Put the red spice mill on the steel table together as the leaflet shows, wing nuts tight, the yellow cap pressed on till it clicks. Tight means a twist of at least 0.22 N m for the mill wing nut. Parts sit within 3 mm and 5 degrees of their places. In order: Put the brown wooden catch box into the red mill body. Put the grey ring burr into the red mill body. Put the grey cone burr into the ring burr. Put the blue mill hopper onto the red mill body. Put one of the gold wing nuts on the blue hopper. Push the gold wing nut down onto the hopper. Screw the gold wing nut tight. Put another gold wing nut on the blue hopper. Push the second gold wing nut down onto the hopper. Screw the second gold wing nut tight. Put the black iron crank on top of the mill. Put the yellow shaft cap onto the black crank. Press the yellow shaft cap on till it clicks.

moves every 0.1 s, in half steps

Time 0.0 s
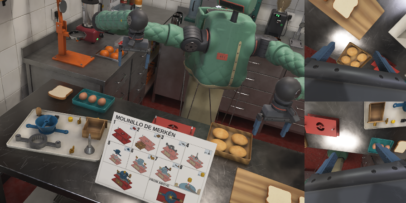C533 R498657560500600500400500494110e449645669 L642679487500600500400500494110e737651567

R503496503 L503496503
B500497500
B500490500
B500481500
B500473500
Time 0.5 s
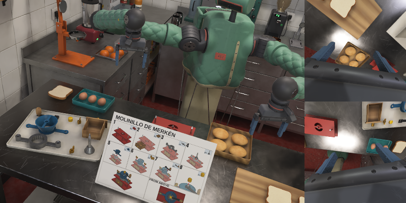C533 R493657560500600500400500494110e444646669 L637679486500600500400500494110e732651567

B500465499
B500460499
B500459499
B500458499
B500461499
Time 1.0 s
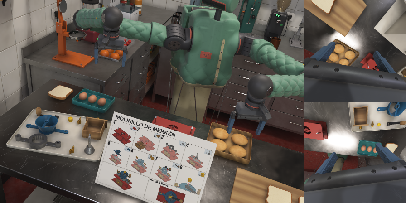C533 R470658559500600500400500495110e424646668 L613679485500600500400500495110e711651566

B500465499
B500473499
B500481500
B499490500
hold
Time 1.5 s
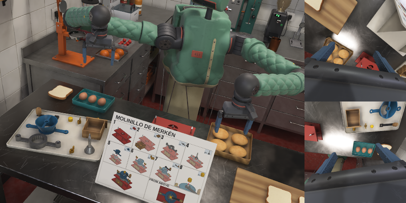C533 R459658559500600500400500495110e411645667 L602679485500600500400500495110e699651565

hold
hold
hold
hold
hold
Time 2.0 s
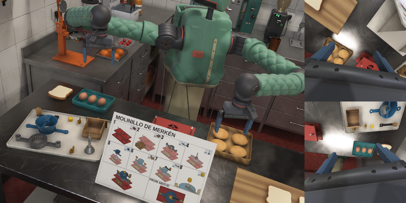C533 R459658559500600500400500495110e410645668 L602679485500600500400500495110e698651565

hold
hold
hold
R508494488500486500500 L531496505
R511492470500470500500e512468464 L560498507
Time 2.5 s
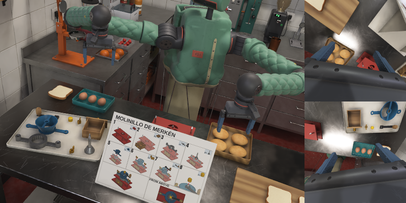C533 R460657557500600500401500487110e411644667 L607679485501600500400501495110e700651566

R518486450500452500500e518452450 L590498505e553492516
R524486438500440500500e525438443 L603498507e565478524
R526482431498434501500e529432439 L611494508e567486527
R526482428498430501500e534434432 L613496510
R524484430500430500500e537442429 L610496509
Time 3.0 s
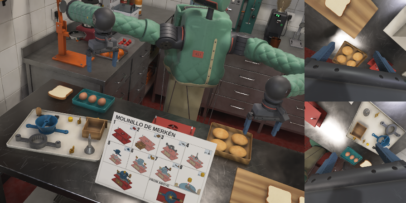C533 R465654541500600500420500439110e417630654 L632679486500600500400500495110e721648574

R524486430499432498500e538448431 L609496508
R525486427497430500500e542452425 L607496509
R525482427498430501500e545456423 L601496509
R526482428498430501500e548462420 L582498507
R526484431500432500500e549468422 L558498506
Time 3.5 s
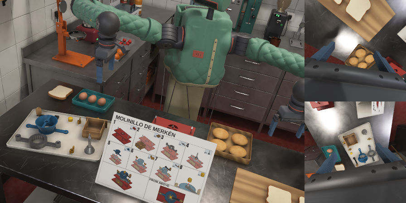C533 R472650518500600501480501402110e426618637 L660679488500600500400500495110e739649584

R523484431499430498500e550472423 L531496505
R523484428497430500500e554476421
R523484428498430501500e557482418
R526482428498430501500e560486416
R529484429500430500500e564490417
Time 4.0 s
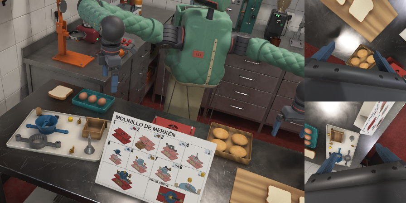C533 R478647498500600501544500410110e439612620 L662679488500600500400500495110e741649585

R527482430500430500500e567492418
R526482431497432500500e568496419
R524484438497438500500e565502425
R517488452498450501500e558506433
R514490467498466501500e549504446
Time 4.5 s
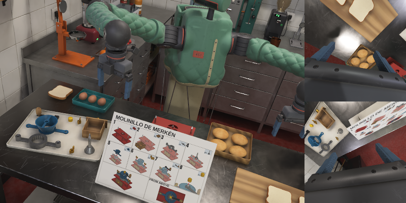C533 R484644481500600501585500447110e452610604 L662679488500600500400500495110e741649585

R508492485498482501500
L503496503
hold
hold
hold
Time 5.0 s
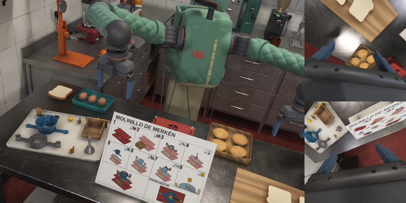C533 R484644479500600500587500451110e454610602 L662679488500600500400500495110e741649585

hold
hold
R504494505 L503496503
hold
R502494506
hold
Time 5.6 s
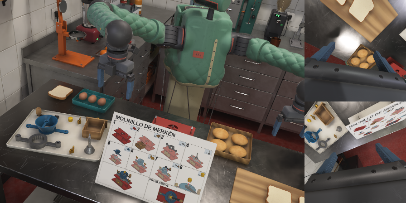C533 R485643480500600500587500451110e454610602 L663679488500600500400500495110e741649585

hold
R498512520500498500493 L503498503
R492532541500494500480
R480554564500490500500e453534532
R475568579502488499474e444540542
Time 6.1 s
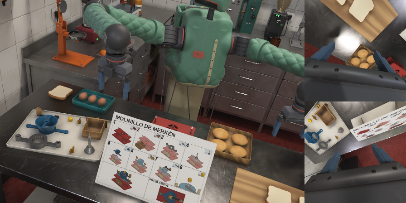C533 R482651487499600500589501455090e446614609 L663679488500600500400500495110e741649585

R474576584500488497500e441548547
R476582586500488500486e442552552
R477582587500486500500e447550552
R477580585500486500487
R477584585502488499500
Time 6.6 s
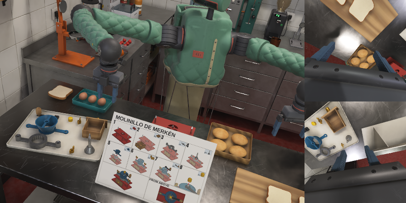C533 R475674510500600499594500466049e427628628 L663679488500600500400500495110e741649585

R476584586502488499493
R474584584500486500500e463554555
R474584584500486500500e467550557
R477584585502488499500
R477582582502488499500
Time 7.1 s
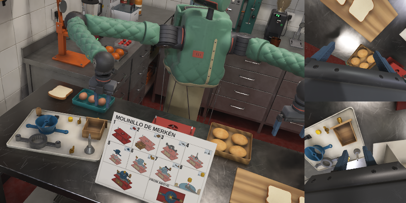C533 R468696530500600500597500477042e415645649 L663679488500600500400500495110e741649585

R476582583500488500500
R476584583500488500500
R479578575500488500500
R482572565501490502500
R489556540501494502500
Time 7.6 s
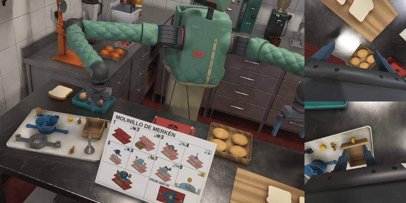C533 R462719551500600500599500488042e409661669 L663679488500600500400500495110e741649585

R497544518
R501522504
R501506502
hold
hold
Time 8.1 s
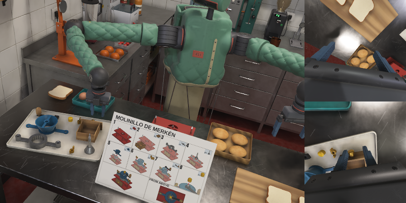C533 R461727555500600500599500490042e409663670 L663679488500600500400500495110e741649585

hold
hold
R486496486500502500500
R470500470
R475522477499502498500
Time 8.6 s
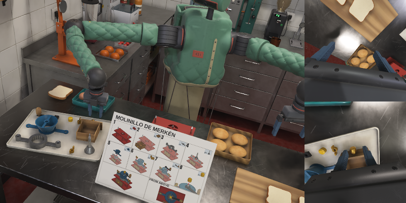C533 R457727551500600500599500489042e409662669 L663679488500600500400500495110e741649585

R487542490
R497538500
R501526502
R501520502
R501516502
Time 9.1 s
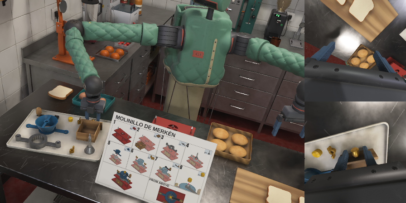C533 R455737550501600500599499488042e409662667 L663679488500600500400500495110e741649585

R503510503
hold
hold
R501494502500500500460
R501496502500500500460
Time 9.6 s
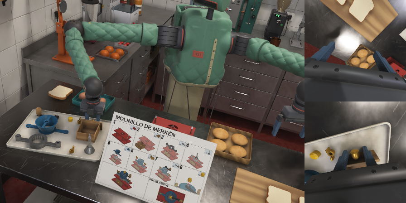C533 R455739550501600500599499488032e409663667 L663679488500600500400500495110e741649585

R503496503500500500460
R503496503500500500479
hold
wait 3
R501476502
R504452502500504500500
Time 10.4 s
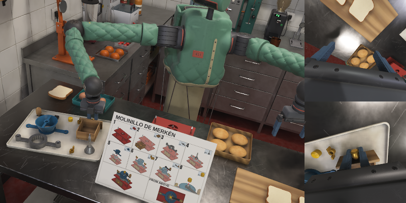C533 R455736550501600500599499488021e409663667 L663679488500600500400500495110e741649585

R519436492498520501500
R537432482498540501500
R554432471500556500500
R564440467500566500500
R565446466500568500500
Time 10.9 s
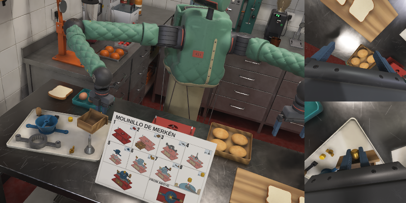C533 R468720543500600500583500445021e411657658 L663679488500600500400500495110e741649585

R564448467500568500500
R564452467500570500500
R565458466500572500500e529458423
R564466467500570500500
R565466466500572500500
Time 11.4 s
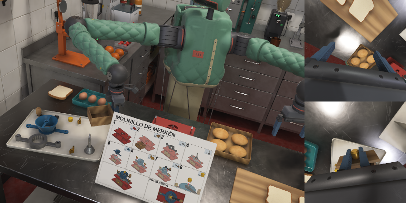C533 R485709533500600500531500405021e417648642 L663679488500600500400500495110e741649585

R567470467500570500500
R564470467498568501500e537466429
R565468466498572501500e540462430
R565468466499572498500e543464430
R565470466499570498500e544468431
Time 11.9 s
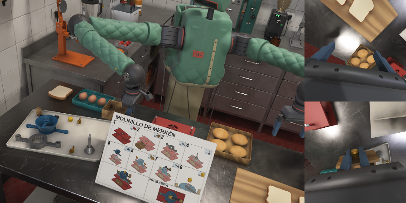C533 R502702523500600500465500406021e425639627 L663679488500600500400500495110e741649585

R564470467500570500500e547470432
R564468467500572500500e553468429
R564470467500570500500e554470431
R565472466500570500500e555472432
R567476467500570500500e560468434
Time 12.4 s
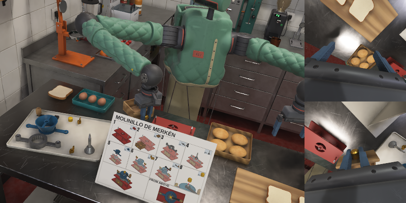C533 R518696514500600500419500442021e437631612 L663679488500600500400500495110e741649585

R565482466500572500500
R564492467500570500500
R565512466500572500500e564490433
R562532468498568501500e564494436
R555566472498560501500e559512437
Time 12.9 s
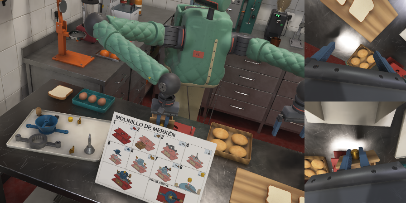C533 R537699503499600500401499511021e451625598 L663679488500600500400500495110e741649585

R546596477499550498500e552534438
R528616487499532498500e539550447
R510614497499512498500e526552460
R501602504500504500500e520550468
R501578504e518544472
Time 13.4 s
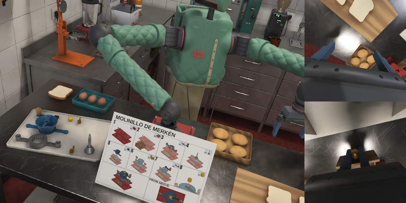C533 R542729500500600500405500531021e457634589 L663679488500600500400500495110e741649585

R501554504e519532476
R500538503
R501518502
hold
hold
hold
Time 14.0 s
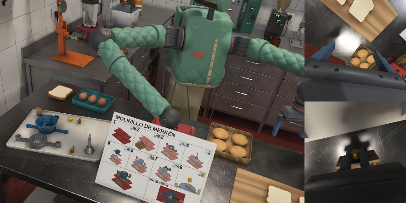C533 R542737500500600500405500531021e458638587 L663679488500600500400500495110e741649585

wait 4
R500496503
R498496504
R501496507500502500500
R503496510
R503496513
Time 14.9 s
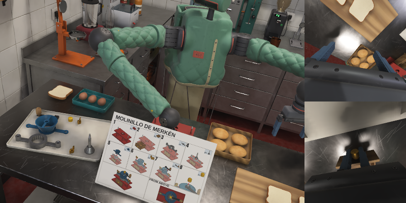C533 R541736501500600500405500532021e458638587 L663679488500600500400500495110e741649585

R503496503500500500500
hold
hold
R500496503
hold
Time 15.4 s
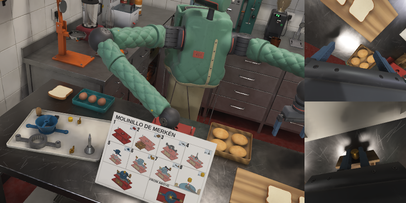C533 R541736501500600500405500532021e458638587 L663679488500600500400500495110e741649585

hold
R501496502
R502496499502498499500
R500496497
R500496497
hold
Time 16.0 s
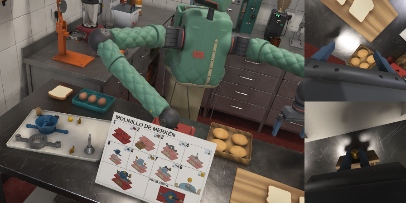C533 R541737500500600501405500531021e458639587 L663679488500600500400500495110e741649585

hold
hold
R501498504
R500498506497498500500
R501498507
R502496512498500501500
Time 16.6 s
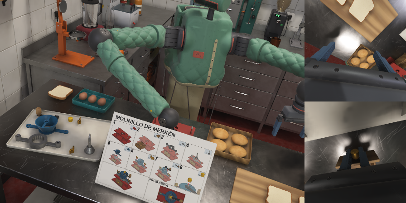C533 R541737501500600499405501530021e457639588 L663679488500600500400500495110e741649585

R503496513
R504496515
R506498513
R505498512
R505496512
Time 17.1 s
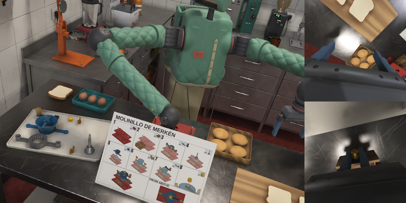C533 R542737504500600499405500530021e456638588 L663679488500600500400500495110e741649585

R502496509
hold
hold
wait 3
R504496502
hold
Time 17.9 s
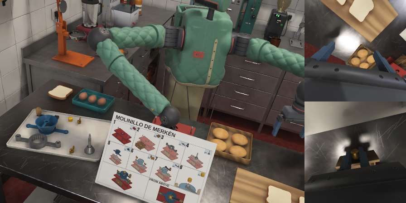C533 R542737504500600499405500530021e456639589 L663679488500600500400500495110e741649585

hold
R504496517
R510496533e505500496
R513496544e503498497
R517496551e502500499
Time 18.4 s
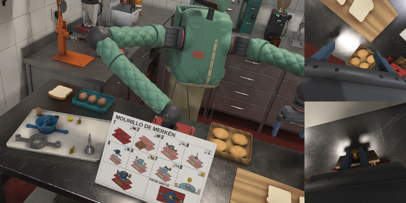C533 R544737510500600499405500530021e455637590 L663679488500600500400500495110e741649585

R517496551
R516496547
R514496541
R511498535
R510498528
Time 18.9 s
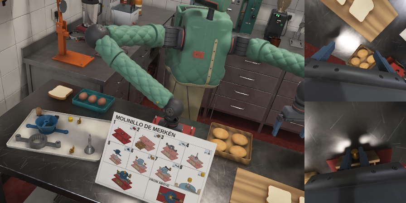C533 R548737521500600499405500530021e452637593 L663679488500600500400500495110e741649585

R508498519
R506496513
R502496509
hold
R502498506
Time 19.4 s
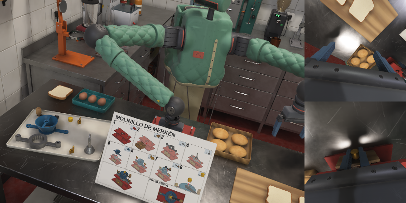C533 R549737524500600499405500530021e451637593 L663679488500600500400500495110e741649585

hold
hold
R503496503
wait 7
R501496502500500500515
hold
hold
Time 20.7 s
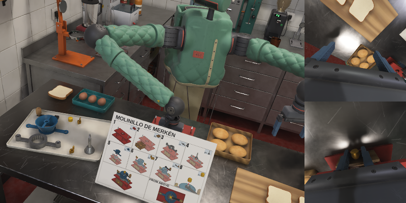C533 R549737524500600499405500531036e451637593 L663679488500600500400500495110e741649585

hold
hold
R501482504
R502456506
R498424504
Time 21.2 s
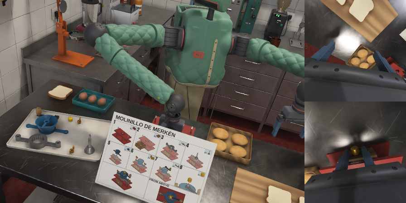C533 R549731524500600499405500531036e451636594 L663679488500600500400500495110e741649585

R493398504500500500510e496468514
R463398500500504500500e485470526
R424418494500508500517e465486542
R396440491500510500500e456502550
R384446490500510500509e456506553
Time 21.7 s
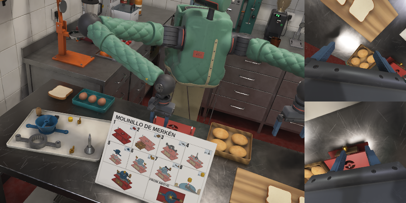C533 R534710523500600499406501535054e441630607 L663679488500600500400500495110e741649585

R387448490501510502500e462506548
R386446489501512502509e465508545
R390446491501512502500e469508541
R391446492500510500508e474508538
R387444490500510500500e477508535
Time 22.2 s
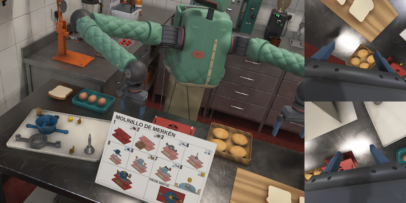C533 R499695519501600499411501545080e429632624 L663679488500600500400500495110e741649585

R387446490500510503510e484508527
R387458490500510503500e487508522
R382476490501512502508e487512519
R382502490500512500500e489516515
R384530490500512500500
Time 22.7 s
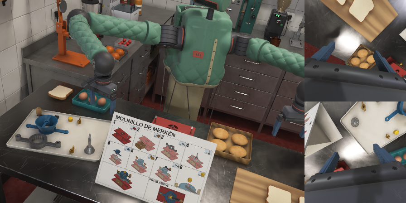C533 R467690516501600500416501554098e422636635 L663679488500600500400500495110e741649585

R390546491498510501500
R390552491500510503500
R393552491500510503500e499520493
R390552491498510501500e502510490
R389552492500512500500
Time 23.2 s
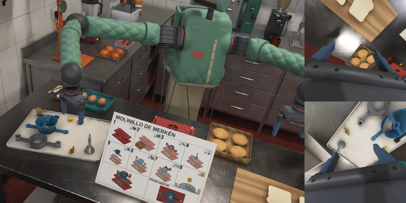C533 R436706513501600500422501562098e419643640 L663679488500600500400500495110e741650585

R390550491500512500500
R392550489498510501500
R390552491500510503500e513514466
R400552493500510503500e515518462
R411554494498508501500e515528459
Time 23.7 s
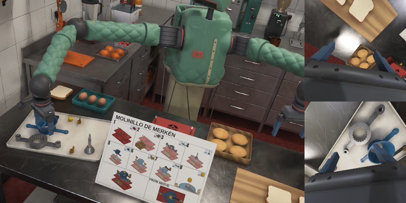C533 R409719510501600500428500569098e419648637 L663679488500600500400500495110e741649585

R439552496498506501500
R472546498
R497528500
R503510503
hold
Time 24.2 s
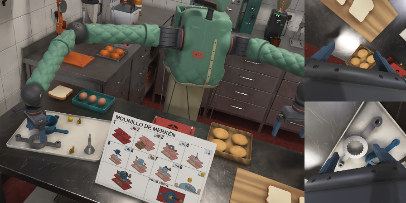C533 R400730509500600500430500571098e420653634 L663679488500600500400500495110e741650585

hold
hold
hold
R505514503
R507532505
R504536505
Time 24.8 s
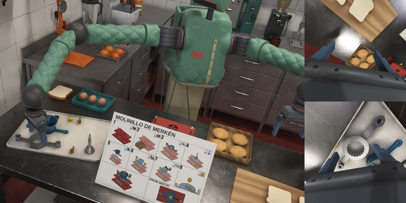C533 R401734509500600500430500571098e420654634 L663679488500600500400500495110e741650585

R503532503
R503522503
R503514503
R503504503
hold
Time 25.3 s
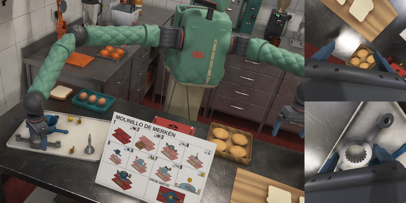C533 R401741509500600500430500571098e420656633 L663679488500600500400500495110e741650585

R501496504500500500460
R501496504500500500460
R503496503500502500460
R501496502500500500460
R501494502500500500460
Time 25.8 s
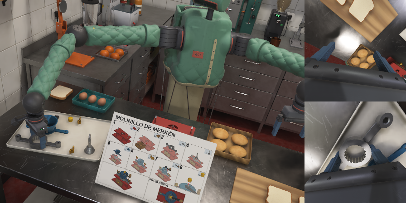C533 R401741509500600500430500572078e420656633 L663679488500600500400500495110e741650585

R503494503500500500490 L503498503
R503494503500500500490
R503494503500500500490
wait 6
R503492503
hold
hold
R503470503e512488480
R504444502
R507408502
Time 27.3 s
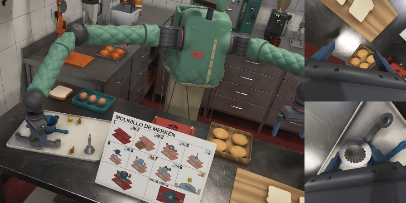C533 R401736509500600500430500572078e420654634 L662679488500600500400500495110e742650585

R516386507
R550386513500502500500e503474503
R588402520500504500500e501472507
R606412523500504500500
R609416523500504500500
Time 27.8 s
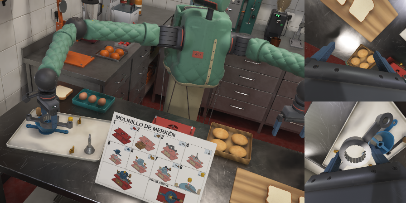C533 R417710513500600500432500573078e417648641 L663679488500600500400500495110e742650586

R612418524500504500500
R609418523502504499500e508476488
R613416525502504499500e511468483
R612416524500504500500e513470478
R613416525500504500500e515470474
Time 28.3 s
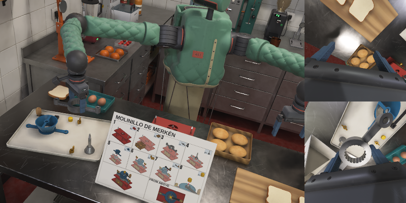C533 R446690519499600500435500576078e417643643 L663679488500600500400500495110e741650585

R614414524502504499500e518466469
R613414525502504499500e521462466
R612418524500504500500e524458464
R616430525499504498500e526460460
R621446526499506498500e528464456
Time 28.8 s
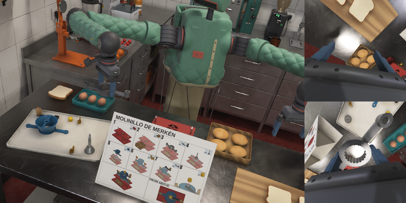C533 R476670525500600500438500578078e421634638 L663679488500600500400500495110e741650585

R625484528e530470451
R628520528502504499500e530478449
R623548527502504499500e530488446
R616558525500504500500e532490445
R618564526500504500500e535490439
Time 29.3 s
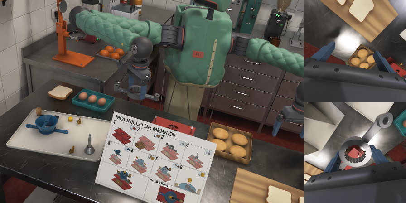C533 R505675531500600500441500581078e427630629 L663679488500600500400500495110e741649585

R618564529500506500500e541490434
R618564529e546490430
R618564526502504499500e552494422
R616562525500506497500e558494420
R613564525e562492422
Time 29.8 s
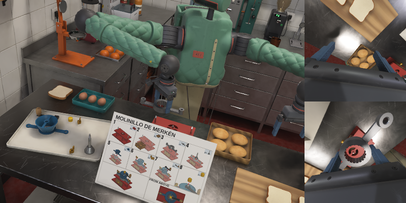C533 R539696538500600500446500584078e438627613 L663679488500600500400500495110e741649585

R593558524500502500500
R569548517500502500500
R540540511
R516534507
R504518505
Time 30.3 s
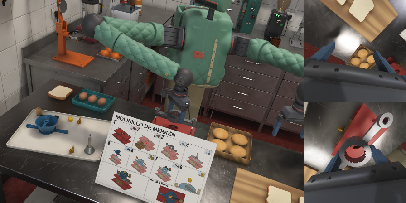C533 R555710541500600500447500585078e446628602 L663679488500600500400500495110e741649585

hold
hold
hold
hold
hold
R501496502
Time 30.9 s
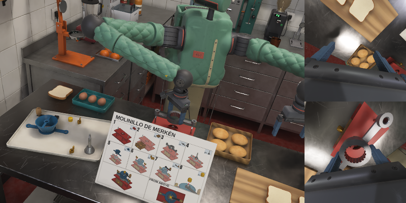C533 R555711541500600500447500584078e446629601 L663679488500600500400500495110e741649585

hold
hold
R501494502
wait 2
R501496504500502500500
R501500504
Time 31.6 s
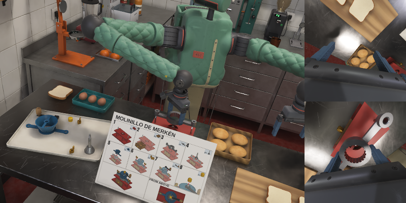C533 R555712541500600500447500585078e446629601 L663679488500600500400500495110e741649585

R500504503500502500500
R500504503
R501504504
R503506503
R503506503
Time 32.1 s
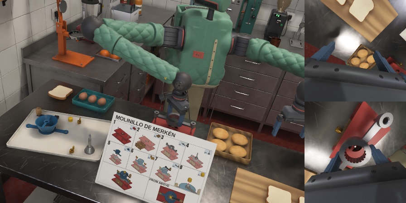C533 R554715541500600500448500585078e446630601 L663679488500600500400500495110e741649585

R501504502e514500486
R501504502
R503504503
R501506504
R500504503
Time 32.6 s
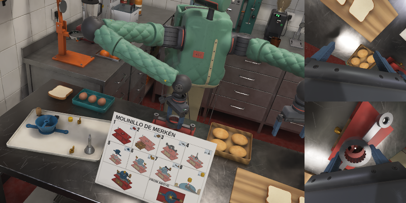C533 R554717541500600500448500585078e446631600 L663679488500600500400500495110e741649585

R501504502
R501504502
R503504503
R503504503
R503504503
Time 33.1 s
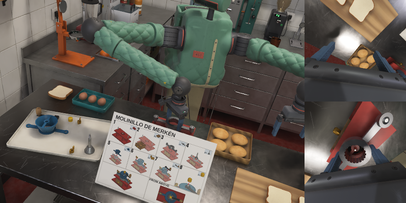C533 R554720541500600500448500585078e447632600 L663679488500600500400500495110e741649585

R501506502
R500506503
R500506503
R503504503
R503502503
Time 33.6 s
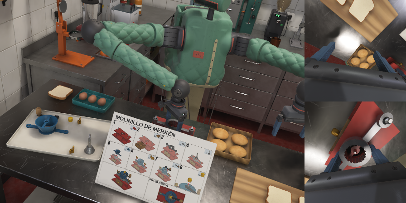C533 R554724541500600500448500585078e447634599 L663679488500600500400500495110e741649585

hold
hold
R501494502
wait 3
R503496503500500500516
hold
hold
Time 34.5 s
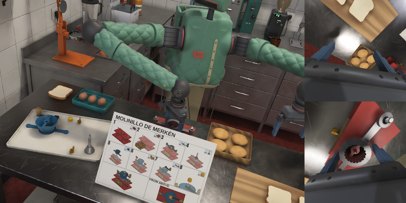C533 R555724541500600500448500585094e447634599 L663679488500600500400500495110e741649585

hold
R500490503
R500466503
R493440498498500501491
R466422487e488480520
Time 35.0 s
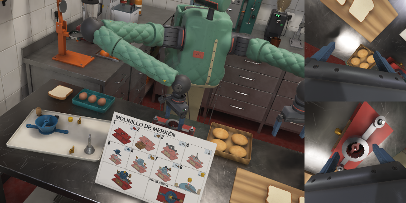C533 R553716541500600500448500585094e446632601 L663679488500600500400500495110e741649585

R434420477500500500478e474482538
R406430467
R391446461500500500487
R385452456e467510541
R385452456501500502486
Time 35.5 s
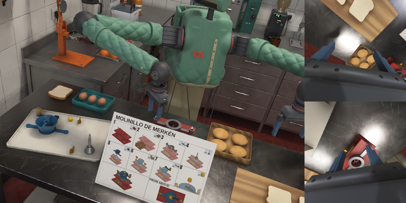C533 R525699530501600500448500585049e434631616 L662679488500600500400500495110e741649585

R390454459
R387452459498500501488e482508525
R387450459e489504517
R389454458e493502511
R383462457e497504503
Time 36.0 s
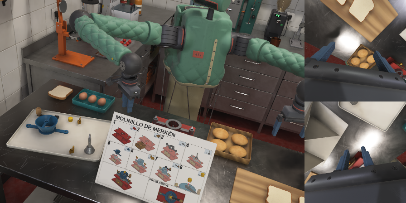C533 R493688518501600500448501585034e427633626 L663679488500600500400500495110e741649585

R382472456e500506497
R380486454e504508489
R387508456e506510485
R409548467e506518479
R437582478e506526476
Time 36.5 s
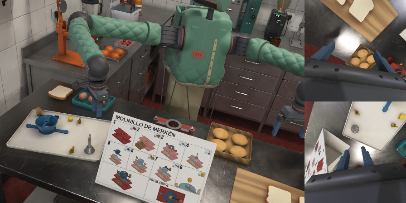C533 R464693507501600500448500585034e425637629 L663679488500600500400500495110e741649585

R459602485e507532474
R478594492e508528472
R490576498
R498548501
R503520503
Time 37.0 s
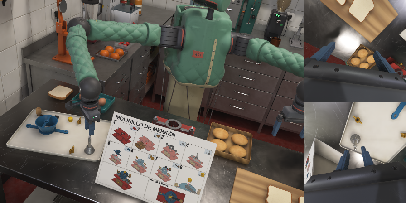C533 R459714505500600500448500585034e424644627 L663679488500600500400500495110e741649585

hold
hold
hold
hold
R501520502501502502500
R503546503
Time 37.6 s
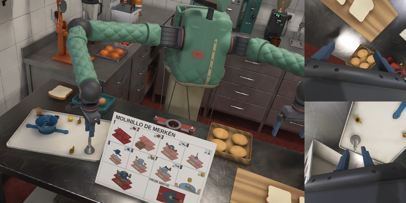C533 R459717505500600500448500586034e424645627 L663679488500600500400500495110e741649585

R503556503e512514474
R500552503e514508473
R500536503e512508477
R503524503
R503508503
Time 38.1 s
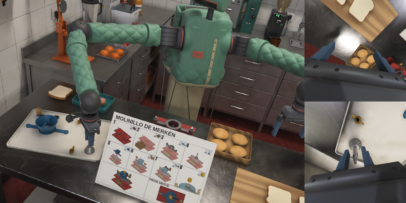C533 R459729505500600500448499586034e425647625 L663679488500600500400500495110e741649585

R503498503
hold
R501496502500500500466
R501496502
hold
hold
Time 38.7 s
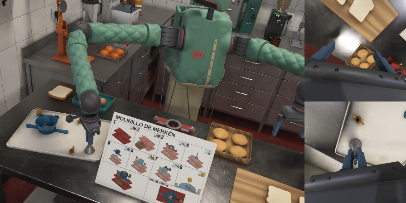C533 R459729505500600500448499586012e425648625 L663679488500600500400500495110e741649585

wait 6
R503494503
hold
hold
R503472503
R503448503
R503418503
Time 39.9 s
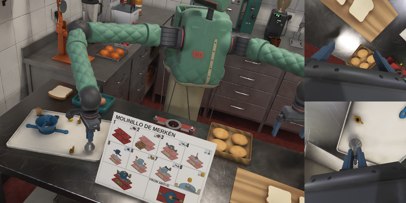C533 R459723505500600500448499586012e424647626 L663679488500600500400500495110e741649585

R507394505e509472492
R515376508e512462490
R525372511500502500500e514462488
R540378516e514466488
R558398522500504500500e516468484
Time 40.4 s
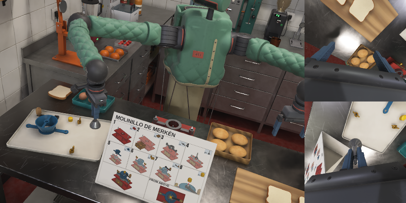C533 R466691507500600500449500586012e425638629 L663679488500600500400500495110e741649585

R585436533500506500500e516476481
R613474544500506500500e516482479
R622500549500508500500e518488472
R624510547500508500500e521488466
R622518549502508499500e523492462
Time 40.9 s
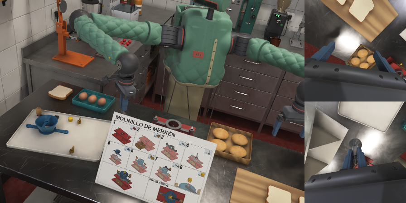C533 R495688518499600500455500589012e427633627 L663679488500600500400500495110e741649585

R619518548502508499500e526488460
R625518549500508500500e532486452
R624518547499508498500e537484448
R622518549499508498500e542484444
R621518547500508500500e546480440
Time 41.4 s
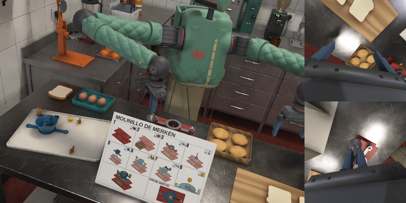C533 R528694531499600500462500593012e433629618 L663679488500600500400500495110e741649585

R620518546502508499500e552482435
R617518545500508497500e556478437
R597520541499506498500
R575522531500504500500
R541526518
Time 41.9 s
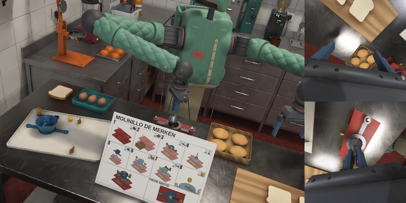C533 R553701541500600500468500595012e445624605 L663679488500600500400500495110e741649585

R518530509
R504520505
hold
hold
R501494502
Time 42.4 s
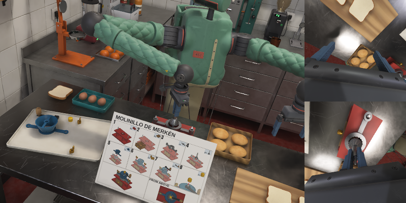C533 R554705541500600500468500595012e446626603 L663679488500600500400500495110e741649585

hold
R501500502
R500504503500502500500
R500506503
R503506503
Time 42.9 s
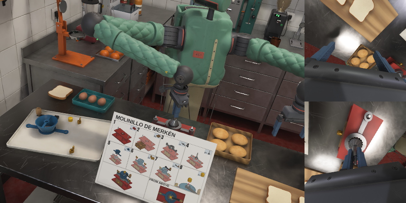C533 R554706541500600500469500595012e446626603 L663679488500600500400500495110e741649585

R503506503
R501506502
R501508502
R503508503
R503506503
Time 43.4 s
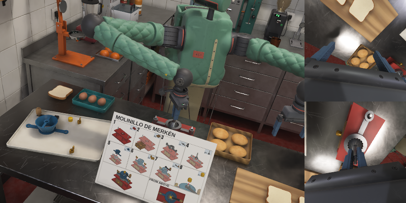C533 R554710541500600500469500595012e446628602 L663679488500600500400500495110e741649585

R501506502e512500487
R501506502
R501506504
R501506504
R501502502
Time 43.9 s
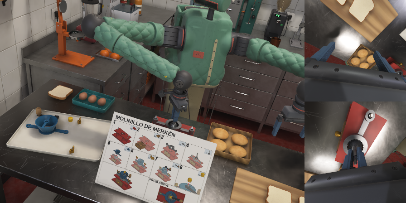C533 R554713541500600500469500595012e446628601 L663679488500600500400500495110e741649585

R501498502
hold
hold
R501498502500500500514
hold
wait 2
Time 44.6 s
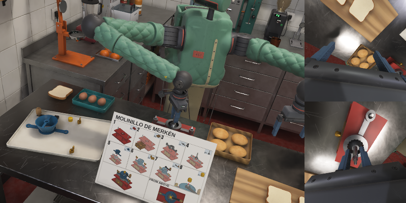C533 R554713541500600500469500595026e446628601 L663679488500600500400500495110e741649585

R503488503
R501462504
R500432503
R497402503e505468509
R477402501498494501503e496470519
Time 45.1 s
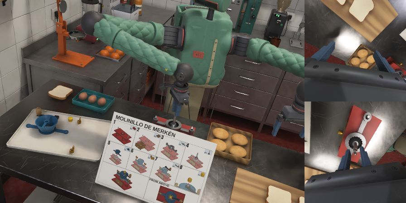C533 R554700541500600500469500595026e446624604 L663679488500600500400500495110e741649585

R431444498498484501500e465504540
R388490498500476500505e443538556
R370514498502472499500e438550563
R371520496500472500500e444552561
R378520498500472503500e453548556
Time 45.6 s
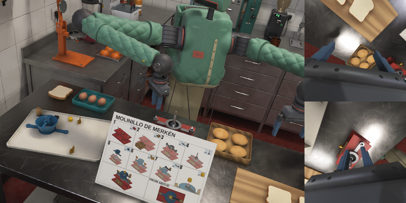C533 R526696540501600500449501586031e430632623 L662679488500600500400500495110e741649585

R380518497500472503504e458544556
R380518497500472500500e464544554
R382518497500474500503e469542550
R377520497500474503500e472538550
R374520496500472503500e476536546
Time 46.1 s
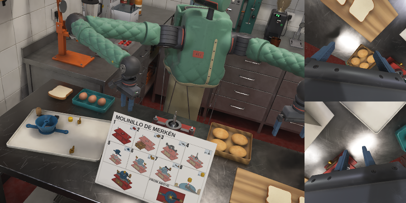C533 R492702538500600500429500570038e418644642 L663679488500600500400500495110e741649585

R377518497500472500500e481532542
R377518497500472500504e484528537
R380518497498472501500e487526532
R380516497498474501500e491520526
R377518497500474503500
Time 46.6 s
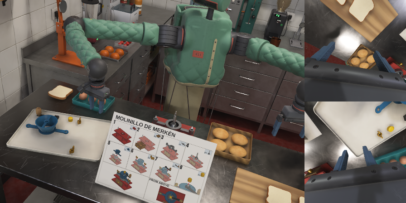C533 R458708537501600500413501549042e412653656 L663679488500600500400500495110e741649585

R378518495500472503500
R378518495498472501500
R381516496498472501500
R378518498500472503500
R380518497500474503500
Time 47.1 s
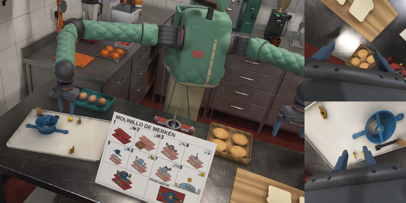C533 R424714535500600500403500525042e410659663 L663679488500600500400500495110e741650585

R388518495500476500500e506492479
R408520496500478500500e506488476
R449526498
R482528500498496501500
R498516501
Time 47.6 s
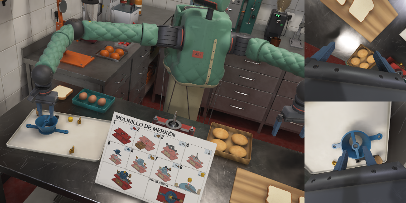C533 R404721535501600500401501510042e410659662 L663679488500600500400500495110e741650585

hold
hold
hold
hold
R501496502
R503496500
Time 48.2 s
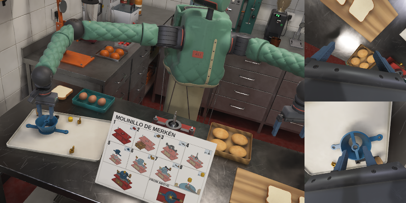C533 R403723534501600500400501510042e410659662 L663679488500600500400500495110e741650585

hold
hold
hold
R502514506500500503500
R501530507
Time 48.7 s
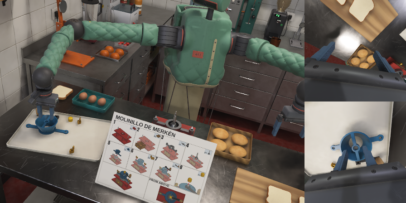C533 R404725535500600500400500510042e410659662 L663679488500600500400500495110e741650585

R501534507
R501526504
R503520503
R503514503
R501504502
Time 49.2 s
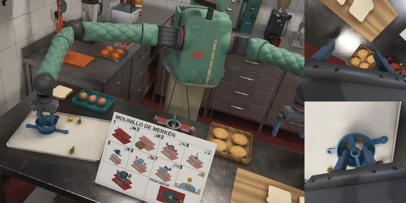C533 R403733535500600500400500510042e410660662 L663679488500600500400500495110e741650585

R501498502
hold
R503496503500500500460
R503494503500500500460
R503494503500500500460
R503494503500500500475
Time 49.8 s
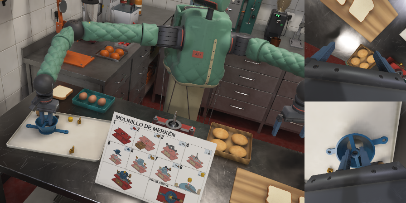C533 R403733535500600500400500510025e410660662 L663679488500600500400500495110e741650585

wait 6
R500494503
hold
hold
hold
R503472503
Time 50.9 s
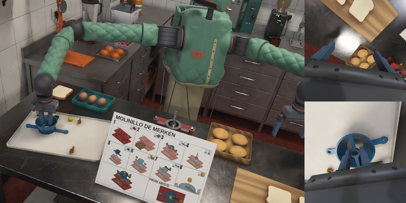C533 R403733535500600500400500510026e410660662 L663679488500600500400500495110e741650585

R508452504
R537438503
R569434504500502500500
R597440507500504500500e506480485
R617450509500504500500
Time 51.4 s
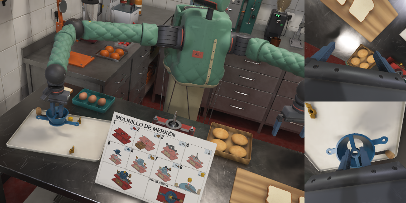C533 R419718536499600500401499512026e410659663 L663679488500600500400500495110e741650585

R621454508500504500500
R624458508502506499500
R626456506502506499500
R623458506500504500500
R624456508499504498500e514466454
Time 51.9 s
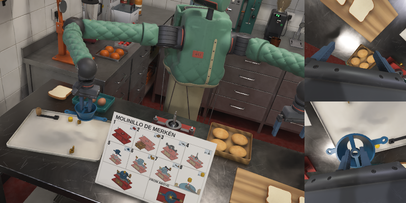C533 R453707537499600500401499516026e411656659 L663679488500600500400500495110e741650585

R626456506499506498500
R623454506
R624456508502504499500
R624456508502506499500e529454431
R626456506e533448428
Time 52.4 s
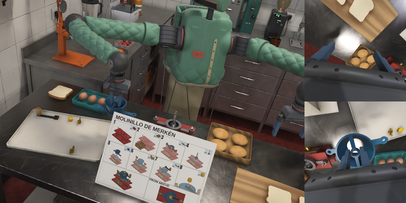C533 R486696538499600500402499521026e416646646 L663679488500600500400500495110e741650585

R623454506499504498500e536450428
R624454508499506498500e542452423
R621456508500506500500e546450422
R624458508500504500500e554446418
R626462506500504500500e558448417
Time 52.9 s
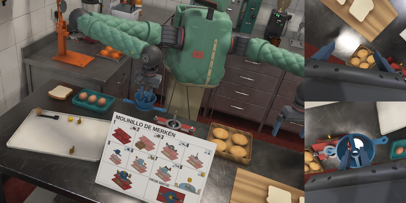C533 R519686540499600500403499526026e426633629 L663679488500600500400500495110e741650585

R626472506499506498500e564450417
R629484507500506497500e568458414
R627496508e576460413
R610520507500504500500
R588542505
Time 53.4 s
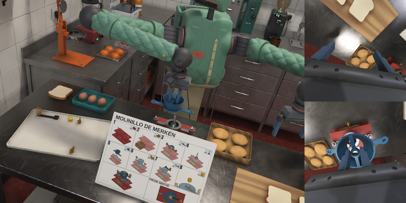C533 R551687541499600500405499530026e442621609 L663679488500600500400500495110e741649585

R547558503
R515562503e515526469
R498552504e507522481
R497536503e507518484
R500518503e508512485
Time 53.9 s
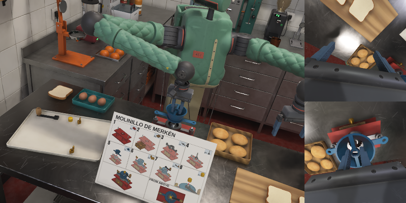C533 R554702541500600500405500530026e446625603 L663679488500600500400500495110e741649585

hold
hold
hold
hold
hold
R500496500
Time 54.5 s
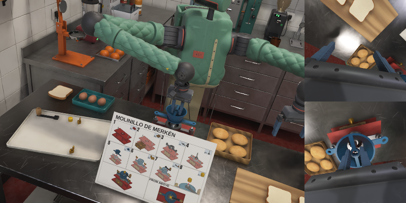C533 R555702541500600500405500530026e446625603 L663679488500600500400500495110e741649585

hold
R500496503
hold
hold
hold
R503498503500502500500
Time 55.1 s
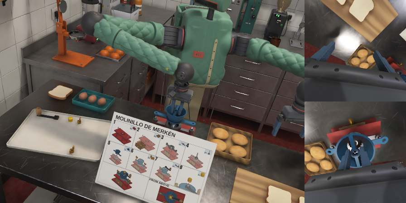C533 R554702541500600500405500530026e446626603 L663679488500600500400500495110e741649585

R503502503
R503504503
R503506503
R503506503
R501506502
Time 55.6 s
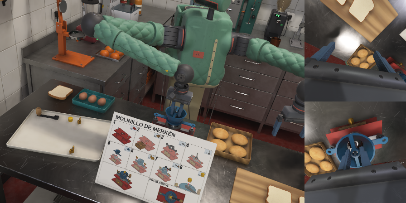C533 R554705541500600500405500531026e446627603 L663679488500600500400500495110e741649585

R501506502
R501508504
R501508504
R501506502
R501506502
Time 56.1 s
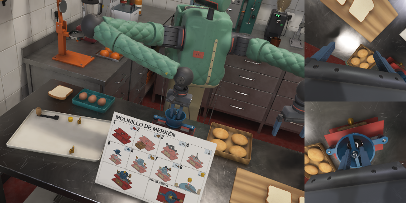C533 R554708541500600500405500531026e446628602 L663679488500600500400500495110e741649585

R503506503
R503506503
R501504502
R500500503
hold
hold
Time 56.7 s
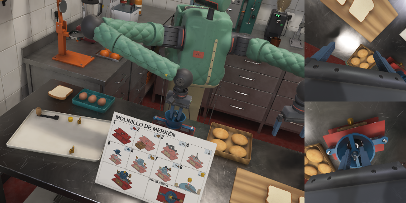C533 R554710541500600500405500531026e446629602 L663679488500600500400500495110e741649585

R503498503500500500512
hold
hold
hold
R501496502
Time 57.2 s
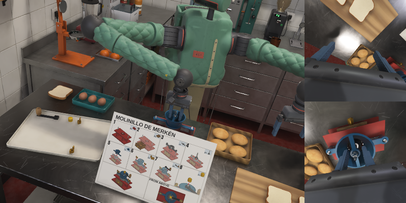C533 R554710541500600500405500531038e446629602 L663679488500600500400500495110e741649585

R501474502e510488494
R500446503
R483420504500492500500
R458408506500482500505
R421438512499466498500e456508553
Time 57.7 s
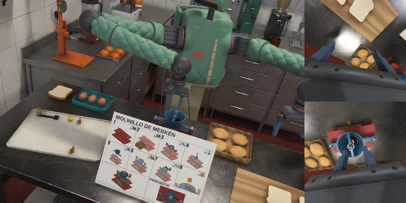C533 R548693542500600500402500522043e442625608 L663679488500600500400500495110e741649585

R389494515500452500504e438536566
R371524515500444500500e433558572
R371536515501442502503e438560573
R374538515500442503500e444556576
R377534515498442501503e451556575
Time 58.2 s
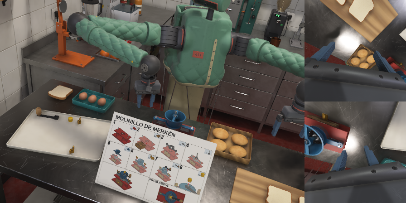C533 R514701545501600500405500470052e423639631 L662679488500600500400500495110e741650585

R379532515500442500500e458556572
R378534517501442502500e466550568
R374536515500442503500e468550571
R374534515498442501500e474546569
R374534515498442501500e480540564
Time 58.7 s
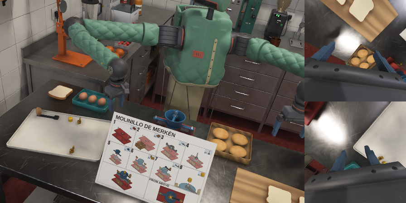C533 R479711549501600500434501425052e412654655 L663679488500600500400500495110e741650585

R377532515500444503500e484534558
R375534516500442503500
R377534515501442502500
R381534514500444500500
R393530512498450501500
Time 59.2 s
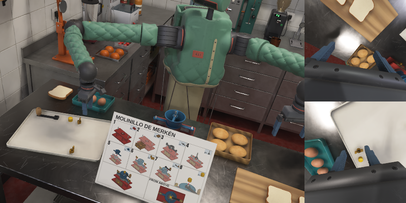C533 R446722553501600500481501402052e408664673 L663679488500600500400500495110e741650585

R427534509498466501500
R464540504498482501500
R490526501
hold
hold
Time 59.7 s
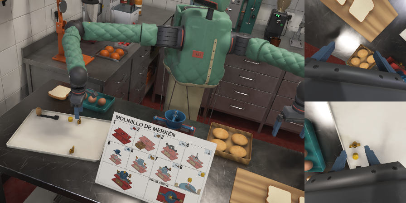C533 R438729553501600500493500400052e408667677 L663679488500600500400500495110e741650585

R503496503
hold
hold
hold
R506496500
hold
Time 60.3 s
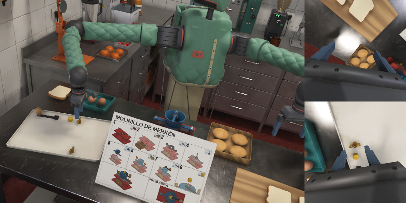C533 R438729553500600500493500400052e408667677 L663679488500600500400500495110e741650585

hold
hold
R501512504501502502500
R501530504501504502500
R501534504500504500500
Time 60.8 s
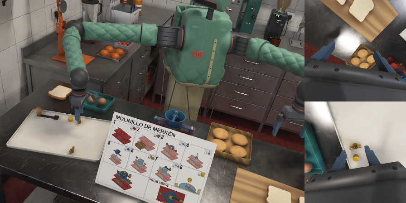C533 R438732553500600500492500400052e408666677 L663679488500600500400500495110e741650585

R503528503500502500500
R501520502
R501512502
R503506503
R503500503
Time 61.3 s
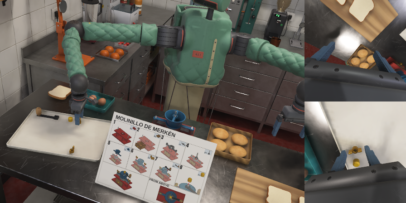C533 R438738553500600500491500400052e408667676 L663679488500600500400500495110e741650585

hold
R501496502500500500460
R501496502500500500460
R503496503500500500460
R503496503500500500490
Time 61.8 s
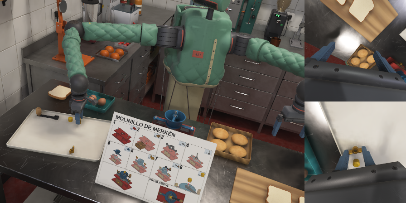C533 R438739553500600501491501400037e408667676 L663679488500600500400500495110e741650585

R503496503500500500490
R501496502498500501490
hold
R501496502500500500500
hold
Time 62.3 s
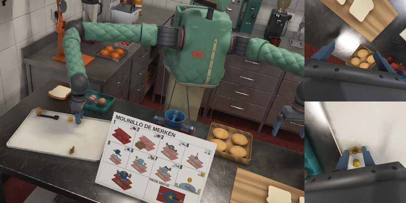C533 R438739553500600500491500400037e408667676 L663679488500600500400500495110e741650585

hold
hold
R503476503
R507454502500498500500
R533440499500490500500
R566436494500480500500
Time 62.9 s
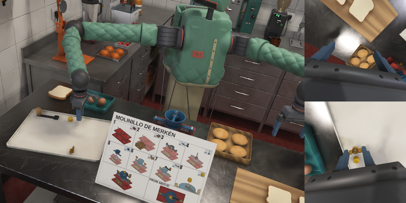C533 R439733553500600500492500400037e408666676 L663679488500600500400500495110e741650585

R595440488500470500500
R613450486500462500500e512464430 Le485504492
R622454483500460500500
R632448483500456500500
R629450486500458500500
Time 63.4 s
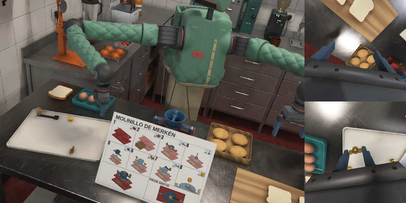C533 R470718549499600500528500404037e411658661 L663679488500600500400500495110e741650585

R620456488500462497500
R622454486499460498500e532448408
R620454487500460500500e536444407
R619454486500462500500e544448403
R618456484500462500500e548454402
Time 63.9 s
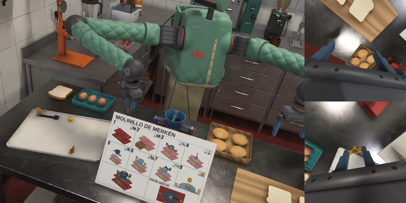C533 R502706544499600500561500420037e419645639 L663679488500600500400500495110e741650585

R619454486500460500500e554450402
R617456487502462499500e559450406
R622452486500460497500e568452404
R619454486499462498500e570458407
R621456485499460498500e576458407
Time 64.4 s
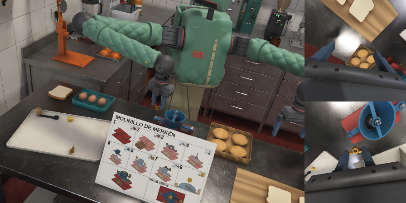C533 R535695540500600500586500448037e434632616 L663679488500600500400500495110e741649585

R622464486500460500500e583464406
R623480485500460500500e589474407
R623502485500460500500e592486407
R613532486499464498500e587502414
R599554490499468498500e580516422
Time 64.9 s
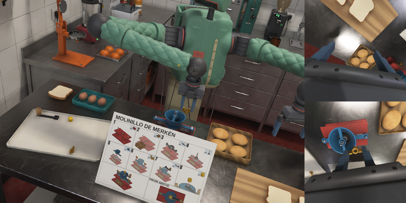C533 R565692535499600500598501480037e456624593 L663679488500600500400500495110e741649585

R564564496499478498500e556528442
R528562500499490498500e532534463
R504552502e512532480
R497538503
R498520501
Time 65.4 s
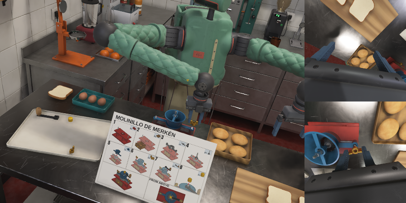C533 R577709534500600500600500494037e463630585 L663679488500600500400500495110e741649585

hold
hold
hold
hold
hold
R497496503
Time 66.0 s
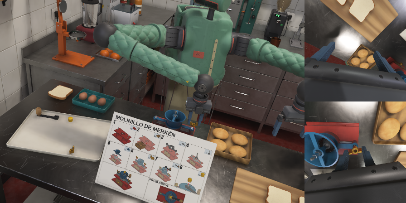C533 R577710534500600500600500493037e463631585 L663679488500600500400500495110e741649585

R495498504
hold
hold
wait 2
R501502502
R501506502501498502500
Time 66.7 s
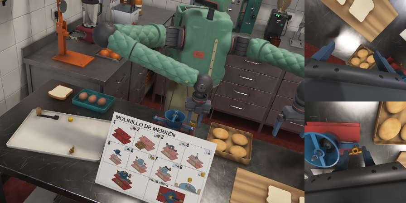C533 R576710534500600500600500493037e462631585 L663679488500600500400500495110e741649585

R500508503
R500508503500500500500
R500508503
R500504503
hold
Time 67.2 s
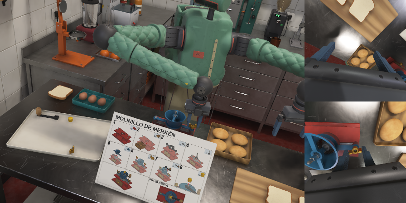C533 R576713534500600500600500494037e463632585 L663679488500600500400500495110e741649585

hold
R500500503500532500500e509502492
R500500503500564500500
R500500503500588500500e516492491
R500498503500600500500
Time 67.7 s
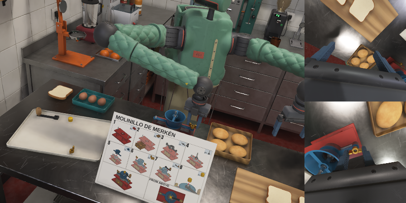C533 R576713534500600500585500447037e463630585 L663679488500600500400500495110e741649585

R500498503500606500500e515490493
R500498503500604500500
R500498503500590500500e512494493
R500498503500572500510
R500498503500542500509
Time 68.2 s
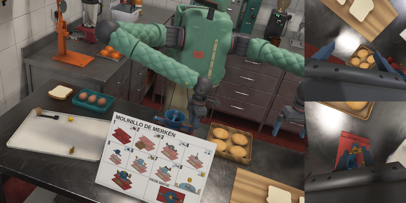C533 R576713534500600500522500402037e464627586 L663679488500600500400500495110e741649585

R500498503500512500500
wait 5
R501498502
hold
hold
hold
R515494506
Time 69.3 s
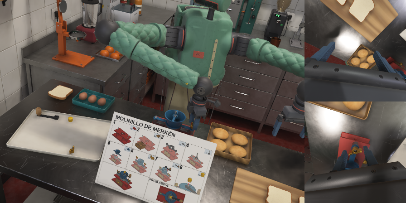C533 R576713534500600500517500401046e465627585 L663679488500600500400500495110e741649585

R531492505e533496477
R532492491
R521494472
R509498458
R495498454
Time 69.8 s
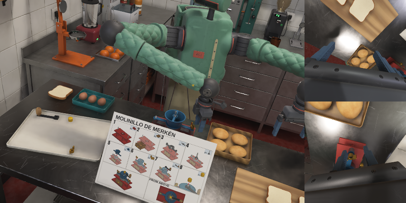C533 R582712529500600500517500401046e471626581 L663679488500600500400500495110e741649585

R479498466
R468498480e494512500
R462498495e485508507
R461498507e482508510
R470498520
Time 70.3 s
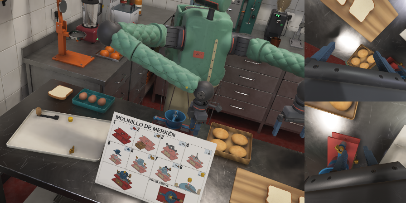C533 R575713524500600500517500401046e467627584 L663679488500600500400500495110e741649585

R479496528
R499496533
R514496532
R528498526
R538498517
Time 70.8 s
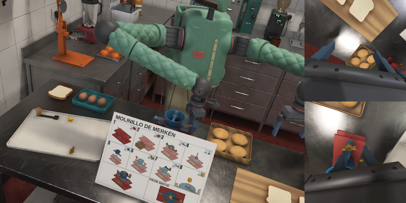C533 R575713530500600500517500401046e464627585 L663679488500600500400500495110e741649585

R542496504e542500470
R539496491e547500468
R524498479
R511498475
R492498472
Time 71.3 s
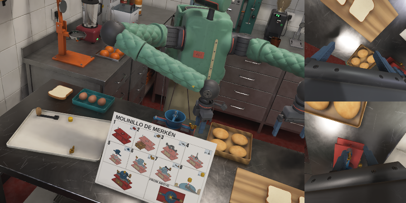C533 R582713528500600501517501401046e472626581 L663679488500600500400500495110e741649585

R477498475
R466498484
R459498495
R460498508e482506510
R468498521
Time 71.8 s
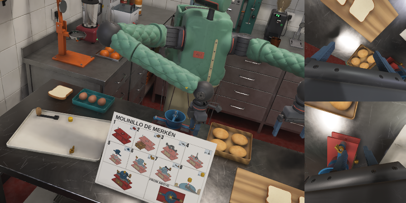C533 R575713524500600500517500401046e466627584 L663679488500600500400500495110e741649585

R485496529
R499498533
R516498531
R528496526
R538496515
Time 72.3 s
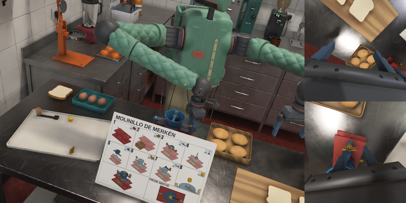C533 R575713531500600500517500401046e465627585 L663679488500600500400500495110e741649585

R542496504e545500470
R536498490
R524498479
R508496472
R491498471
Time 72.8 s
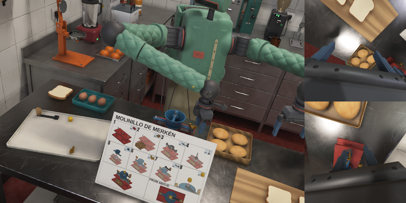C533 R583713527500600501517501401046e472626581 L663679488500600500400500495110e741649585

R475498477
R464498486
R461498497e485508507
R460498508
R470498520
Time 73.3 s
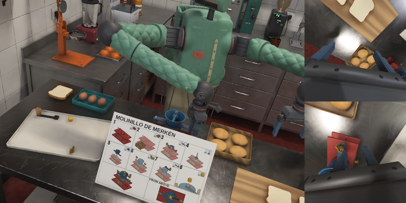C533 R574713524500600500517500401046e466627584 L663679488500600500400500495110e741649585

R483498530
R503496534
R517496533
R531496524
R537498513e539498472
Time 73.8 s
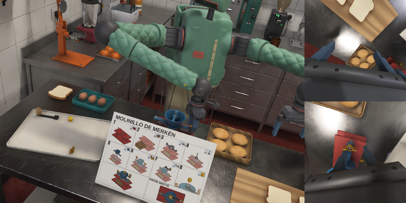C533 R575713531500600500517500401046e465627585 L663679488500600500400500495110e741649585

R541498502
R537496487
R523498478
R506498474
R488498471
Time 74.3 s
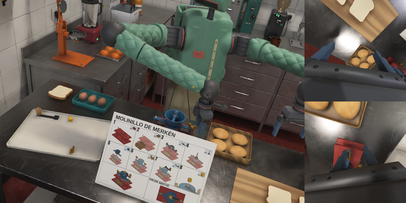C533 R583713528500600501517501401046e472627580 L663679488500600500400500495110e741649585

R474498475
R463498487e488510505
R459498498e482508510
R462498511498500501500e482508510
R471498522
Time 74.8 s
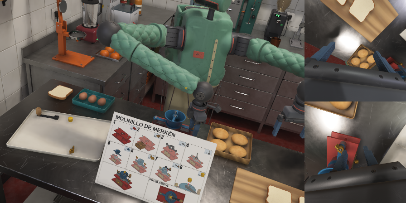C533 R574714524500600500517500401046e466627584 L663679488500600500400500495110e741649585

R486496530
R503496534
R519496531
R529498525
R523498515
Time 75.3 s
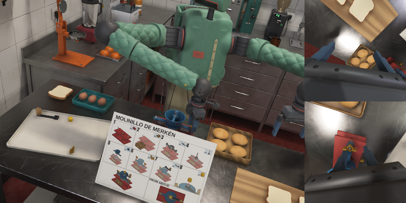C533 R575714531500600500517500401046e465627585 L663679488500600500400500495110e741649585

hold
hold
hold
R500506513e509504492
R500514521500500500460
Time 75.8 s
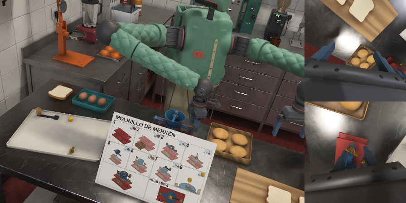C533 R577715532500600500517500401046e466627585 L663679488500600500400500495110e741649585

R499508517500500500460
R498500507500500500460
R498496501500500500479
hold
hold
R500498503500506500500
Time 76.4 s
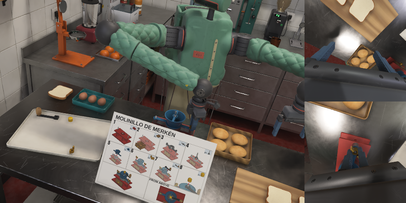C533 R576716534500600500517500401017e465627585 L663679488500600500400500495110e741649585

R500498503500532500500
R500498503500558500500e514498491
R500498503500570500500
R500496503500568500500
R500496503500560500500e514498491
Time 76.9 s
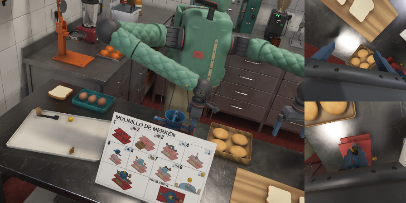C533 R576716534500600500468500405017e466625585 L663679488500600500400500495110e741649585

R500496503500554500500
R500496503500544500500
R500496503500536500500e509500492
R500496503500530500500
R500496503500528500500
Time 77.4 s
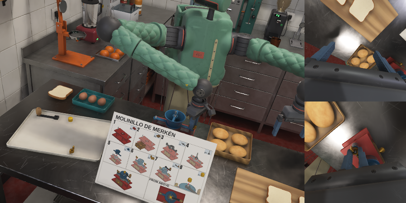C533 R576716534500600500435500424017e466623585 L663679488500600500400500495110e741649585

R500496503500522500500
R500496503500516500500
R501496502500512500500
R500498503500500500500
hold
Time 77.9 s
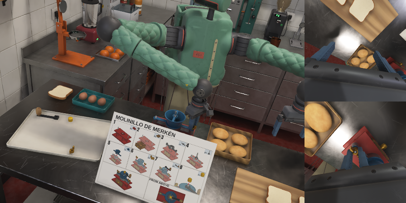C533 R576716534500600500427500432017e466623585 L663679488500600500400500495110e741649585

hold
hold
hold
R500498503500500500511
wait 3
R501496502
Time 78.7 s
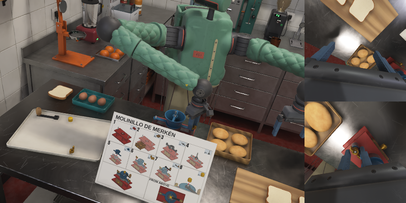C533 R576716534500600500427500431028e466623585 L663679488500600500400500495110e741649585

R501476502
R500450503
R480426498500498500503e492480515
R457412492500494500506e476478528
R426416484500490500500e457490539
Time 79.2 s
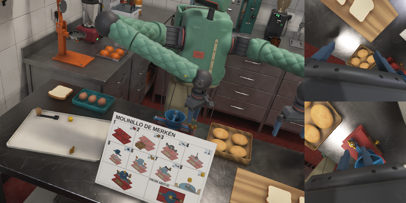C533 R572702533500600500429500430034e462618591 L663679488500600500400500495110e741649585

R398438479500488500504e442510546
R383452473500486500500e439518549
R382456472500484500504e446520545 L498498501
R382456471498484501500e452520543
R387456475500486503504e460518539
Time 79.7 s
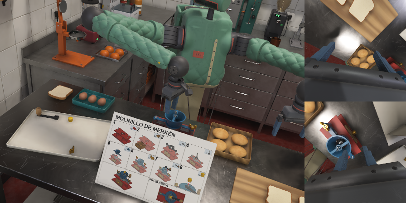C533 R542688525500600500439500421042e444621607 L663679488500600500400500495110e741649585

R387454475501486502500e464518535
R386454473500486500504e467514536
R386456473498486501500e475512529
R386454473500486503504e480514522
R386454473498486501500e484510519
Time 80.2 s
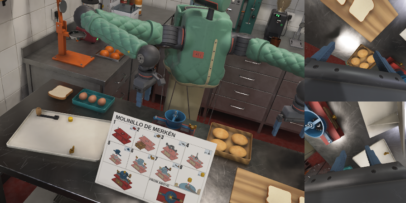C533 R509677518500600500450500413054e433625620 L663679488500600500400500495110e741649585

R387454472498486501500e487508516
R387462475500486503500e492510506
R390476475501486502500e496512501
R401518476500488500500e494520500
R418566480498490501500e493532495
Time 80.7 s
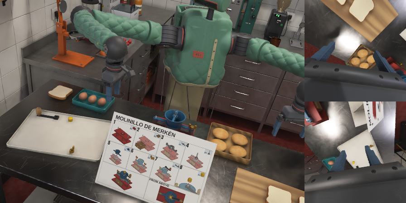C533 R479672510501600500462501408054e428629627 L663679488500600500400500495110e741649585

R426594484498490501500e494536492
R429600484498490501500
R429600484498490501500
R430600486500492500500
R430598486498492501500e505532478
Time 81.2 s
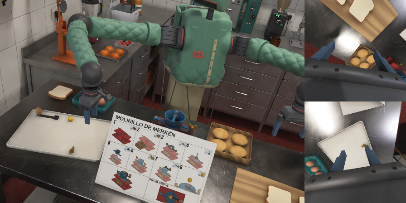C533 R458699505501600501470501404054e424640628 L663679488500600500400500495110e741649585

R430594486498490501500e508526475
R433590486498492501500e509528474
R440588488498492501500e511532470
R459572492e513528468
R480556498e514518467
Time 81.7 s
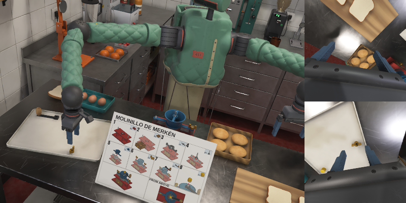C533 R442724501500600500478500403054e424648626 L663679488500600500400500495110e741649585

R496530501
R501506502
hold
hold
hold
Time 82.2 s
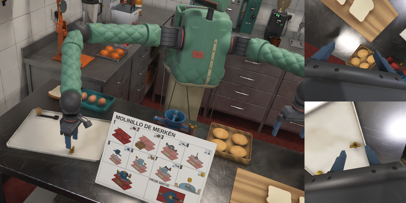C533 R441729500500600500477500403054e424648626 L663679488500600500400500495110e741649585

hold
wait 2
R504494502
hold
R503496503
hold
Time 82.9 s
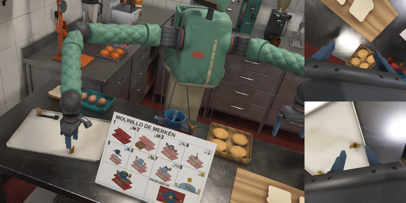C533 R441729500500600500477500403054e425648625 L663679488500600500400500495110e741649585

R501500504
R501510504500508500500
R500522506500512500500
R501530504500508500500
R500532503500504500500
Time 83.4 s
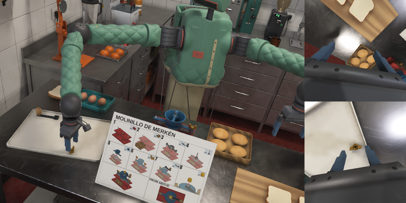C533 R441734501500600500472500404054e424650625 L663679488500600500400500495110e741649585

R501526502
R503516503
R503504503
hold
hold
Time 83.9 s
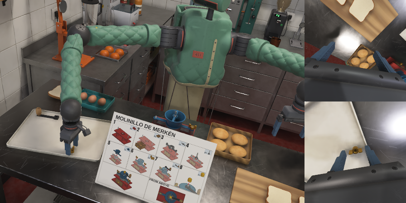C533 R441739501500600500471500404054e425652624 L663679488500600500400500495110e741649585

R501494502500500500460
R501494502500500500460
R503496503500500500460
R503496503500500500460
R501496504500500500490
R501496504500500500490
R503496503500500500490
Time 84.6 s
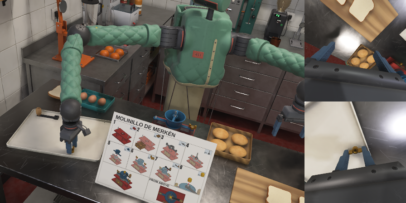C533 R441739501500600500471500404037e425652624 L663679488500600500400500495110e741649585

R501496502
hold
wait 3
R503476503
R505454503500498500500e511482483
R519426510500490500500
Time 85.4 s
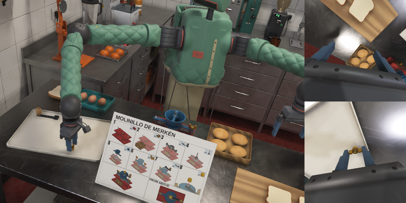C533 R441735501501600500472500404037e425650625 L663679488500600500400500495110e741649585

R535406520500482500500
R553398531500472500500
R565396537500464500500e501476504
R569394536500462500500e504470502
R572398536500460500500e506472498
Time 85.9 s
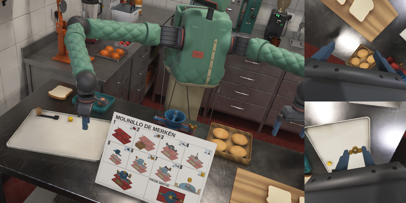C533 R457706509500600499502499400037e422644632 L663679488500600500400500495110e741649585

R579414541502456499500e506480495
R587432547503452500500e508482491
R599462552500446500500e508488488
R610492556500440500500e508494485
R613508559502438499500e509496482
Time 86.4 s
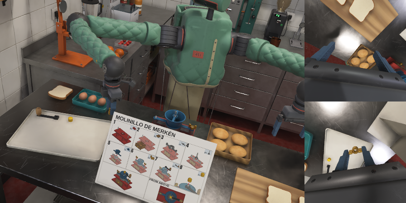C533 R482695522500600500550500414037e421640635 L663679488500600500400500495110e741649585

R616508560502436499500e514494473
R616508560502436499500e517492467
R613508559502438499500e519490466
R613508559502438499500e522490461
R616508560502436499500e525486455
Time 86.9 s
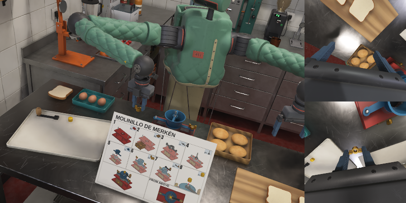C533 R513698538500600500590500457037e424638630 L663679488500600500400500495110e741650585

R616508560502436499500e528484450
R607512556500440500500e533486446
R573528537499460498500e526496457
R541544523502478499500e517512465
R515544511502492499500e511516475
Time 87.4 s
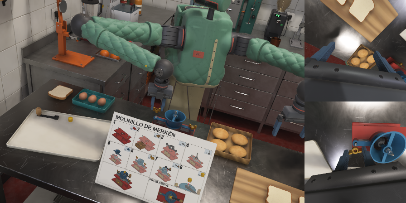C533 R532706548500600501600500495037e429637621 L663679488500600500400500495110e741649585

R504536505
R501518502
hold
hold
hold
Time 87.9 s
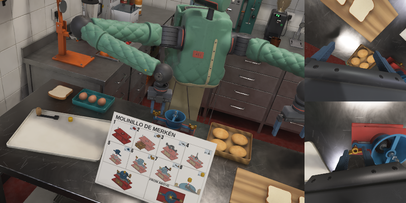C533 R532710548500600501600500495037e429638620 L663679488500600500400500495110e741649585

R501498502
R503502503
R504506505
R503506503
R503508503
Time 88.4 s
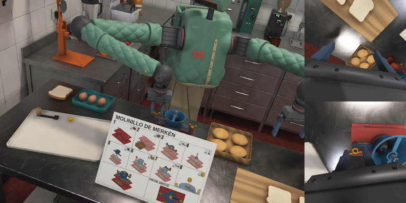C533 R533712548500600501600500494037e430639620 L663679488500600500400500495110e741649585

R503508503
R503506503
hold
hold
R504500502499532498500
R504500502499566498500e508498488
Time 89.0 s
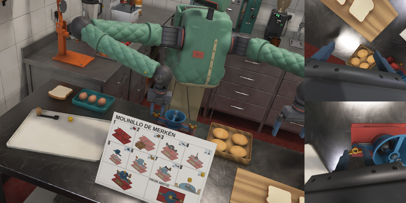C533 R533713548500600500599500485037e429640620 L663679488500600500400500495110e741649585

R504500502500588500500
R504500502500600500500e508494488
R504500502500604500500
R504500502500606500500e509490489
R504500502500592500500
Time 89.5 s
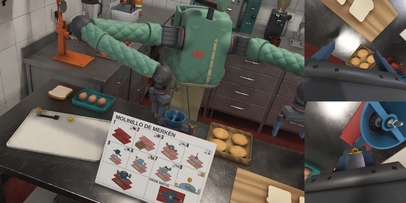C533 R533713548500600500550500413037e430638620 L663679488500600500400500495110e741649585

R504500502500576500510
R504500502500542500509
R504500502500514500500
hold
R500496503
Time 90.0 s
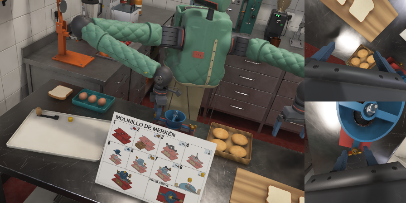C533 R533714548500600500517500401046e430637619 L663679488500600500400500495110e741650585

hold
hold
hold
hold
hold
hold
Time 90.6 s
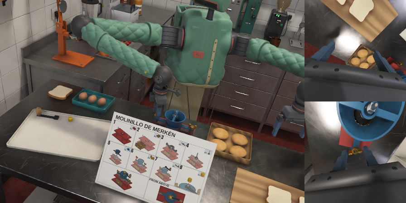C533 R533713548500600500517500401046e430638620 L663679488500600500400500495110e741649585

hold
R486494502
R470490502
R472492516e489502517
R480496532
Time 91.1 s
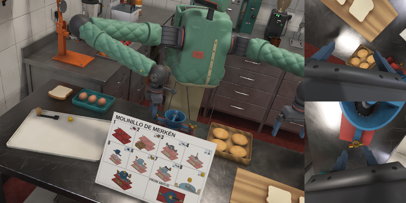C533 R527713550500600500517500401046e427639624 L663679488500600500400500495110e741649585

R495496546
R507496549
R522496539
R533498524
R539498509500500500500
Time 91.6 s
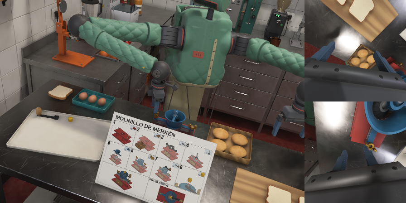C533 R531713559500600500516500401046e425640627 L663679488500600500400500495110e741649585

R541496496
R532496486e531480456
R520498478e526486462
R504498473e516498473
R488498473e508504485
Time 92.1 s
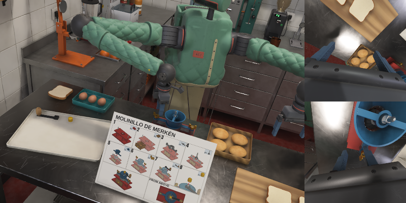C533 R536713554500600500516500401045e430636620 L663679488500600500400500495110e741649585

R472498479e500504500
R464498488
R462496501
R466496513
R478496524
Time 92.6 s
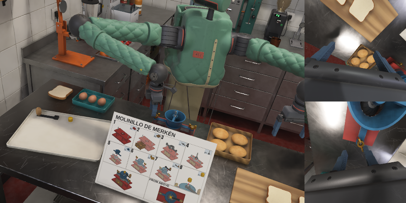C533 R527713553501600500517500401046e426639626 L663679488500600500400500495110e741649585

R493496532
R510496533
R523496530
R536498522
R542498509
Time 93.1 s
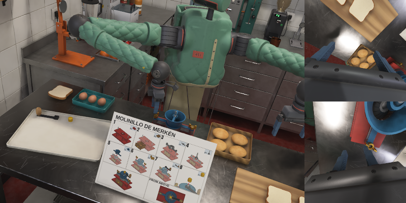C533 R531713559500600500516500401046e425640627 L663679488500600500400500495110e741649585

R540498495e531480453
R532498486
R518496477
R502496472
R485496473
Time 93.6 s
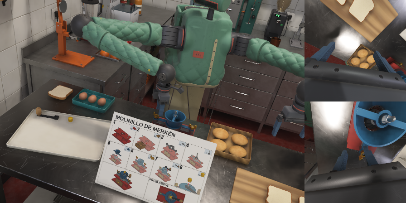C533 R536713554500600500516500401045e430637620 L663679488500600500400500495110e741649585

R472498479
R465498490
R462498501
R466498516e486510520
R478496526e489506517
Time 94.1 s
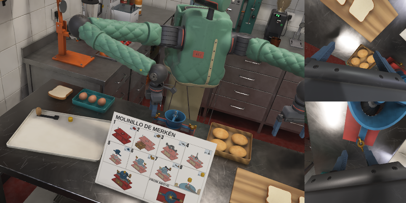C533 R527713553501600500517500401047e426640626 L663679488500600500400500495110e741649585

R496496532e495504507
R511498535e503502495
R526496528e513490481
R536496522
R542496506
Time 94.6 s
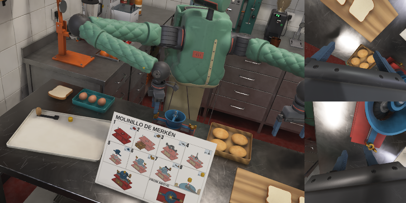C533 R532713559500600500516500401046e425639627 L663679488500600500400500495110e741650585

R540498495
R530498483
R518496475
R500496472
R485498476
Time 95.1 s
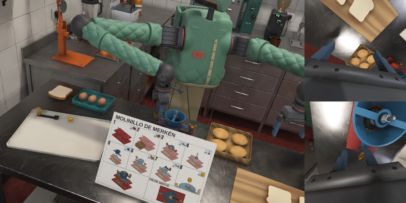C533 R536713553500600500516500401045e430637620 L663679488500600500400500495110e741650585

R472498482
R464498491
R461496504e489506517
R466496516
R481496527
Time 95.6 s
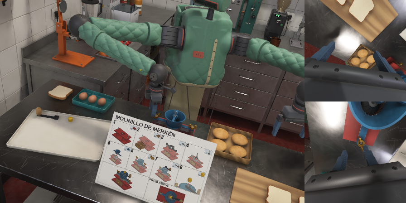C533 R527714553501600500517500401047e426639626 L663679488500600500400500495110e741649585

R496498532
R514498532
R529496528
R537496519
R542496509
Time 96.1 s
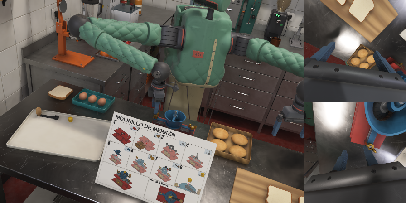C533 R532714559500600500516500401046e425640627 L663679488500600500400500495110e741649585

R540496495e531482453
R530498483e529482457
R513498476
R498498470
R484498474
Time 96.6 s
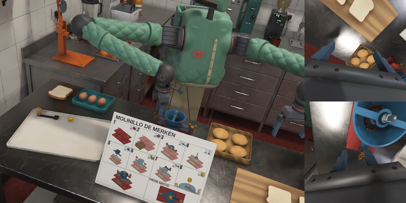C533 R536714553500600500516500401045e430637620 L663679488500600500400500495110e741649585

R473496481
R479496491
hold
hold
hold
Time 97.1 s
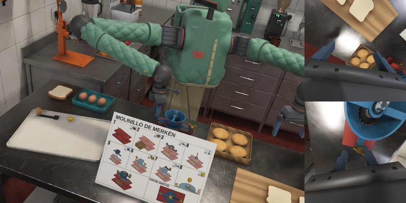C533 R532714551500600500517500401046e429638621 L663679488500600500400500495110e741649585

R504506492
R504514483500500500460
R504510486500500500460
R503500497498500501460
R503496503498500501471
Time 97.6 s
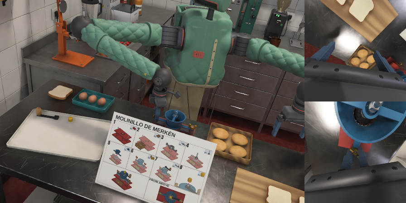C533 R533716548500600500517500401017e430639619 L663679488500600500400500495110e741649585

hold
hold
R503496503500506500500
R503496503500532500500e510494487
R503496503500558500500
R503496503500568500500
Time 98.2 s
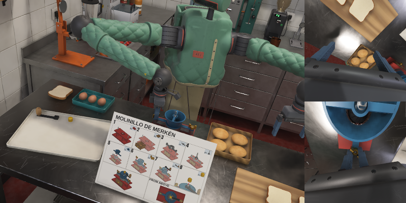C533 R533716548500600500493500400017e430638619 L663679488500600500400500495110e741649585

R503494503500568500500e508496488
R503494503500562500500
R503494503500554500500
R503494503500544500500e508496488
R503494503500536500500
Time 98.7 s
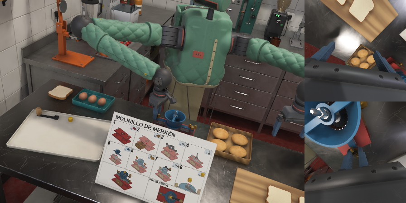C533 R533716548500600500446500416017e430637619 L663679488500600500400500495110e741649585

R503494503500532500500
R503494503500528500500
R503494503500520500500
R503496503500498500500
hold
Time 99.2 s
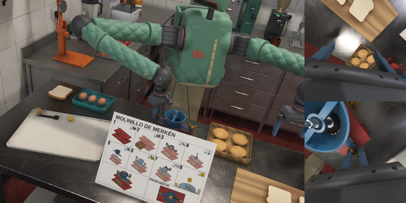C533 R533716548500600500430500428017e430637619 L663679488500600500400500495110e741649585

hold
R503496503500498500500
hold
R503496503500500500500
R503496503500508500500
R503496503500518500500
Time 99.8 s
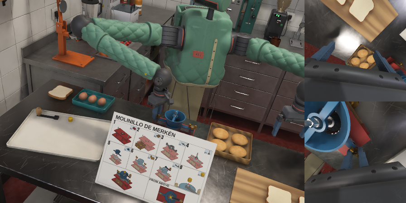C533 R533716548499600500429499430017e430637619 L663679488500600500400500495110e741649585

R503494503500522500500
R503496503500498500500
hold
hold
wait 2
R503496503500498500511
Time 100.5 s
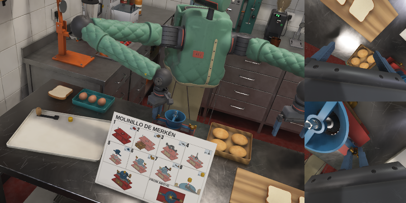C533 R533716548499600500428499431017e430638619 L663679488500600500400500495110e741649585

hold
hold
hold
R501494502
R501472502
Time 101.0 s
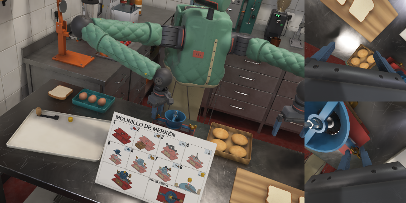C533 R533715548499600500428500430028e430638619 L663679488500600500400500495110e741649585

R497446503500504500500
R463440505500522500500e488488526
R424450509500542500504e470500554
R393474512500560500500
R378502511500568500506
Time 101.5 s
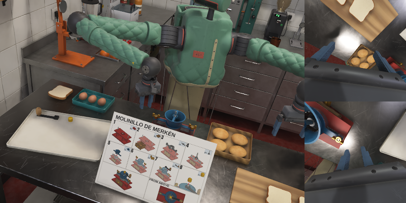C533 R514705550500600500409500460034e422639633 L663679488500600500400500495110e741649585

R373516510500572500500
R373520510501574502500e464546575
R376520511501572502500e470542573
R374518512500572503505e474542572
R373518513498572501500e480544566
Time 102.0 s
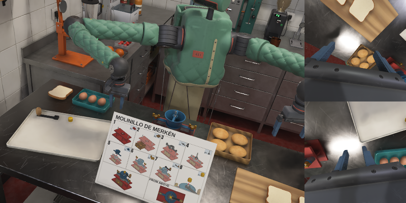C533 R479711552500600500404500527039e412653657 L663679488500600500400500495110e741649585

R370520513498574501500
R371522512500574500500
R371520512501574502500
R376518511500572503500
R374518509500572503500
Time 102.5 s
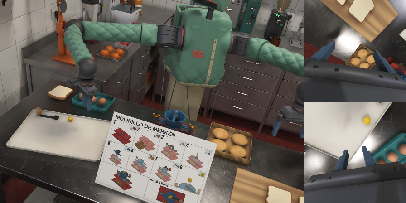C533 R444718555500600500444500583039e408665676 L663679488500600500400500495110e741649585

R371518512498572501500
R373518510498572501500e500516521
R381518511498568501500e501512510
R390520509501562502500e501506502
R426528505501544502500e501500492
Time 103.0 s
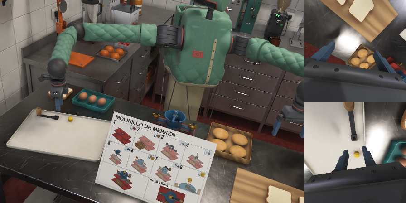C533 R411724558501600501504499600039e408671684 L663679488500600500400500495110e741649585

R466534503500522503500
R490524501
R501504502498500501500
hold
hold
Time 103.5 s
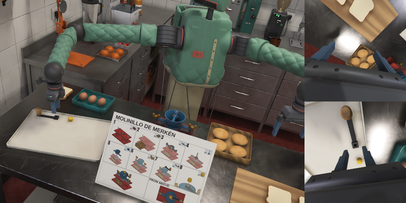C533 R408729558500600500509500600039e408672685 L663679488500600500400500495110e741650585

R501516502
R500538503500502500500
R501546504
R503540503
R503528503
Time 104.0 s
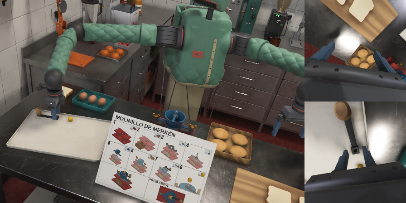C533 R408739558500600501510499599039e408672685 L663679488500600500400500495110e741650585

R503516503
R503506500
hold
hold
R503494503498500501461
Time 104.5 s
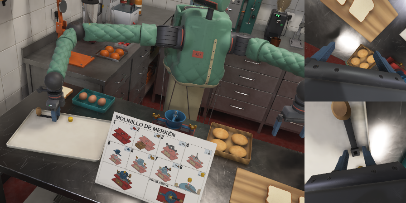C533 R408741558500600500510500599039e408671684 L663679488500600500400500495110e741650585

hold
hold
hold
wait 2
R501476502
R507456502500496500500
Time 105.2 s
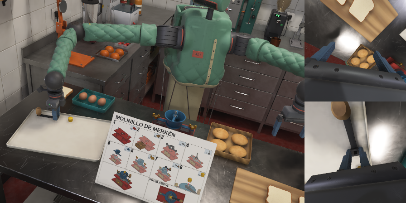C533 R408740558500600500510500599021e408672685 L663679488500600500400500495110e741650585

R533442499500482500500
R564440496500464500500
R594446491500446500500
R614456490500436500500
R622462489500432500500
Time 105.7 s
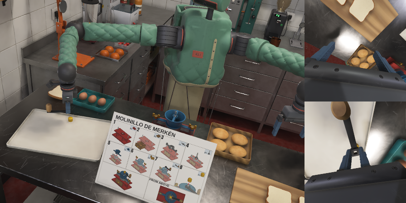C533 R427726556500600499472500596021e408669682 L663679488500600500400500495110e741650585

R622462489502432499500
R619462489502432499500
R622460489500430500500
R622462489500430500500
R620462488500432500500e515456425
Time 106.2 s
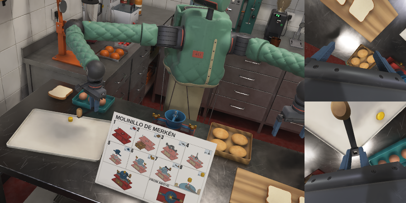C533 R459717552500600500419500559021e409662669 L663679488500600500400500495110e741650585

R620460488500432500500e517450421
R622458489499432498500e523446415
R623462491500432500500
R622460489500432500500
R620462488500432500500
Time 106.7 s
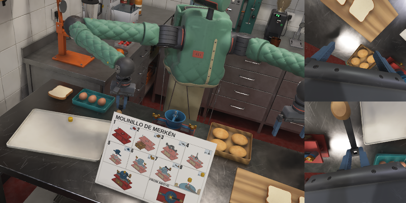C533 R492707548499600500400499499021e415650649 L663679488500600500400500495110e741649585

R620460488500430497500e544450403
R622460489499430498500e549446403
R620462490499432498500e555450404
R620460490500432500500e561454402
R622460489500432500500e568454401
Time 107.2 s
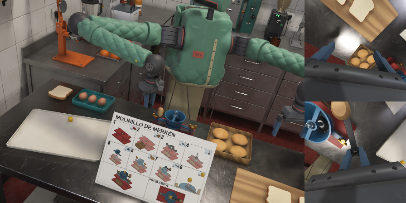C533 R525698545500600500422500438021e427636625 L663679488500600500400500495110e741649585

R622466489499432498500e572460403
R616472489499434498500e570470409
R597486491500444500500e568478419
R573502493500460500500e554492436
R543516498499476498500e533506459
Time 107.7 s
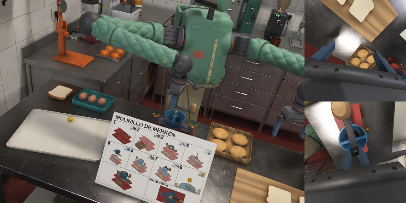C533 R552693541500600500466500406021e443628605 L663679488500600500400500495110e741649585

R517526501e518514475
R503518503
hold
hold
hold
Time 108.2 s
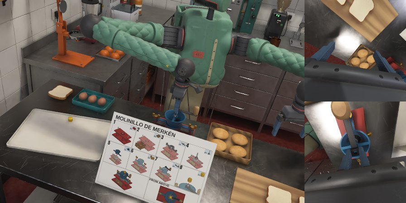C533 R554697541500600500470500405021e444629603 L663679488500600500400500495110e741649585

R501498502
R500502503502500499500
R500504503
R500506503
R501508504
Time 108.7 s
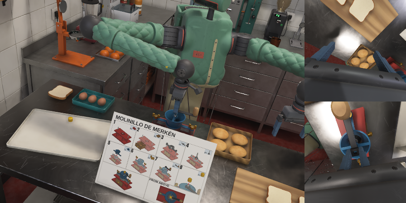C533 R554699541501600500470501405021e444630603 L663679488500600500400500495110e741649585

R503508503
R501506502
R501508502
R503508503
R503508503
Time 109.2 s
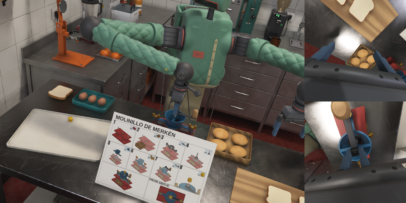C533 R554702541501600500470501405021e444632603 L663679488500600500400500495110e741649585

R501508502
R500508503
R500508503
R503506503
R503502503
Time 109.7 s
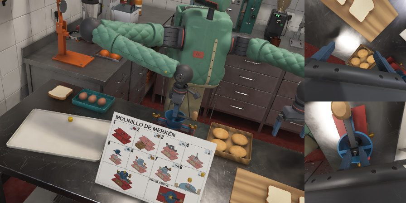C533 R554705541501600500470501405022e444633602 L663679488500600500400500495110e741649585

hold
hold
R500500503500500500512
hold
hold
hold
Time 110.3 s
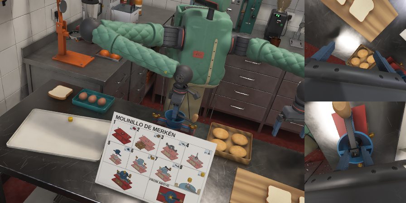C533 R554705541501600500470500405033e444633602 L663679488500600500400500495110e741649585

R503488503
R503464503e510484494
R491444502500502500500
R458440506500506500500
R422458513500512500503
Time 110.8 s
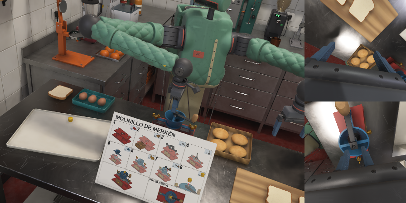C533 R550696542501600500468501405033e441630607 L663679488500600500400500495110e741649585

R395490515500516500500e445524565
R382518516500518500500e443532572
R378530517500518503500
R381530517500518503500
R382532515500518500500
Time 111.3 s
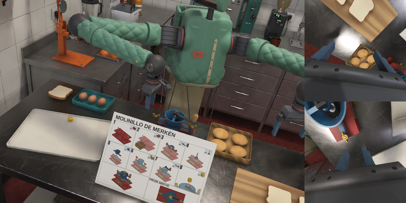C533 R519700545501600500453500412036e424640629 L663679488500600500400500495110e741649585

R381532517500518500500e460546573
R384530517500518503503e466536571
R381528517500518503500e470538570
R382530515500518500500e476540565
R382530515500518500500
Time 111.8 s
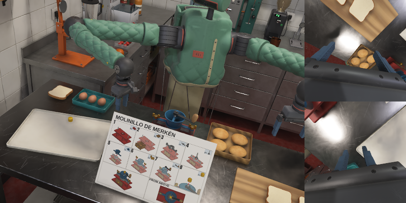C533 R486709549501600500439501421039e413653653 L663679488500600500400500495110e741649585

R381530517500518503500
R381530517500518503500
R382528516500518500500
R381528517500520500500
R384530517500518503500
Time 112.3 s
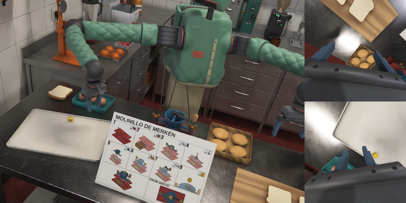C533 R453719553501600500426501433039e408664673 L663679488500600500400500495110e741649585

R387530514500518503500
R391530513498516501500
R411530512498514501500
R445534510
R480532504501504502500
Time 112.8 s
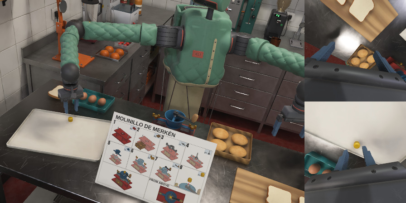C533 R427728556501600500418500443039e408668682 L663679488500600500400500495110e741650585

R497518503
hold
hold
hold
R503514503497500500500
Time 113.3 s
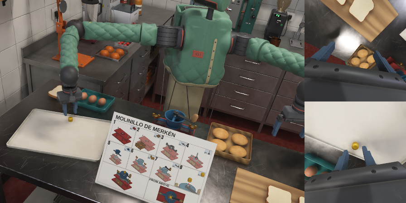C533 R426731556500600500417500444039e408668682 L663679488500600500400500495110e741649585

R503532500
R503534500
R503526500
R503520503
R503514503
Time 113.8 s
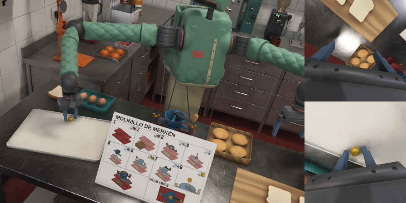C533 R426740556500600500417500444039e408668682 L663679488500600500400500495110e741649585

R503506503
hold
hold
R501496502500500500460
hold
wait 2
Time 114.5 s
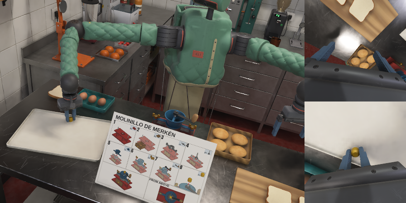C533 R426741556500600500417500444023e408668681 L663679488500600500400500495110e741649585

hold
hold
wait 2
R501474502
R508452501
R538440499
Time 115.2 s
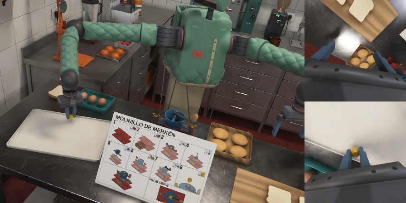C533 R428735556500600499417500444022e408668682 L663679488500600500400500495110e741649585

R574438495
R603444489
R622452486500502500500
R626456488
R629456488
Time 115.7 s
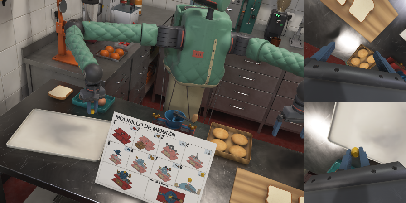C533 R458722552500600499416499445022e409664672 L663679488500600500400500495110e741650585

R626456488
R623456488e519466414
R626456488e524462407
R626454488e530458402
R629456488500502500500
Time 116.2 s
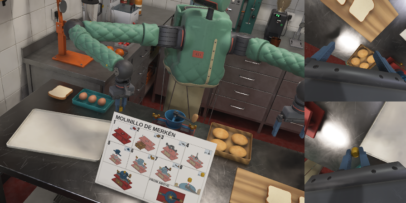C533 R492710548500600499416499445022e413656652 L663679488500600500400500495110e741650585

R626454488
R626458488
R625456486e550454398
R626456488e559452396
R626454488e566454395
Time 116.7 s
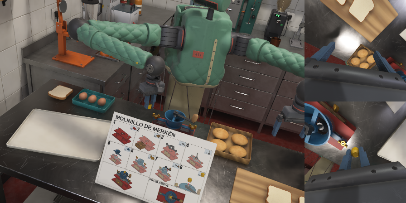C533 R522700545500600499416499446022e425644626 L663679488500600500400500495110e741649585

R629456488e573458394
R623458488500502497500e577460401
R604476490e571470417
R583494493
R548514498
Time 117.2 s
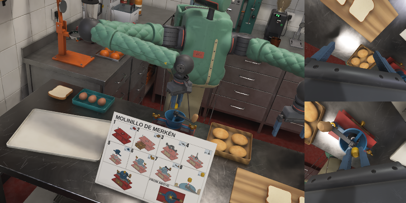C533 R554694541500600500415500447022e442634604 L663679488500600500400500495110e741649585

R520524502
R503518503
hold
hold
hold
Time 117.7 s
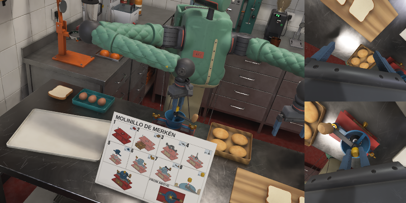C533 R554697541501600499415500447022e443636602 L663679488500600500400500495110e741649585

R503498500
R501502502
R501504502500500503500
R500506503
R503508503
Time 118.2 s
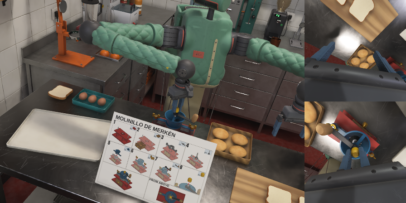C533 R554699541499600499415499447022e444636602 L663679488500600500400500495110e741649585

R503510503
R501508502
R500508503
R500508503
hold
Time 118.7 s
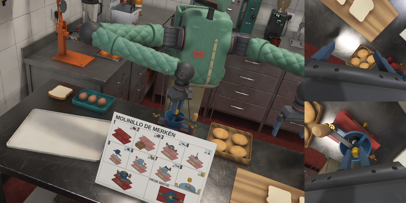C533 R554702541500600499415499447022e443637601 L663679488500600500400500495110e741649585

R501498502
hold
hold
hold
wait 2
R503498503500500500510
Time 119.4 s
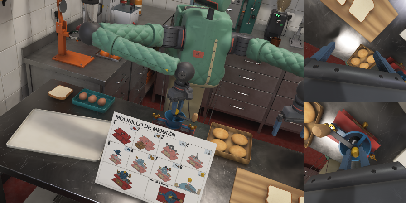C533 R554702541500600500415499447022e443637601 L663679488500600500400500495110e741649585

R503498503500500500509
hold
hold
R501490502
R501478504
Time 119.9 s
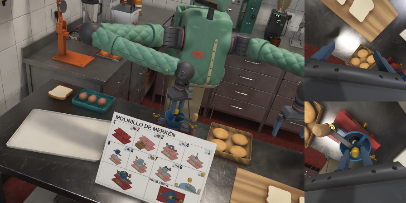C533 R554701541500600500415500447031e443637601 L663679488500600500400500495110e741649585

R501468504
R501468504
R503474503
hold
hold
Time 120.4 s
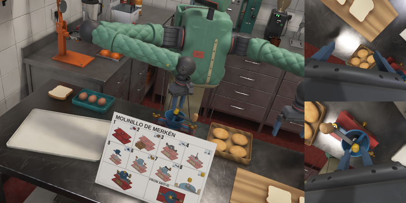C533 R554695541500600500415500447031e443635602 L663679488500600500400500495110e741649585

R501498502500500500469
hold
hold
hold
hold
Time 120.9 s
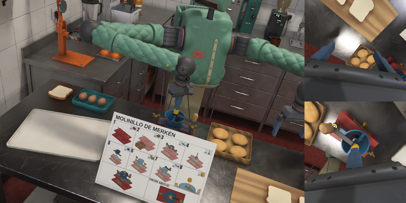C533 R554695541500600500415500447000e443635602 L663679488500600500400500495110e741649585

R501500502
R501506502
R501510504
R501508504
R501506502
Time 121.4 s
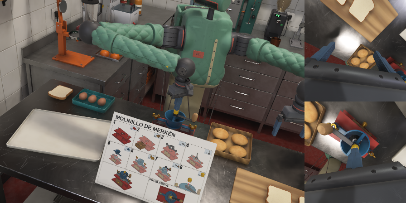C533 R554697541500600499415500447000e443636602 L663679488500600500400500495110e741649585

R503510503
R503512503
R501516502
R501520502
R501522502
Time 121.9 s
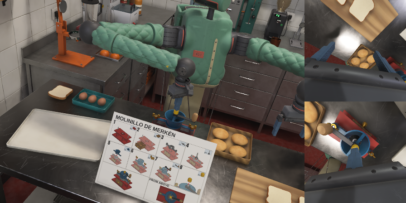C533 R554697541500600499415499447000e443637602 L663679488500600500400500495110e741649585

R501524502
hold
R503522503
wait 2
R503516503
R503508503e506500492
R503500503
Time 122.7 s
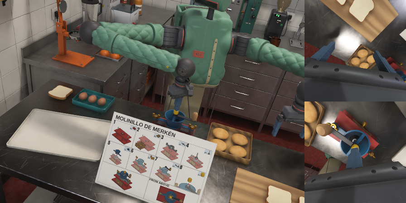C533 R554697541500600500415499447000e444636602 L663679488500600500400500495110e741649585

R503492503500500500531
R503488503
hold
hold
hold
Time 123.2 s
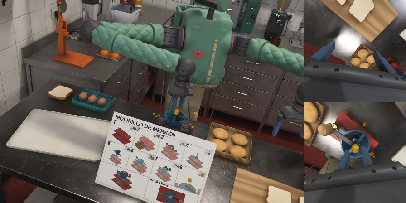C533 R554696541500600500415499447031e443635602 L663679488500600500400500495110e741649585

R501506502
R501520502
R501524502
R503520503
R503508503
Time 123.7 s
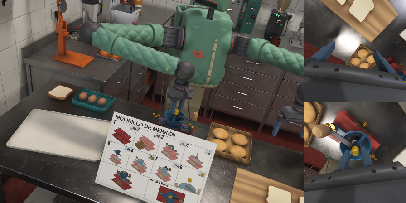C533 R554701541500600500415500447031e443638601 L663679488500600500400500495110e741649585

hold
R501496502499500498469
hold
hold
hold
hold
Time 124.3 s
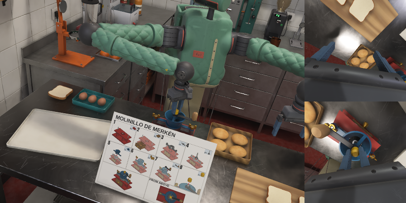C533 R554701541500600500415500447022e443638602 L663679488500600500400500495110e741649585

R503496503
R503492503
hold
hold
R500498503
R500500503498500501518
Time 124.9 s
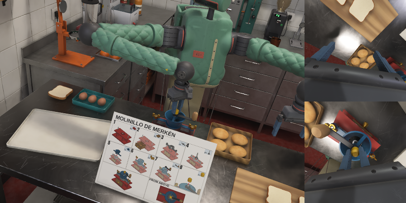C533 R554701541500600499415500447022e443638602 L663679488500600500400500495110e741649585

hold
hold
hold
R503494503
R503470503
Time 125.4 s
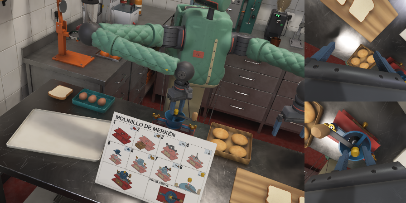C533 R554701541500600499415499447040e443638602 L663679488500600500400500495110e741649585

R504442507500500500540e510478497
R510422528e508470501
R517416554500500500540e507468505
R522418570500500500530e505468506
R523428574e507470505
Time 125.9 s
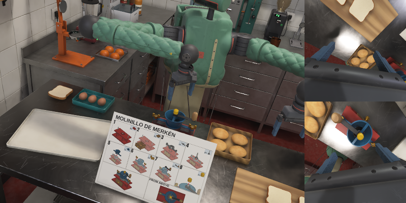C533 R557682551500600499415499447110e443629605 L663679488500600500400500495110e741649585

R518446561e507478502
R513462544
R508480525
hold
hold
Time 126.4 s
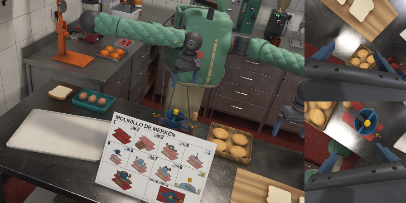C533 R560674560500600499415499447110e443625607 L663679488500600500400500495110e741649585

hold
hold
hold
hold
hold
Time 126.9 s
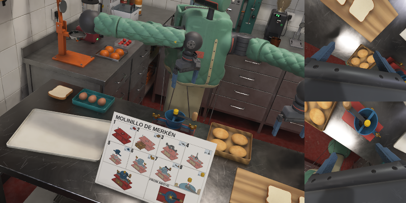C533 R560674560500600499415499447110e443625607 L663679488500600500400500495110e741649585

hold
hold
hold
hold
hold
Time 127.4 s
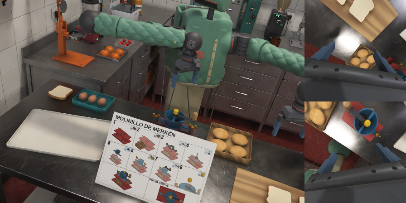C533 R560674560500600499415499447110e443625607 L663679488500600500400500495110e741649585

done
